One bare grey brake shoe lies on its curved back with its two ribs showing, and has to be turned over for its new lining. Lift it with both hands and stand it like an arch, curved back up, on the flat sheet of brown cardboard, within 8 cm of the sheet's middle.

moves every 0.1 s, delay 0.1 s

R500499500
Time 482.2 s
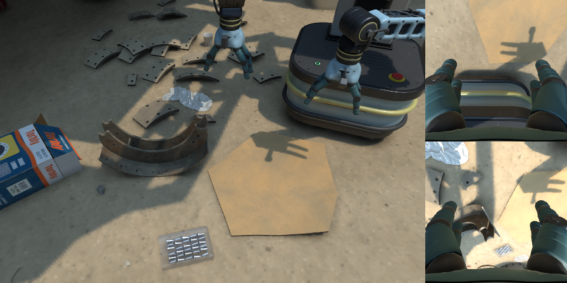C545 R511628456500600500593500464112t519434631i519566631m481566631r481434631e516551529 L583634420500600500407500536112t519566631i519434631m481434631r481566631e656579441

hold
R500500497500502500500
R499502492500505499500e497502492 L501499500
R497504485500509499500e494503485
R495505479500513498500e492503479
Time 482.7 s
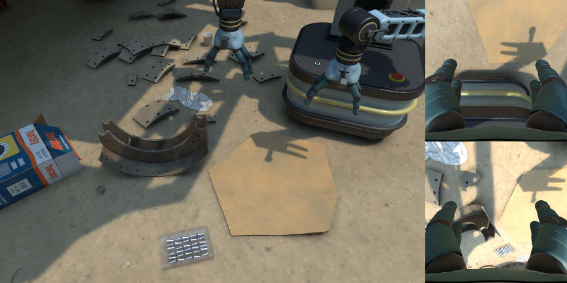C545 R510629454501600500591499459112t519434631i519566631m481566631r481434631e515552527 L583634420500600500407500536112t519566631i519434631m481434631r481566631e656579441

R491505473500517498500e490502473
R486503469500520499500e488500468
R480501465500523500500e486497464
R473497463500527501500e485493462
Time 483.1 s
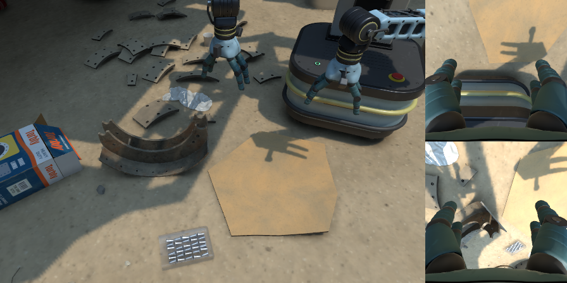C545 R506631445503600501581498441112t519434631i519566631m481566631r481434631e511553517 L583634420500600500407500536112t519566631i519434631m481434631r481566631e656579441

R465492463500529503500e485488461
R457486465500531504500e485482461
R450480467499533506500e485478464
R445475471498533507500e486475467
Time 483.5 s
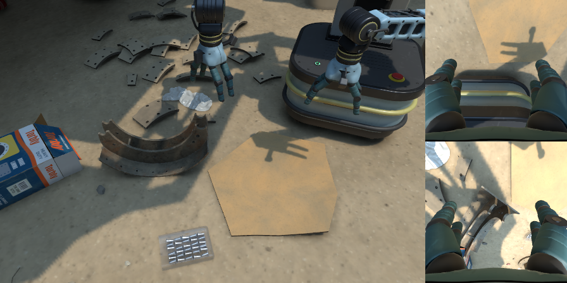C545 R495629434500600501560501420112t519434631i519566631m481566631r481434631e507550507 L583634420500600500407500536112t519566631i519434631m481434631r481566631e656579441

R443470475497533508500e488474472
R443467481496531508500e490475478
R448467485496529508500e492476482
R455470490496525507500e493478485
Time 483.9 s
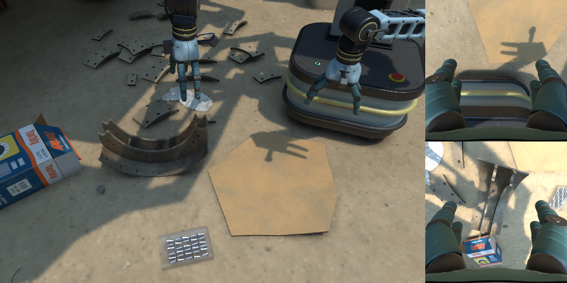C545 R476620427492600500526502404112t519434631i519566631m481566631r481434631e503542497 L583634420500600500407500536112t519566631i519434631m481434631r481566631e656579441

R463474494497520506500e495482489
R474480497497514505500e497489495
R485488499e498494497
hold
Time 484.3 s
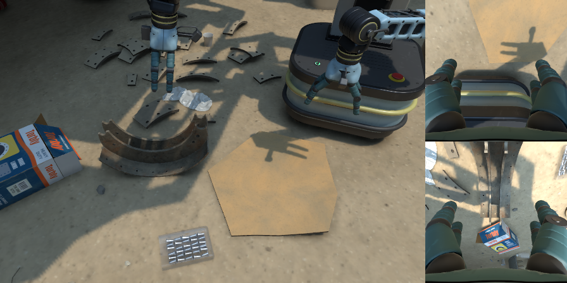C545 R464612425486599499504499400112t519434631i519566631m481566631r481434631e501535493 L583634420500600500407500536112t519566631i519434631m481434631r481566631e656580441

hold
hold
R501499500
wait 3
R501498500
R502498500
hold
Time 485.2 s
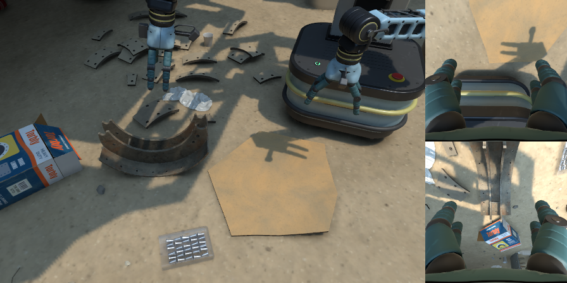C545 R463611425485599498503499400112t519434631i519566631m481566631r481434631e500535493 L583634420500600500407500536112t519566631i519434631m481434631r481566631e656580441

hold
hold
Rt500505500i500495500m500495500r500505500 L499498501499502501500t500493500i500507500m500507500r500493500
L497496501497505501500t500488500i500512500m500512500r500488500
Rt500505500 L494493502494510502500t500488500i500512500m500512500r500488500
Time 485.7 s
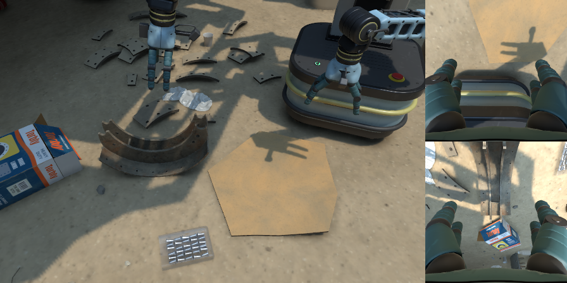C545 R464611425485599498503499400112t519435631i519565631m481565631r481435631e500535493 L583634420500600500407500537112t519564631i519435631m481435631r481565631e656580441

Rt500504500i500496500m500496500r500504500 L491490503491515504500t500489500i500511500m500511500r500489500
Rt500501500i500499500m500499500r500501500 L487486504488522506500t500489500i500511500m500511500r500489500
Rt500506501i500490502m500490502r500510502 L483483505485528507500t500489500i500511500m500511500r500489500
Rt500502500i500498500m500498500r500502500 L479479505483532507500t500489500i500511500m500511500r500489500
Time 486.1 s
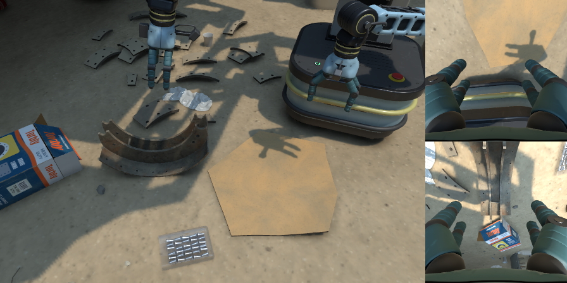C545 R464611425485599498503499400102t519441631i519559631m481559631r481441631e500535493 L580631420496600491414501550083t519549631i519450631m481450631r481550631e657580440

Rt500506501i500491502m500491502r500509502 L476477506481534508500t500491500i500511500m500511500r500489500e505496485
Rt500498499i500503499m500503499r500497499 L474475507481536508500t500496500i500504500m500504500r500496500
Rt500504501i500494501m500494501r500506501 L472475507480536508500t500497500i500504500m500504500r500496500
Rt500498499i500504498m500503498r500496498 L471475507480537509500t500497499i500503499m500503499r500497499
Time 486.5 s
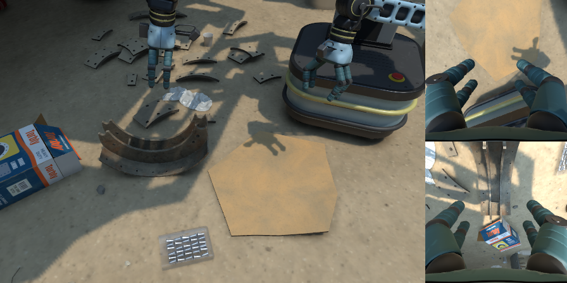C545 R464611425485599498503499400094t519445632i519554633m481554633r481446633e500534493 L571623422478594474442509581060t519537631i519461632m481461632r481539631e659578435

L471477506480536509500t500492499i500511499m500511499r500489499
Rt500497499 L472479506481537509500t500497500i500504500m500504500r500496500
L473480506480536509500t500502500i500499500m500499500r500501500e504490476
Rm500501500 L475483505480537509500i500497500m500497500r500503500
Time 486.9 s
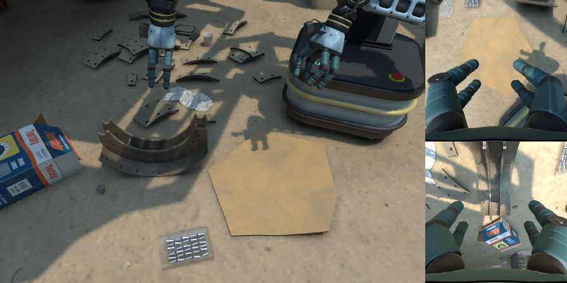C545 R464611425485599498503499400097t519444631i519557631m481556631r481443631e500534493 L561615424457584467478525594049t519532631i519468631m481468631r481532631e660576429

Rm500501500 L476486504480537508500
L478489504481537508500i500499500m500499500r500501500
L479491503481536509500
L480493503481536509500e505483473
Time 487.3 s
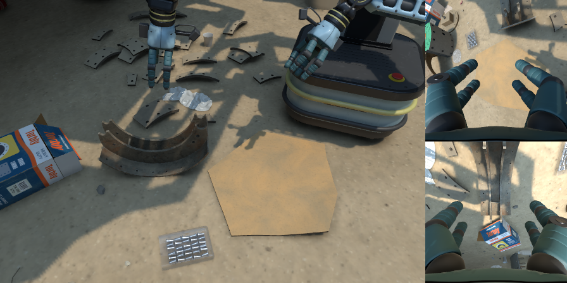C545 R464611425485599498503499400098t519443631i519557631m481557631r481443631e500534493 L552610426436572472513546588055t519536631i519465631m481465631r481535631e661572421

L481495502480536509500e502480471
L482498501480537509500
L483500501481537509500
L485502500482535508500
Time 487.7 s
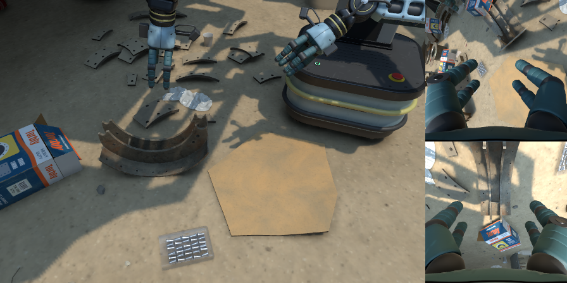C545 R464611425485599498503499400098t519443631i519557631m481557631r481443631e500535493 L546609427422561485537564567055t519536631i519465631m481465631r481535631e662567414

L487504499483532507500
L490504499486527506500
L492504499489522505500
L494504499492515504500
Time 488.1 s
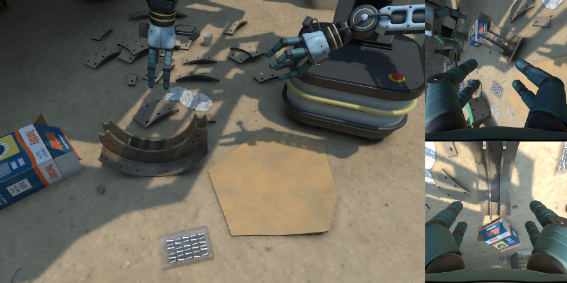C545 R464611425485599498503499400098t519443631i519557631m481557631r481443631e500535493 L541610428415553504551578536055t519536631i519465631m481465631r481535631e659559406

L495503499495510502500
L497503500
L498501500
hold
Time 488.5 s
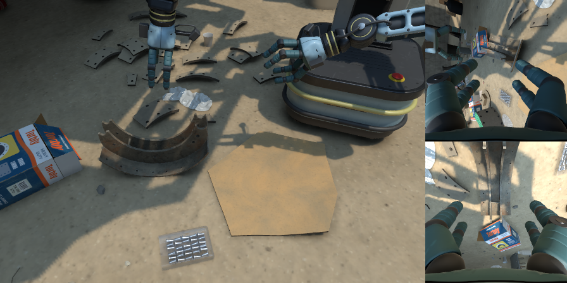C545 R464611425485599498503499400098t519443631i519557631m481557631r481443631e500535493 L539611428415551512552582523055t519536631i519465631m481465631r481535631e655555404

hold
L500500500
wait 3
R500500501 L501500500
R500503501e500505499 L501504500e499504500
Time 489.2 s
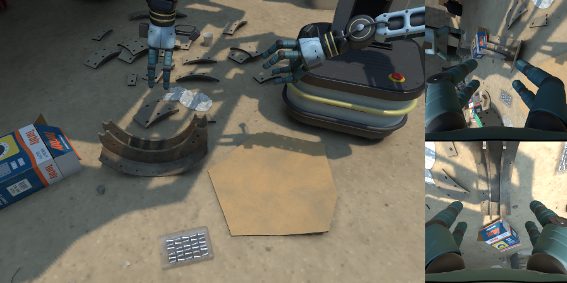C545 R464611425485599498503499400098t519443631i519557631m481557631r481443631e500535493 L539611428415551513552582523055t519536631i519465631m481465631r481535631e654554404

R501509500e500510499 L500509500e499510500
R501515500e500517498 L500516501e499516500
R501521500e500523498 L500521501e499522500
R500526500e501528498 L501527500e500527501
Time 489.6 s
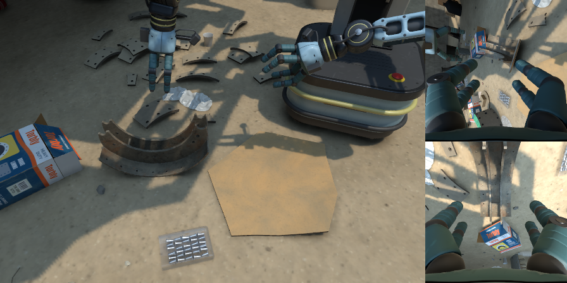C545 R464616425485599499503499400098t519443631i519557631m481557631r481443631e500539493 L539616428415551513552582523055t519536631i519465631m481465631r481535631e654559404

R500532500e501531497 L501532500e499531503
R500532500e501531497 L501533500e499531503
R501530501e501529498 L500530501e499529502
R501526501e500527499 L500526501e499526500
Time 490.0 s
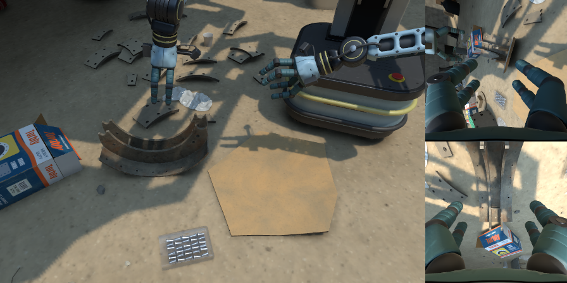C545 R464625425485599499503499400098t519443631i519557631m481557631r481443631e501546493 L539626428415551513552582523055t519536631i519465631m481465631r481535631e654566405

R501525501e500527499 L500525500e499526500
R500524500e500527499 L501525500e500526499
R500525500e500528499 L501526500e500527500
R500526500e500528498 L501527500e500527500
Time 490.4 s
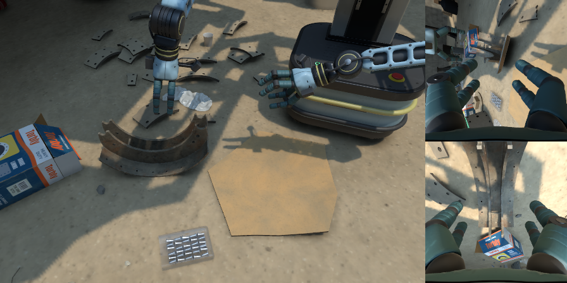C545 R464634425485599499503499400098t519443631i519557631m481557631r481443631e501555493 L539634428415551513552582523055t519536631i519465631m481465631r481535631e654575405

R501526500e500528499 L500526500e499527500
R501527500e500528499 L500527500e499527500
R500527500e500528499 L500527500e499528500
R500527501e500529499 L500528500e499528500
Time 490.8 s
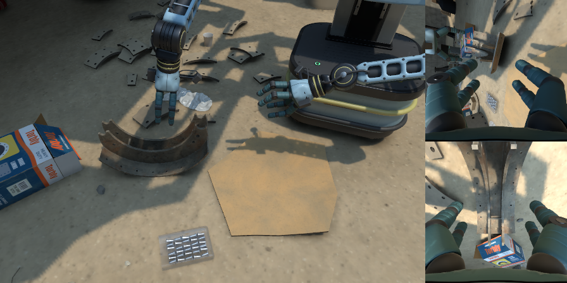C545 R464643425485599498503499400098t519443631i519557631m481557631r481443631e501564493 L539643428415551513552582523055t519536631i519465631m481465631r481535631e654584405

R500527501e500529499 L500527500e500528500
R500526500e500529499 L501527501e500527500
R501525500e500528499 L501526500e500527500
R501526500e500528499 L501526500e500526500
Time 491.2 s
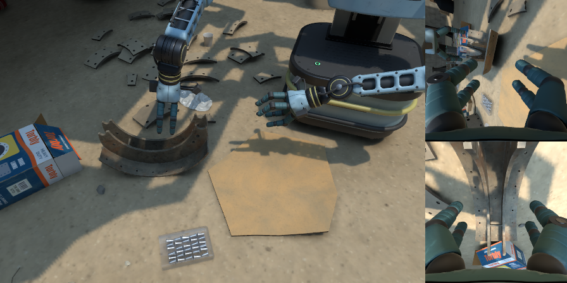C545 R464652425485599498503499400098t519443631i519557631m481557631r481443631e501573493 L539653428415551513552582523055t519536631i519465631m481465631r481535631e654594405

R501525500e500527499 L500526500e499526500
R500525500e500527499 L500526500e499526500
R500525500e500527499 L500525500e499526500
R500524501e500526499 L500524500e500525499
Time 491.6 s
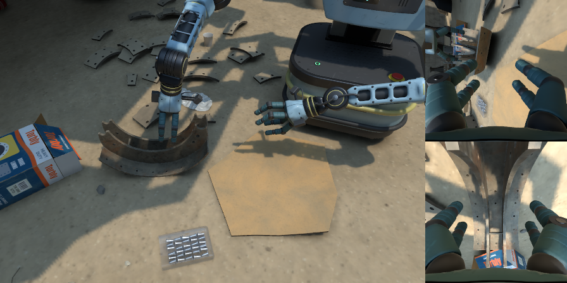C545 R464661425485599498503499400098t519443631i519557631m481557631r481443631e501582493 L539661428415551513552582523055t519536631i519465631m481465631r481535631e654602405

R500521501e500525500 L500521500e500524498
R500515500e499521501 L500516500e500519497
R500509500 L500509500e500512498
Le500506499
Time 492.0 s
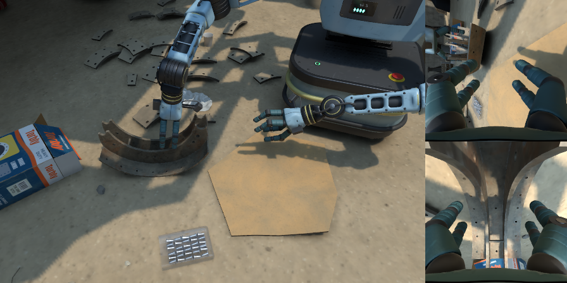C545 R464668425485599498503499400098t519443631i519557631m481557631r481443631e500590493 L539668428415551513552582523055t519536631i519465631m481465631r481535631e654610404

hold
R501500500
hold
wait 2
R500502500t500505500i500494500m500495500r500506500
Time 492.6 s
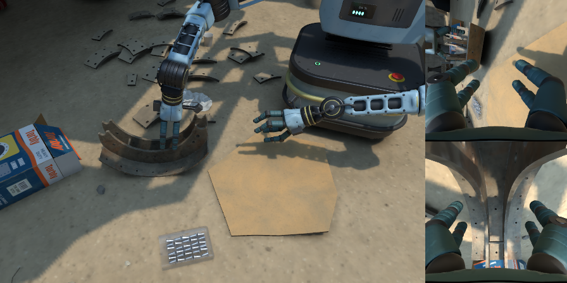C545 R464668425485599498503499400098t519443631i519557631m481557631r481443631e500592493 L539669428415551513552582523055t519536631i519465631m481465631r481535631e654612404

R499506500
R498514501t500505500i500494500m500495500r500506500
R497521501500500501500t500505500i500494500m500495500r500506500
R495527501t500505500i500494500m500494500r500506500
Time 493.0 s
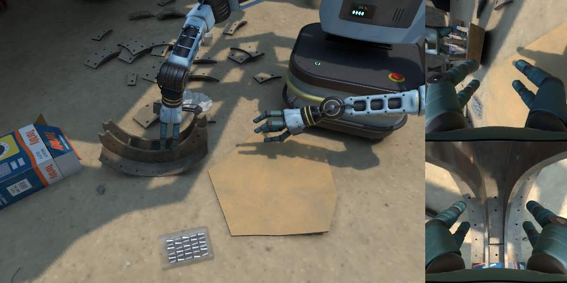C545 R463672425485599499503499400085t519449631i519551631m481552631r481449631e501594492 L539669428415551513552582523055t519536631i519465631m481465631r481535631e654612404

R495530500t500505500i500494500m500494500r500506500
R495530500t500505500i500494500m500494500r500506500
R496528500t500505500i500494500m500494500r500506500
R496524500t500505500i500494500m500495500r500506500
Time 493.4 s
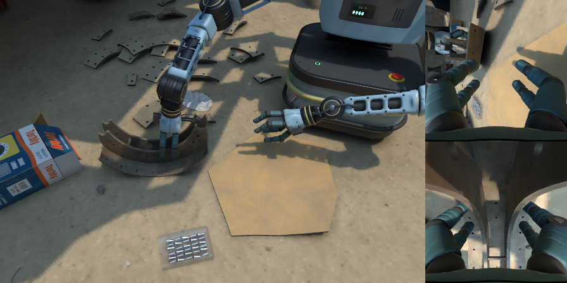C545 R462681425485599499503499400074t519455631i519545631m481546631r481455631e503597489 L539669428415551513552582523055t519536631i519465631m481465631r481535631e654612404

R497520500t500505500i500494500m500495500r500506500
R498514500t500505500i500495500m500495500r500505500
R499509500t500505500i500495500m500495500r500505500
R499504500t500505500i500495500m500495500r500505500
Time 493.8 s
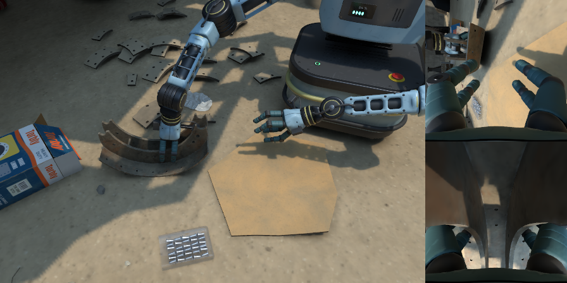C545 R461688425484599499503499400062t519461631i519539631m481540631r481461631e505601485 L539669428415551513552582523055t519536631i519465631m481465631r481535631e654612404

Rt500505500i500495500m500495500r500505500
Rt500501500i500500501m500495500r500501500
Rt500505499i500492499m500492499r500508499
Rt500515497i500477496m500478496r500523496
Rt500524494i500464489m500465490r500535489
Rt500525494i500462488m500463489r500537488
Rt500524494
Rm500463488
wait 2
R501498500
R502496501
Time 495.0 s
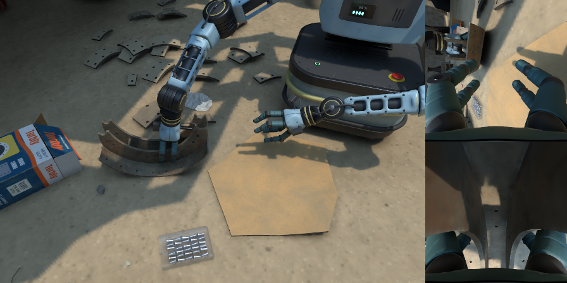C545 R460689425484599498503499400054t519466630i519535631m481535631r481466631e505601485 L539669428415551513552582523055t519536631i519465631m481465631r481535631e654612404

R505494503
R511492505500499500500
R519492509500498500500
R528493513500496500500
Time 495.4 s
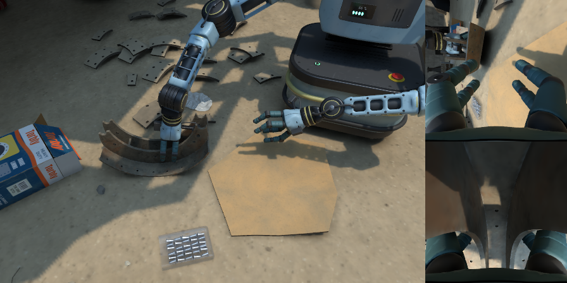C545 R461689426483599498504499400054t518467630i519536631m481537631r481467631e505601486 L539669428415551513552582523055t519536631i519465631m481465631r481535631e654612404

R537494516500495500500
R541495518500495499500
R543495519500495499500
R543495519500495498500
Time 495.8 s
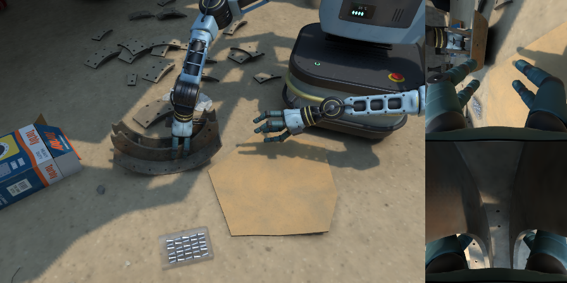C545 R471688430482598497510499400054t518467630i519536631m481539632r481469631e502598494 L539669428415551513552582523055t519536631i519465631m481465631r481535631e654612404

R544495519500495498500
R543495520500495498500
R541496519500495498500
R538496518501495498500
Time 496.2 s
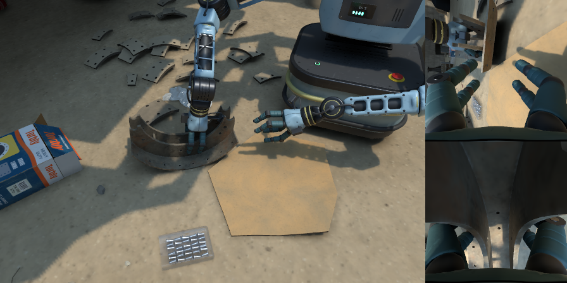C545 R484688436482598496516499401054t518467630i519537631m481539632r481469631e501594503 L539669428415551513552582523055t519536631i519465631m481465631r481535631e654612404

R533496514
R525497511501498498500
hold
R510496504
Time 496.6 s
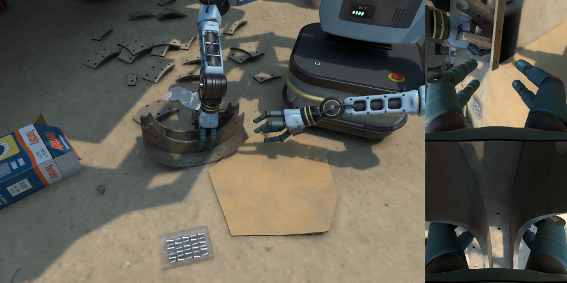C545 R490688438483598495519499402054t518467630i519537631m481539632r481469631e501593506 L539669428415551513552582523055t519536631i519465631m481465631r481535631e654612404

R507496503
hold
hold
hold
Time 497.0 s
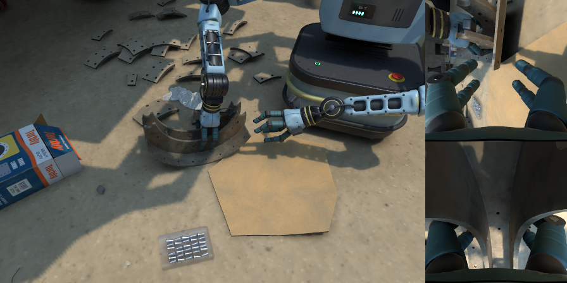C545 R491688439484599496520499402054t518467630i519537631m481539632r481469631e501593506 L539669428415551513552582523055t519536631i519465631m481465631r481535631e654612404

hold
hold
Rt500517496i500470492m500469492r500525492 L500499501i500501500m500501500r500499500
R501496500500500500500t500506499i500490499m500489499r500509498 Lt500496500i500506500m500506500r500494500
R497495499499499502500t500499500i500501500m500501500r500499500 L499499501t500497500i500502500m500502500r500498500
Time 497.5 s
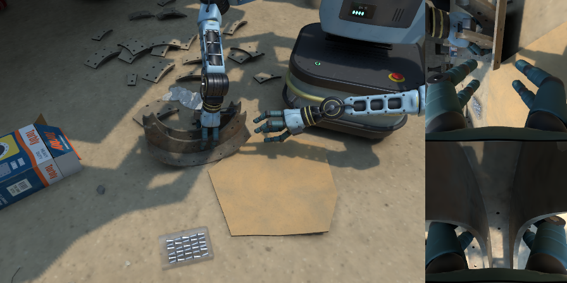C545 R492688439484599496520499402054t518467630i519537631m481539632r481469631e501593506 L539669428415551513552582523055t519536631i519465631m481465631r481535631e654612404

R491495497498499505500t500497500i500503500m500503500r500497500 Lt500495500i500507499m500507499r500493499
R480493494497499510500t500496500i500505500m500505500r500496500 L498499501500499500500t500500501i500499500m500499500r500501500
R469494491497499514500t500487501i500512500m500512500r500485500 L497500501500498500500t500501500
R460493488496498517500i500509500m500509500 L495500502
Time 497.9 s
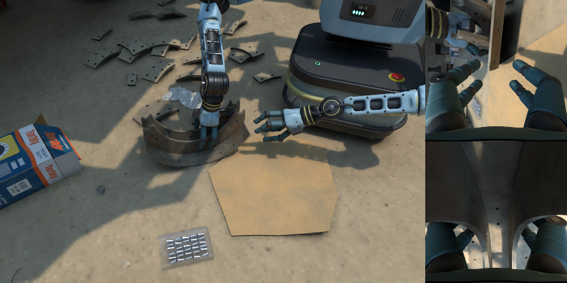C545 R489687438479598494521498402060t518463630i519540631m481542632r481465631e501592506 L538669428415551513552582523046t519532631i519470631m481470631r481530631e654612404

R454492486496498519500t500493500i500505499m500503499r500490500 L495499502500498500500
R451491485495498519500r500497500 L494499502500498500500
R450491485495498520500i500499500m500497500 L494499502500497500500e494502504
R452491486495498520500 L494499502e494502504
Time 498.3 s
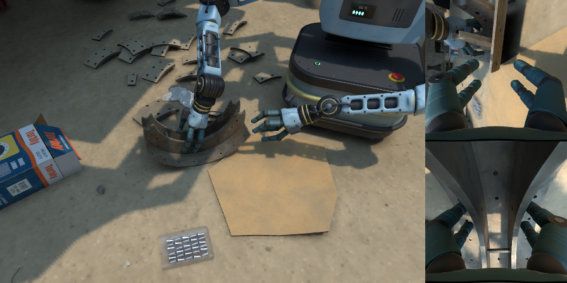C545 R472684434459591489523499403079t518453631i519547631m481548631r481453631e501594504 L536669429415551511552582525050t519533631i519467631m481467631r481533631e652613406

R457492487496499519500m500499500 L495499502499498500500e495502504
R467494490496499516500 L496499502
R477495493497499512500 L497499501500499500500
R487497496 L498499501500499500500
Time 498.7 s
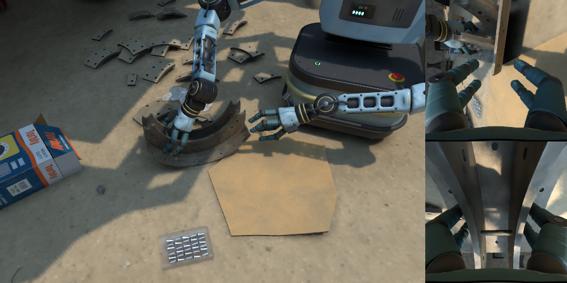C545 R459682430444581485525500403078t518453631i519547631m481547631r481453631e502596502 L535669429414551509552582525050t519533631i519467631m481467631r481533631e651614407

R494498498499499504500
L500499500
hold
hold
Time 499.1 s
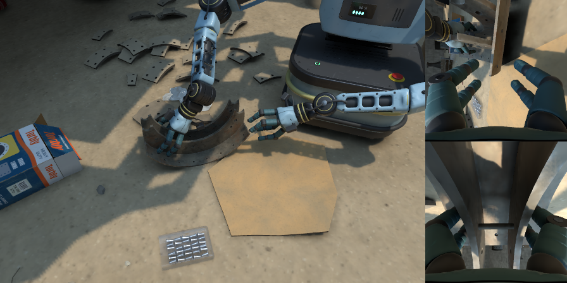C545 R456682429439577484526500403078t518453631i519547631m481547631r481453631e502597501 L534669430414551508551582526050t519533631i519467631m481467631r481533631e651614407

hold
hold
R499498500 L501499500
hold
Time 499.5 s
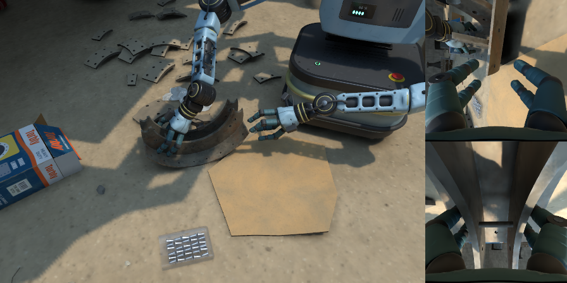C545 R456682429439577483526500403078t518453631i519547631m481547631r481453631e502597501 L534669430414551508551582526050t519533631i519467631m481467631r481533631e651614407

hold
R499499500
hold
hold
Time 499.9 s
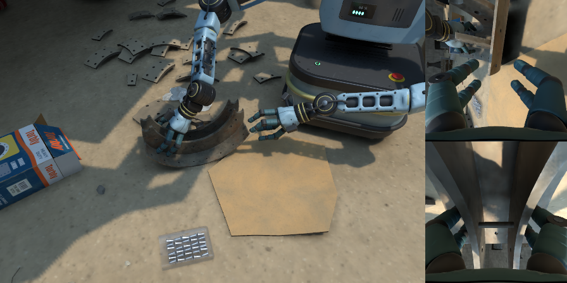C545 R456681429439577483526500403078t518453631i519547631m481547631r481453631e502597501 L535669430414551508551582526050t519533631i519467631m481467631r481533631e651614407

hold
hold
hold
hold
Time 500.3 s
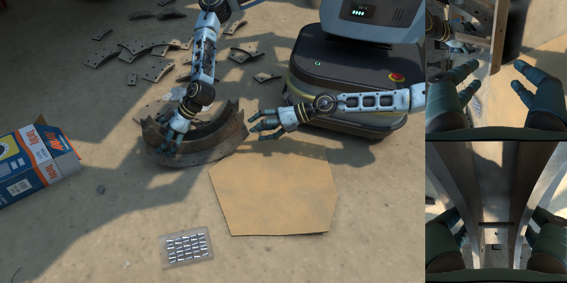C545 R456682429439577483526500403078t518453631i519547631m481547631r481453631e502597501 L535669430414551508551582526050t519533631i519467631m481467631r481533631e651614407

hold
hold
hold
R500499501500500501500t500506500i500496500m500495500r500505500 L499501501500500501500t500495500i500505500m500505500r500495500
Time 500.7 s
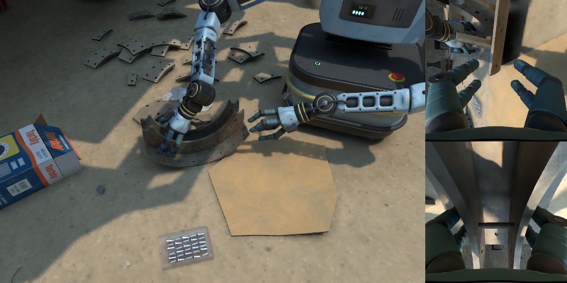C545 R456682429439577483526500403078t518453631i519547631m481547631r481453631e502597501 L535669430414551508551582526050t519533631i519467631m481467631r481533631e651614407

R500498501 L496503501
R501498501499500502500t500505500i500496500m500495500 L490508502499500502500t500495500i500505500m500505500r500495500
R501497500499501502500t500505500i500496500m500495500r500505500 L483512501499500502500t500495500i500505500m500505500r500495500
Rt500505500i500496500m500495500r500505500 L477516502t500495500i500505500m500505500r500495500
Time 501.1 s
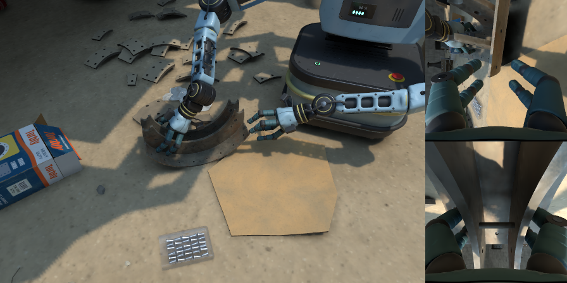C545 R456681429438577483526500403069t518458631i519544631m481543631r481457631e502597501 L533670430414550508551582526041t519529631i519471631m481471631r481529631e650615409

Rt500505500i500496500m500495500r500505500 L475516502t500496500i500505500m500505500r500495500
R500498500500500501500t500505500i500495500m500495500r500505500 L478513502500500501500t500495500i500505500m500499500r500495500
Rt500505500m500495500r500505500 L483509502t500496500i500505500m500498500r500495500
R500498500t501500500i500495500m500500499r500505500 L490505501t500496500i500505500r500495500
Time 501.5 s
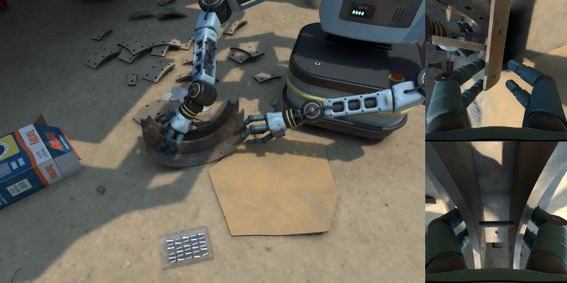C545 R456681429437576483525500403059t518464631i519538631m481538631r481463631e502597501 L525676431413549508549583525029t519522631i519478631m481475631r481523631e641617417

Rt501500500i500500499m500499500r500501500 Lt500496500i500505500r500495500
Rt500510499i500486498m500485498r500514498 Lt500496500i500505500r500495500
Rt500520496i500472494m500471494r500527493 Lt500496500i500505500r500495500
Rt500526493i500463489m500462488r500537488 Lt500496500i500505500r500495500
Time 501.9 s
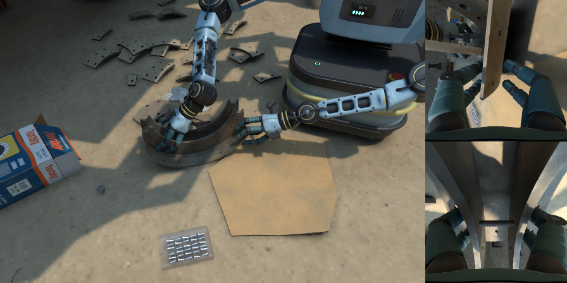C545 R456681429436575483525500403057t519464631i519537631m481537631r481464631e502597501 L523677431413549508549583525019t519518631i519483631m481474631r481518631e639617418

Lt500496500i500505500r500495500
Rr500536488 Lt500496500i500505500r500495500
Lt500496500i500505500r500495500
Lt500496500i500505500r500495500
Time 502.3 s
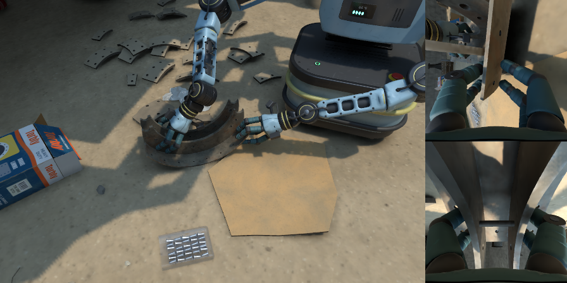C545 R456681429436575483526500403054t519466631i519536631m481536631r481466631e502597501 L523677431413549508549583525009t519513631i519488631m481474631r481512631e639617418

Lt500496500i500501500r500495500
Lt500496500r500500499
Lt500497499i500508497m500507499r500493497
Lt500489494i500523488m500521493r500481489
Lt500482489i500533479m500532486r500470481
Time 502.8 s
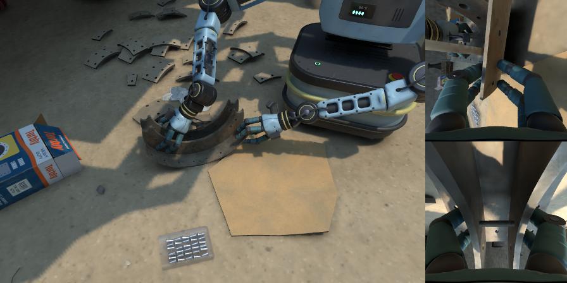C545 R456681429436575483526500403054t519466631i519536631m481536631r481466631e502597501 L523677431413549508549583525001t519508630i519490632m481480630r481507630e639617418

Lt500481488i500535476m500529485r500469479
Lt500483490i500535475m500519490r500471481
hold
Lt500484491i500535476
R501496500499500500500 L501496500498500501500i500534477
R501494500498500500500 L501493500497500500500
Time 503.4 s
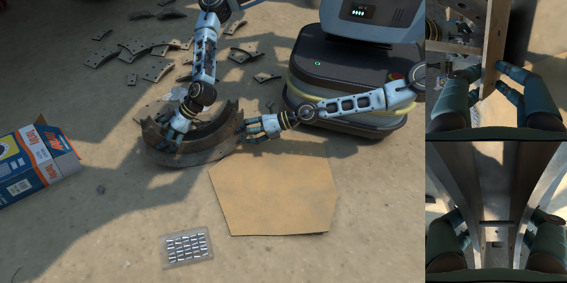C545 R456681429437575483526500403054t519466631i519536631m481536631r481466631e502597501 L523677431413549508550583526000t519505629i519491631m481488627r481505629e639616418

R500490501496500499500 L500488501495500500500i500535476r500472481
R500486501493501498500 L500482501492501499500i500535475
R500481502488501497500 L499475503489501499500
R500478503484501496500 L499472505485501498500
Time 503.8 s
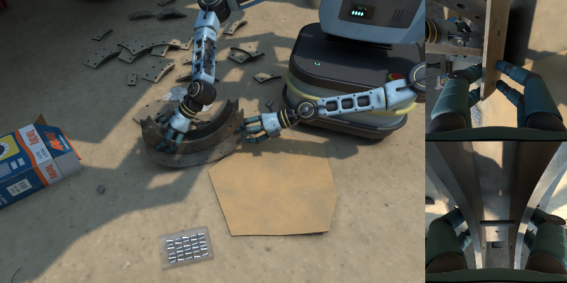C545 R456681429438576481526497403054t519466631i519536631m481536631r481467631e501596503 L523676431414551505551583523000t519506629i519491631m481489627r481506630e639616417

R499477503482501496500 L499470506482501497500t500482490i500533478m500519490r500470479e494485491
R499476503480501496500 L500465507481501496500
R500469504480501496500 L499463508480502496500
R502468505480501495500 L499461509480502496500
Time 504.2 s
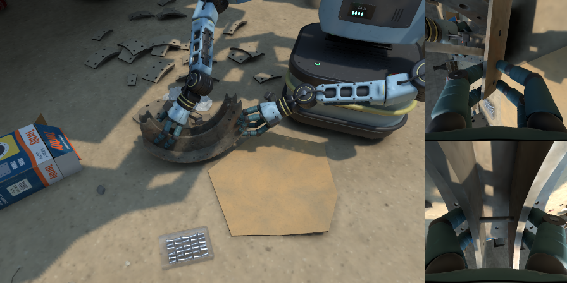C545 R455675430441573466524475406054t519465631i519535631m481536631r481466631e500589511 L523667433417556495556583506000t519506629i519491632m481490627r481507630e637610414

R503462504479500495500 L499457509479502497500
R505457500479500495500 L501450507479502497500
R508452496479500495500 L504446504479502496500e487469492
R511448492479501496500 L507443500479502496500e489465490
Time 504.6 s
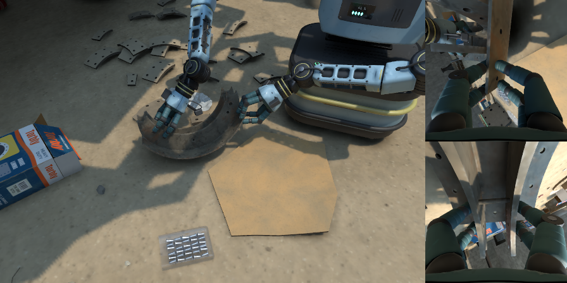C545 R456668431444568452522456413054t519463631i519533631m481534631r481464632e500582517 L523657435421559484561579489000t519506628i519491632m481491628r481509631e633604412

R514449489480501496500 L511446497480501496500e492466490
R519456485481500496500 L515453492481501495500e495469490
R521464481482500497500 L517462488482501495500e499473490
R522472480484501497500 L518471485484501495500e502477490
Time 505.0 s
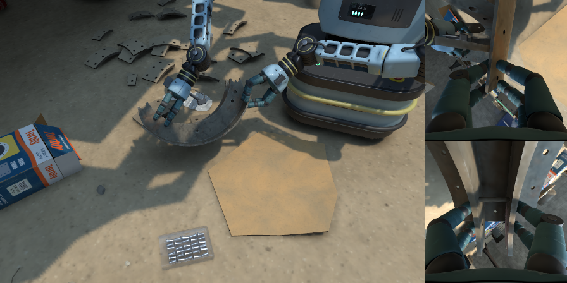C545 R459654427447558438518437425054t519463631i519532631m481532631r481462632e501574521 L526641433425559471566570472000t519507629i519491632m481491628r481509631e631593409

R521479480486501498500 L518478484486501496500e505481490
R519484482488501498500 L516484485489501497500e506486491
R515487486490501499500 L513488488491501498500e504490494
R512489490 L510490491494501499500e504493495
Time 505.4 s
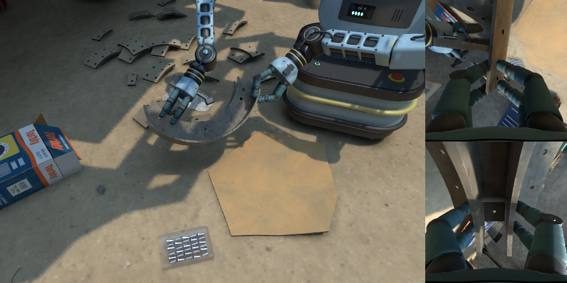C545 R466649420448550430515425435054t519462631i519531631m481531631r481461632e501575520 L532635428428558461570560461000t519507629i519491632m481491628r481509631e632586406

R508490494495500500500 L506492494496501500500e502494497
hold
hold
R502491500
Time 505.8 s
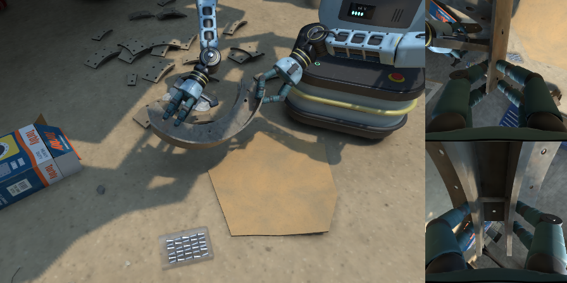C545 R468648417449546428514421440054t519461631i519531631m481531631r481461632e500577519 L534634426430558458571557458000t519506629i519491632m481491627r481509631e633584404

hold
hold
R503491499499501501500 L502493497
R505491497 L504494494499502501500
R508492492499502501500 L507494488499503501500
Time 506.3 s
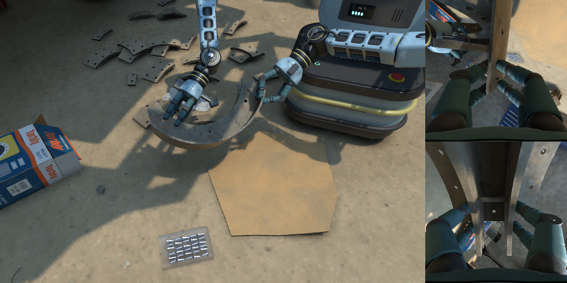C545 R468649417449547428514422439054t519461631i519531631m481531631r481461632e500577519 L534634425430558458571557458000t519506629i519491632m481491627r481509631e633584404

R511492487498503501500 L510495482
R515494482498504501500 L514497475499504502500
R519495477498504501500 L519498467499505502500
R523497471499505501500 L523500459499506501500e536494479
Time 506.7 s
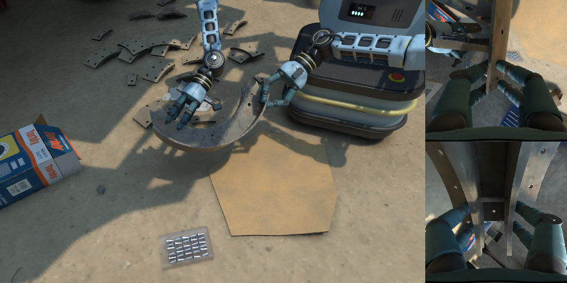C545 R471649414447546429512422439054t519461631i519530631m481530631r481461632e500581517 L537635420429558460570557457000t519506629i519491632m481491627r481509631e638584401

R527498466499506501500 L527501452499507501500e541492479
R531500461498506501500 L531502446499507501500e548490479
R534501458498507500500 L533503442499508501500e550491482
R536501456498507500500 L534503441499508501500e548491486
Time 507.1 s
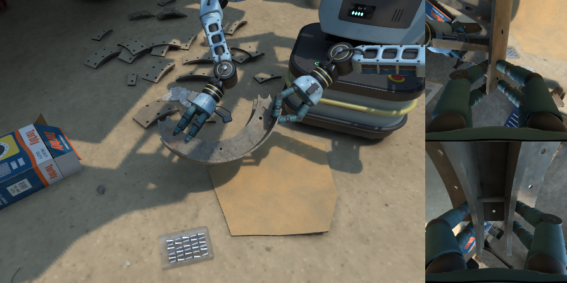C545 R478652403442546433509422438054t519461630i519530631m481530631r481461632e500591508 L544637406426557464567557452000t519506629i519491632m481491628r481509631e651582393

R536500456499507501500 L535503440499508501500e546489489
R537499455499506501500e521534449 L535502440499508501500e540488492
R537498455498507501500e525531448 L535501440499508501500e535486495
R538496455498507501500e529526447 L535498440499508501500e528483497
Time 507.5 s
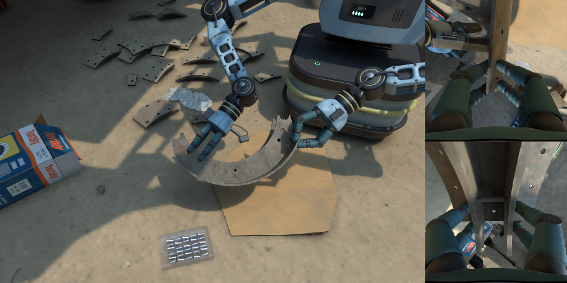C545 R489656387437547438503422438054t519461631i519530631m481530631r481461632e507606489 L556641383423557472562557446000t519506629i519491632m481491628r481509631e669578388

R538494455498507501500e532522447 L535497441499508501500e520480498
R537493457499506501500e534518448 L534495443499508501500e512478499
R536492458498506500500e536513450 L532493444499507501500
R534491462498506500500e537509453 L529492448499507501500
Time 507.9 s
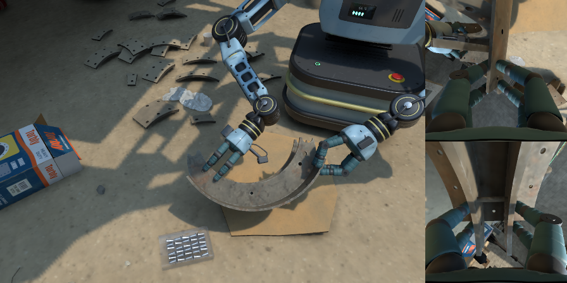C545 R499657374432546443499422438054t519461630i519530631m481530631r481461632e514611476 L565643366421558477558557442000t519506629i519491632m481491627r481509631e675573388

R531491465498506500500e537505457 L527492452499507501500
R528493470499505501500e536503462 L523494458499507501500e490496500
R525495474499504501500e533501467 L521497463499506501500e490505500
R521498478498503501500e531501472 L518501471e491512500
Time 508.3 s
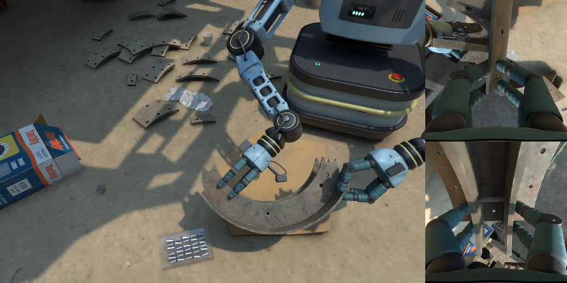C545 R508658361428546449494422438053t519461630i519530631m481530631r481461632e528614459 L573643347419557484553557437000t519506629i519491632m481491628r481509631e673568388

R518501482498503501500e529499475 L515503477499503501500e492516500
R514503486 L512505483e497516499
R511504490 L509507488499502501500
R508505494 L506507493e499519500
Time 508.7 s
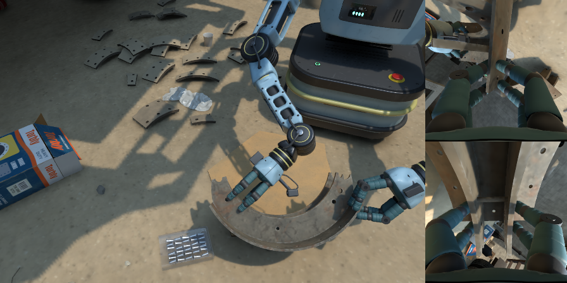C545 R513661355426546451492422439053t519461630i519530631m481530631r481461632e535614454 L577646340419557486551557436000t519506629i519491632m481491628r481509631e671571388

R505504497 L503507498e499518500
R504502499 L502504500e500515500
R503500500 L501502501
R502498500 L501500502
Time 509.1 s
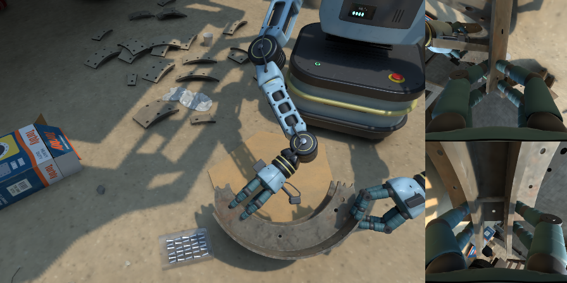C545 R514665353426546451492422439054t519461630i519530631m481530631r481461632e539614451 L579651337419557486551557435000t519506629i519491632m481491628r481509631e671576388

R502499501499500500500
hold
hold
R502499503498500500500 L500499505498501501500
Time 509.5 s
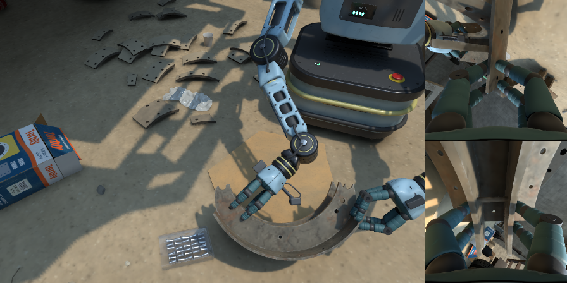C545 R514665353426546451492421439053t519461630i519531631m481531631r481461632e540614451 L579651337419557486551557435000t519506629i519491632m481491628r481509631e671577388

R502499505496500500500 L500499508497501501500
R502500509493500501500 L500499513494501501500
R502502514489501501500 L500499519490502501500
R502503518485501501500 L500499526486502501500
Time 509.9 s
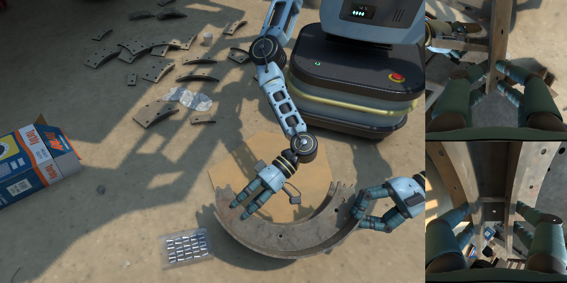C545 R515665354426544449492419442054t519461630i519531631m481531631r481461632e539615452 L579651338419556484551555434000t519506629i519491632m481491628r481508631e673577388

R502505522482501501500 L500500532483503501500
R502506523481501501500i500468488r500541487 L500501535480503501500
R502507524480502501500 L501502537479503501500
R502508524480502501500 L501505537479503502500
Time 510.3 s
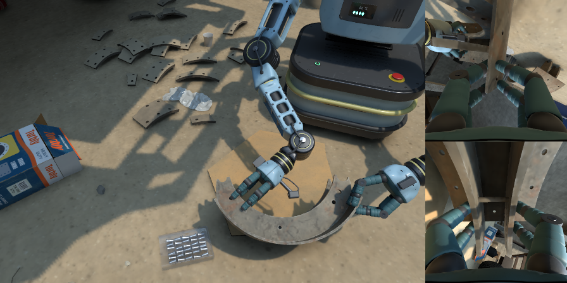C545 R515667360425533443493410458053t519462631i519531631m481531631r481461632e536619459 L580651346418552476549543424000t519506628i519491632m481490628r481508630e684582389

R502509523480501501500 L501507536479503502500t500483491i500534476m500519488r500470480
R503509522480501502500 L502508535479503502500
R502509520481501502500 L502509533480502501500
R502508518484501501500 L502508529482502501500
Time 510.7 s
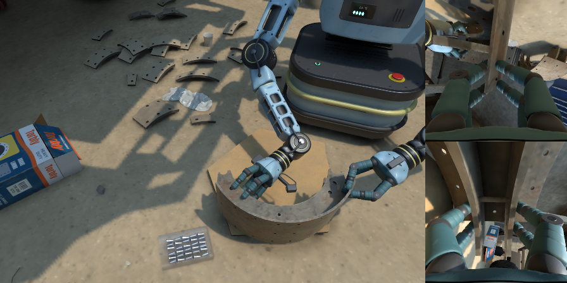C545 R516670368423514438494401485053t519462631i519532631m481531631r481461632e537625465 L581652358416542465547522414000t519506628i519491632m481490628r481507630e696601397

R502507515487501501500 L501508525485502501500
R502505511491501501500 L501507519489502501500r500471482
R501503507495501501500 L501506514492501501500
R501501504 L501505509496501500500
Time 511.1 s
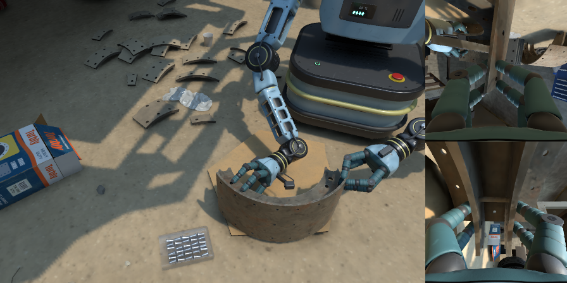C545 R516672372422503437495400501053t519462631i519532631m481531631r481461632e539627466 L581653364415534460546509412000t519505628i519491632m481489628r481506630e698608402

R501500503
hold
R501499502502500501500
hold
hold
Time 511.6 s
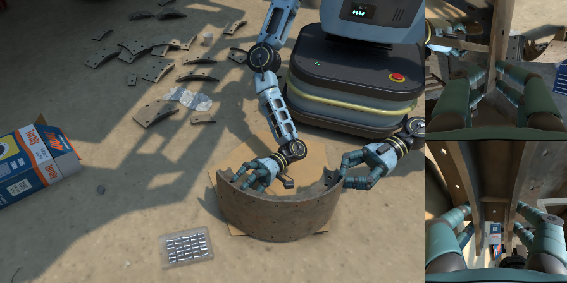C545 R516673373422501437495400504053t519462631i519532631m481531631r481461632e540627466 L581654366415532458546506411000t519505628i519490632m481489628r481506630e698610403

R501499501
hold
R502504501t499514498i500482496m500483496r500522496 L500507503t500492496i500519490m500511494r500485492
Rt500499500i500499500m500499500r500499500 L501507504t500501500i500501500m500501500r500501500
R503503502t500498500i500502500m500502500r500498500 L502506504t500502500i500498500m500498500r500502500
R504502503t500495500i500503500m500503500r500495500 L503503505t500504500i500496499m500496500r500504500
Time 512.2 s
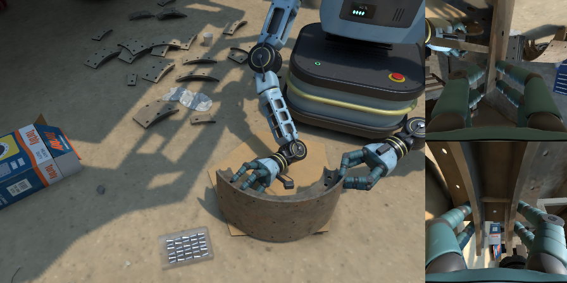C545 R516673373422501437496400504057t519462631i519534631m481533631r481461632e541627466 L581654366415532459545506411002t518507629i519489633m481488628r481508630e698611403

R505500505t500490500i500512500m500513500r500489500 L505495505t500511501i500487498m500488501r500512500
R508498508t500493501i500513500m500514500r500492500e494499504 L509487506t500523502i500474498m500474503r500527500
R510495509503499498500r500496499 L515479505t500525502i500478499m500478502r500526500
R512492509506496496500t499499500i500504499m500504499 L521473505t500517501i500487499m500487501r500517500
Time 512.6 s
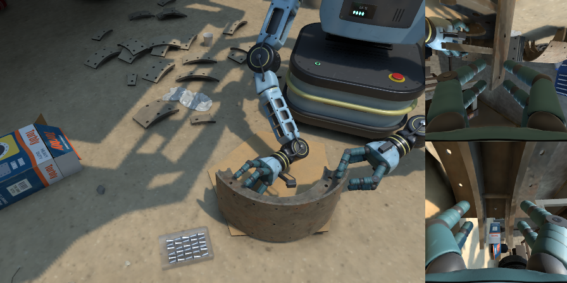C545 R519673375422502437496400502077t519453631i519546631m481546631r481452632e540628467 L583652367415533459545506411035t518523630i519472632m481472631r481525631e700610403

R511488509509493493500m500500499 L525468503m500497500r500506500
R511484507512491491500i500499500m500499500 L528464501
R509480504514489489500 L530462499
R507477501515488488500 L532460496
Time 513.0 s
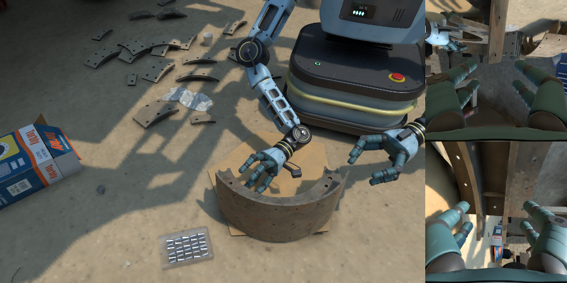C545 R523670377428515432488401491079t518453631i519547631m481547631r481453631e532626472 L592642368415533459545506411055t518535631i519464631m481464631r481536631e709601403

R504474497515488488500 L532460494
R502471494515487488500 L530463493
R500471492513488490500 L526469493
R499475492510490491500 L519477495
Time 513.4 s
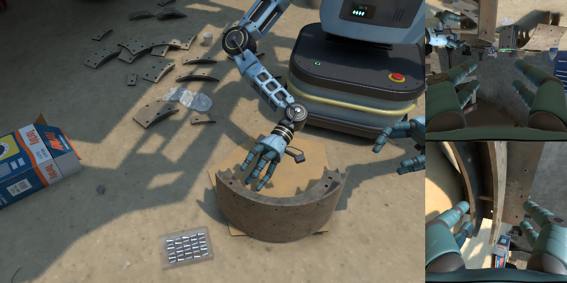C545 R524662376441537428477407472079t518453631i519547631m481547631r481453631e521620478 L602630366415533459545506411055t518535631i519464631m481465631r481536631e718590405

R499482494507493494500 L512485496
R499489496
hold
L501499500
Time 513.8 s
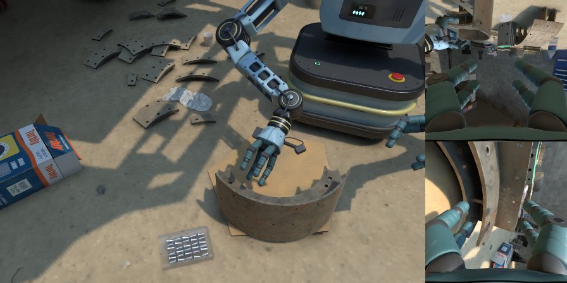C545 R524657374450546427473411463079t518453631i519547631m481547631r481453631e515615479 L606625364415533459545506411055t518535631i519464631m481465631r481536631e723585407

hold
hold
R500497500503499498500t500505500i500495500m500495500r500506500
R500494500506498497500e494490497
R499487498510496494500t500505500i500495500m500495500r500506500
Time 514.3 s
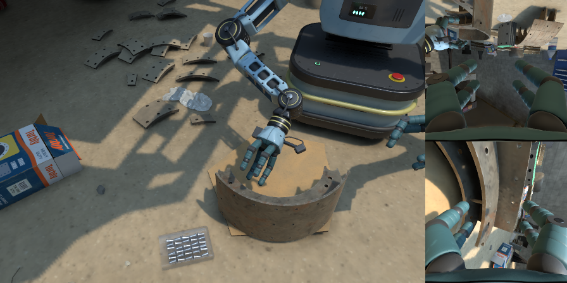C545 R524657374451548427472412461074t518455631i519545631m481545631r481455631e514613479 L606625364415533459545506411055t518535631i519464631m481465631r481536631e723585407

R499482496514493492500t500505500i500495500m500495500r500506500
R500477491517492490500t500505500i500495500m500495500r500506500
R501475486519491489500t500505500i500495500m500495500r500506500
R501476480520490488500t500505500i500495500m500495500r500505500
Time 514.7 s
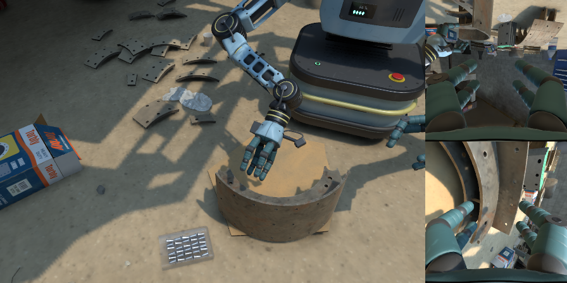C545 R524652373459560432468420448064t518460631i519540631m481540631r481461631e512609477 L606625364415533459545506411055t518535631i519464631m481465631r481536631e723584407

R501479474520490488500t500505500i500495500m500495500r500505500
R502485470520490488500t500505500i500495500m500495500r500505500
R502492467520490488500t500505500i500495500m500495500r500505500
R502500466519491488500t500505500i500495500m500495500r500505500
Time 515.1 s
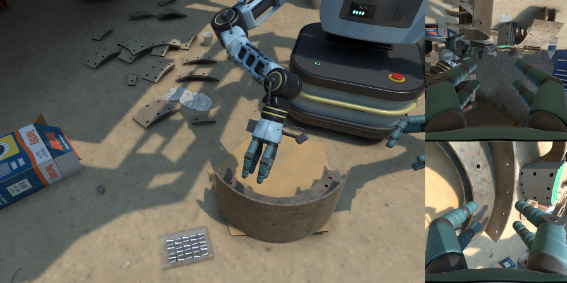C545 R524646364477581446465441427051t518467631i519534631m481534631r481467631e514601464 L606625364415533459545506411055t518535631i519464631m481465631r481536631e723584407

R502507467517491489500t500505500i500495500m500495500r500505500
R502513471513493491500t500505500i500495500m500495500r500505500
R501517476508495495500t500505500i500495500m500495500r500505500
R500519482504498498500t500505500i500495500m500495500r500505500
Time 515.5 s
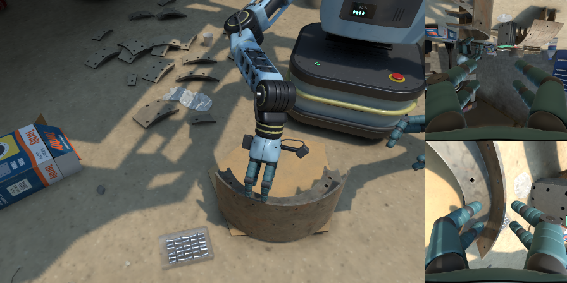C545 R525648354491591460467459415041t518472631i519530631m481530631r481472631e522597453 L606625364415533459545506411055t518535631i519464631m481465631r481536631e723584407

R499519487t500505500i500495500m500495500r500505500
R499515492t500505500i500495500m500495500r500504500
R499511495t500505500i500495500m500495500r500504500
R500506498t500505500i500495500m500495500r500504500
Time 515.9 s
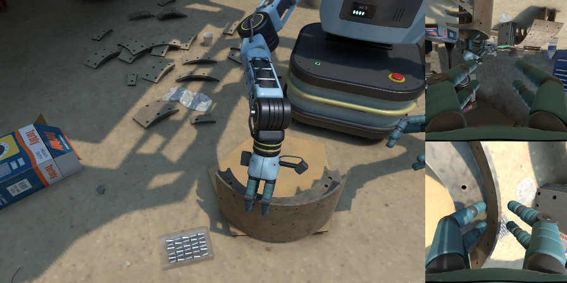C545 R525654349494593463467463413029t518479631i519524631m481524631r481478631e530596446 L606625364415533459545506411055t518535631i519464631m481465631r481536631e723584407

Rt500505500i500495500m500495500r500504500
R500501500t500505500i500495500m500495500r500504500
Rt500505500i500495500m500495500r500504500
Rt500505500i500495500m500495500r500504500
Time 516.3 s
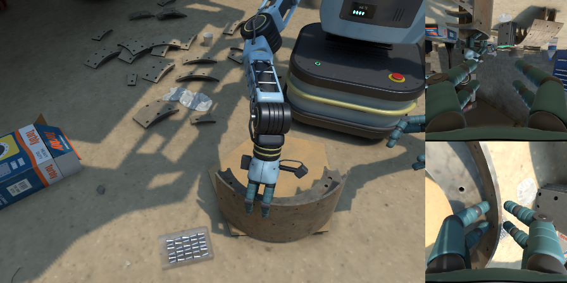C545 R525656349493593463467463413018t518485631i519518631m481518631r481482631e532597445 L606625364415533459545506411055t518535631i519464631m481465631r481536631e723584407

Rt500499500i500495500m500495500r500504500
Ri500495500m500495500r500505500
Ri500495500m500495500r500499500
Ri500495500m500495500
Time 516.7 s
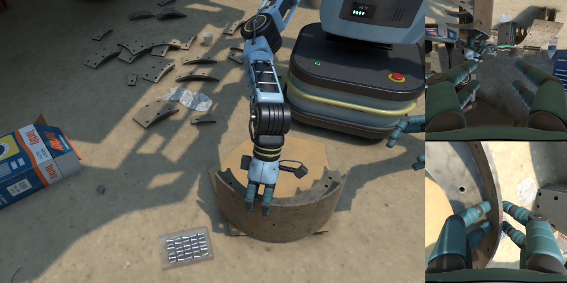C545 R524656348493593463467463413011t518485631i519513631m481513631r481485631e532597445 L606625364415533459545506411055t518535631i519464631m481465631r481536631e723584407

Ri500495500m500495500
Ri500495500m500495500r500501500
Rt500504499i500495498m500495498r500506498
Rt500513495i500483491m500484491r500519492
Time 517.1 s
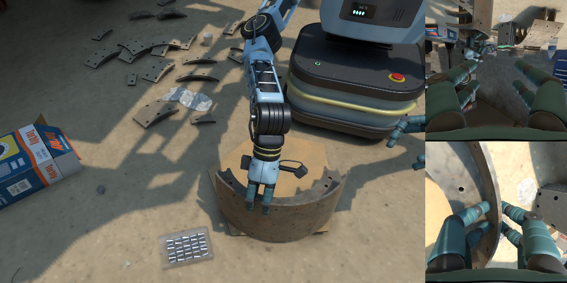C545 R524656348493593463467463413006t518485631i519507631m481507631r481483631e532596445 L606625364415533459545506411055t518535631i519464631m481465631r481536631e723584407

Rt500519491i500475483m500476484r500529485
Rt500519490i500472481m500475483r500531483
Rt500519490i500471479m500473481r500531482
hold
hold
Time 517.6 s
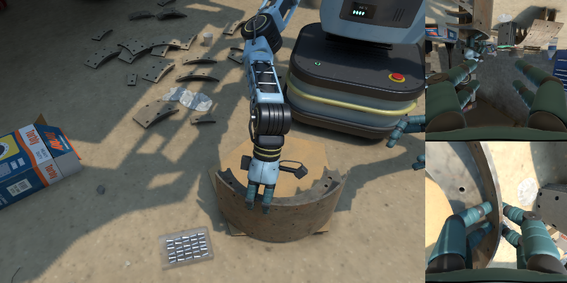C545 R525656349493593464467464413000t518489629i519505630m481503629r481487630e532597445 L606625364415533459545506411055t518535631i519464631m481465631r481536631e723584407

R500499501498500500500
R500500503497500500500
R500501507495500500500
R501501511492500501500
R501502518488500501500
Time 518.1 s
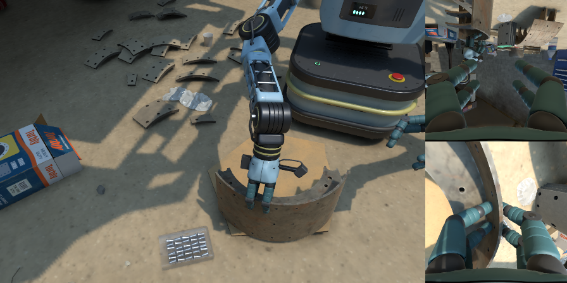C545 R525656349493592461467461414000t518489629i519505630m481504629r481487630e530598447 L606625364415533459545506411055t518535631i519464631m481465631r481536631e723584407

R501501525485500502500
R501502533481501502500i500470478m500473480
R502503540479501501500t500516492i500470478m500471479r500528484
R503506546478500501500
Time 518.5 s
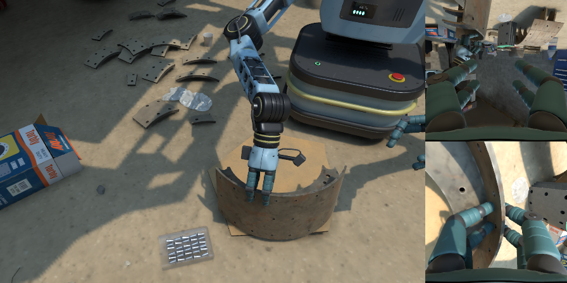C545 R525655356490583445468445423000t518492628i519507631m481506630r481490629e516605464 L606625364415533459545506411055t518535631i519464631m481465631r481536631e723584407

R504508549478499500500
R504510550479499500500 L500500500
R504510550480498500500
R503508549481498499500
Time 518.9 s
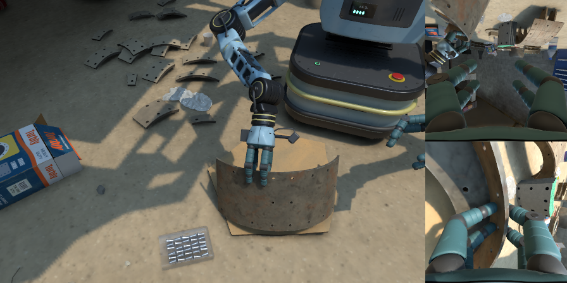C545 R526654369489567427468428438000t518495626i519509631m481508631r481493627e510608481 L606625364415533459545506411055t518535631i519464631m481465631r481536631e723585407

R503505549483497499500
R504502549485496498500
R502505553487496498500
R499508552489496498500
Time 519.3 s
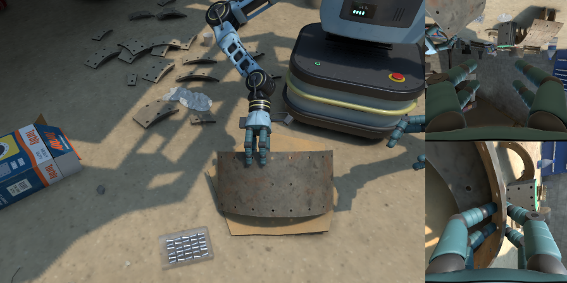C545 R527653383491550414469416455000t518495626i519510631m481508631r481493627e507608501 L606625364415533459545506411055t518535631i519464631m481465631r481536631e723585407

R496510550490496498500
R496511548493495498500
R496511544495495498500
R497510538497495499500 L501500500
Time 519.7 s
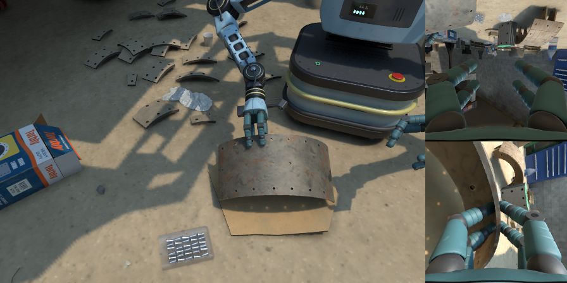C545 R528653401498536407469411466000t518494627i519509631m481507631r481492628e510605522 L606625364415533459545506411055t518535631i519464631m481465631r481536631e723585407

R497508532498496499500
R497506527498497500500t500515492i500469480m500471480r500526483
R497505523499497500500i500471481m500473481r500528482 L500499500
R497503519499498500500t500518490i500473482m500474482r500530480
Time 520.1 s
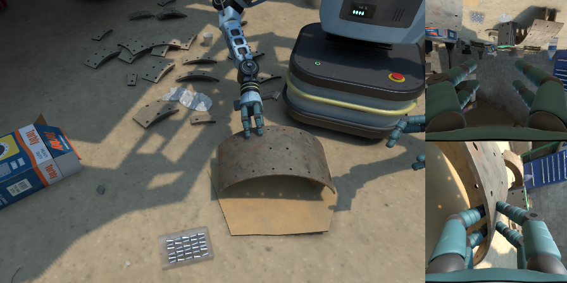C545 R529655410503534406470411467000t518490629i519505630m481504629r481489630e515606531 L606625364415533459545506411055t518535631i519464631m481465631r481536631e723585407

R497503516499498501500i500474484m500476484
R498504512
R498507511500499501500
R498508509t501520489i500474483m500477485 L500500501
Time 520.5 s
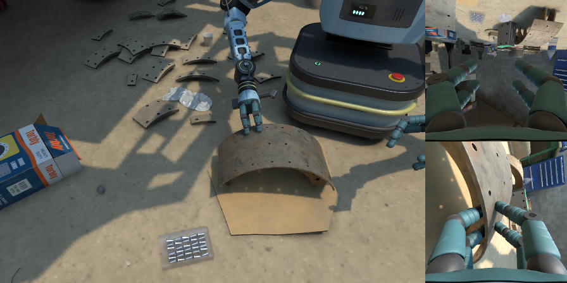C545 R529657415506532405471410468000t518489629i519505630m481503629r481488630e523610538 L606625364415533459545506411055t518535631i519464631m481465631r481536631e723584407

hold
hold
hold
hold
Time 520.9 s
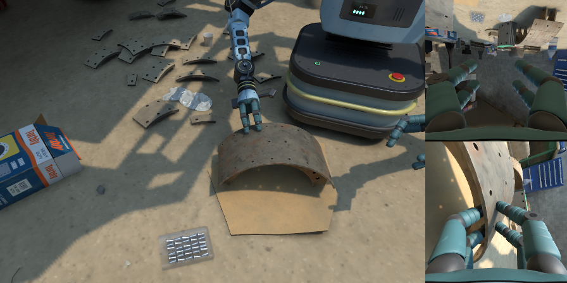C545 R529657416507531405471410468000t519490629i519506630m481504629r481489630e525611539 L606625364415533459545506411055t518535631i519464631m481465631r481536631e723584407

R498506504t500510495i500485492m500487493r500517491
Rt500499500i500499500m500499500r500499500
R498505505t500498500i500502500m500502500r500498500
R498504506t500495500i500502499m500502499r500495500
R500503508t500488501i500511498m500512499r500489500
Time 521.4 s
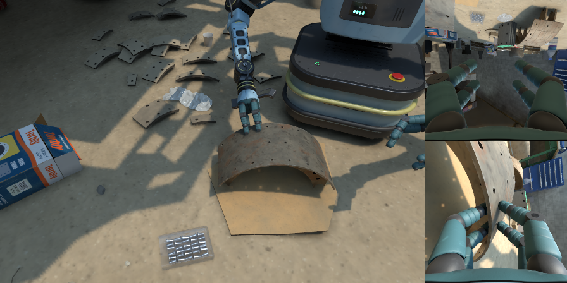C545 R528658417507532405471410468006t519489629i519512632m481509631r481488630e526611539 L606625364415533459545506411055t518535631i519464631m481465631r481536631e723585407

R499501512t500476502i500525498m500527499r500478501
R497498524t500478502i500531498m500532499r500478501 L500499500
R492494535i500518499m500520500
R484491545i500506500m500508500
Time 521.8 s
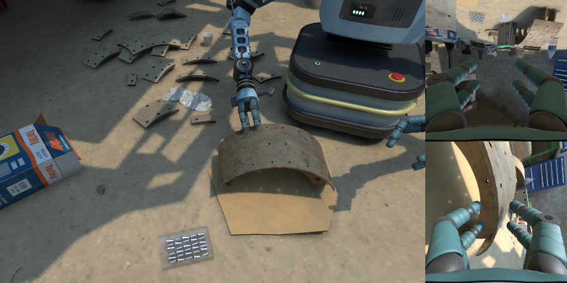C545 R528658421507533406471410467048t519468631i519532631m481531631r481470631e528610543 L606625364415533459545506411055t518535631i519464631m481465631r481536631e723585407

R476489549t500498500m500500501
R466486549
R457483546e529488522
R450481540e524496513
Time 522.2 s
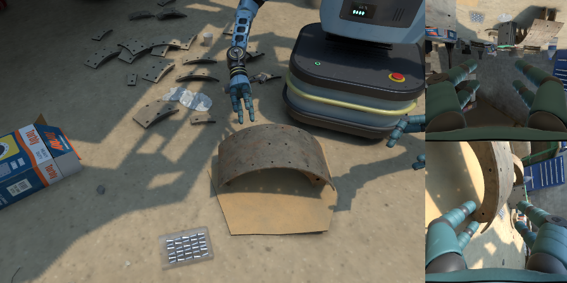C545 R522655436507533406471410466060t519463631i519539631m481538631r481463631e540606554 L606625364415533459545506411055t518535631i519464631m481465631r481536631e723585407

R448481534e520507505
R455484526e515513498
R466489517e511515495
R480494510e506510496
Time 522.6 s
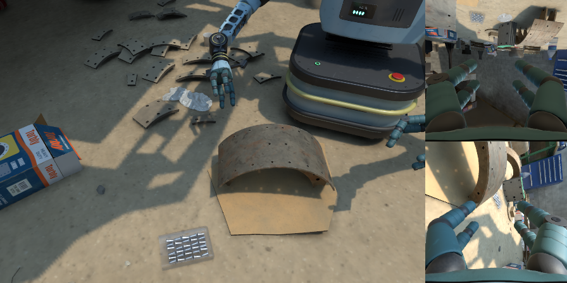C545 R506649448507533406471410466060t519462631i519539631m481538631r481462631e546606557 L606625364415533459545506411055t518535631i519464631m481465631r481536631e723585407

R490497504e503506497
Re501503499
hold
hold
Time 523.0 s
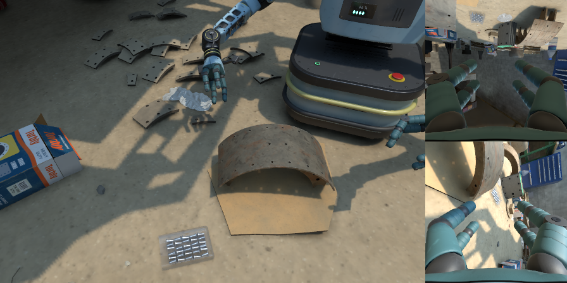C545 R501648450507533406471410467060t519462631i519539631m481538631r481462631e548608555 L606625364415533459545506411055t518535631i519464631m481465631r481536631e723585407

hold
hold
hold
hold
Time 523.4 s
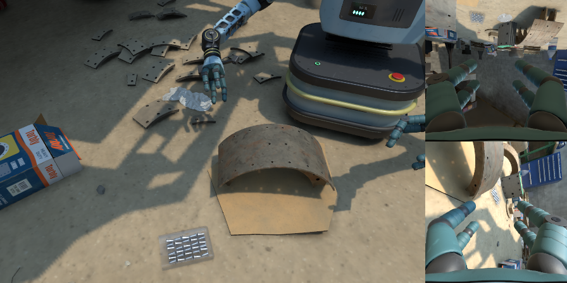C545 R501648450506533406471410467060t519462631i519539631m481538631r481462631e548608556 L606625364415533459545506411055t518535631i519464631m481465631r481536631e723585407

hold
hold
hold
hold
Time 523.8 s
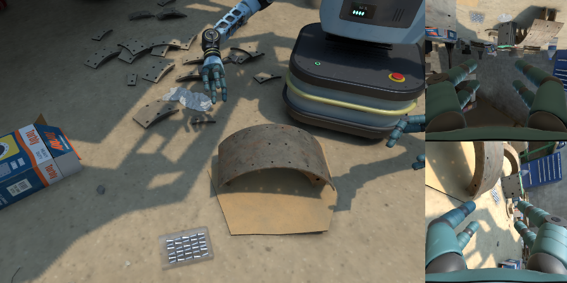C545 R501648450506533406471410467060t519462631i519539631m481538631r481462631e548608556 L606625364415533459545506411055t518535631i519464631m481465631r481536631e723585407

done
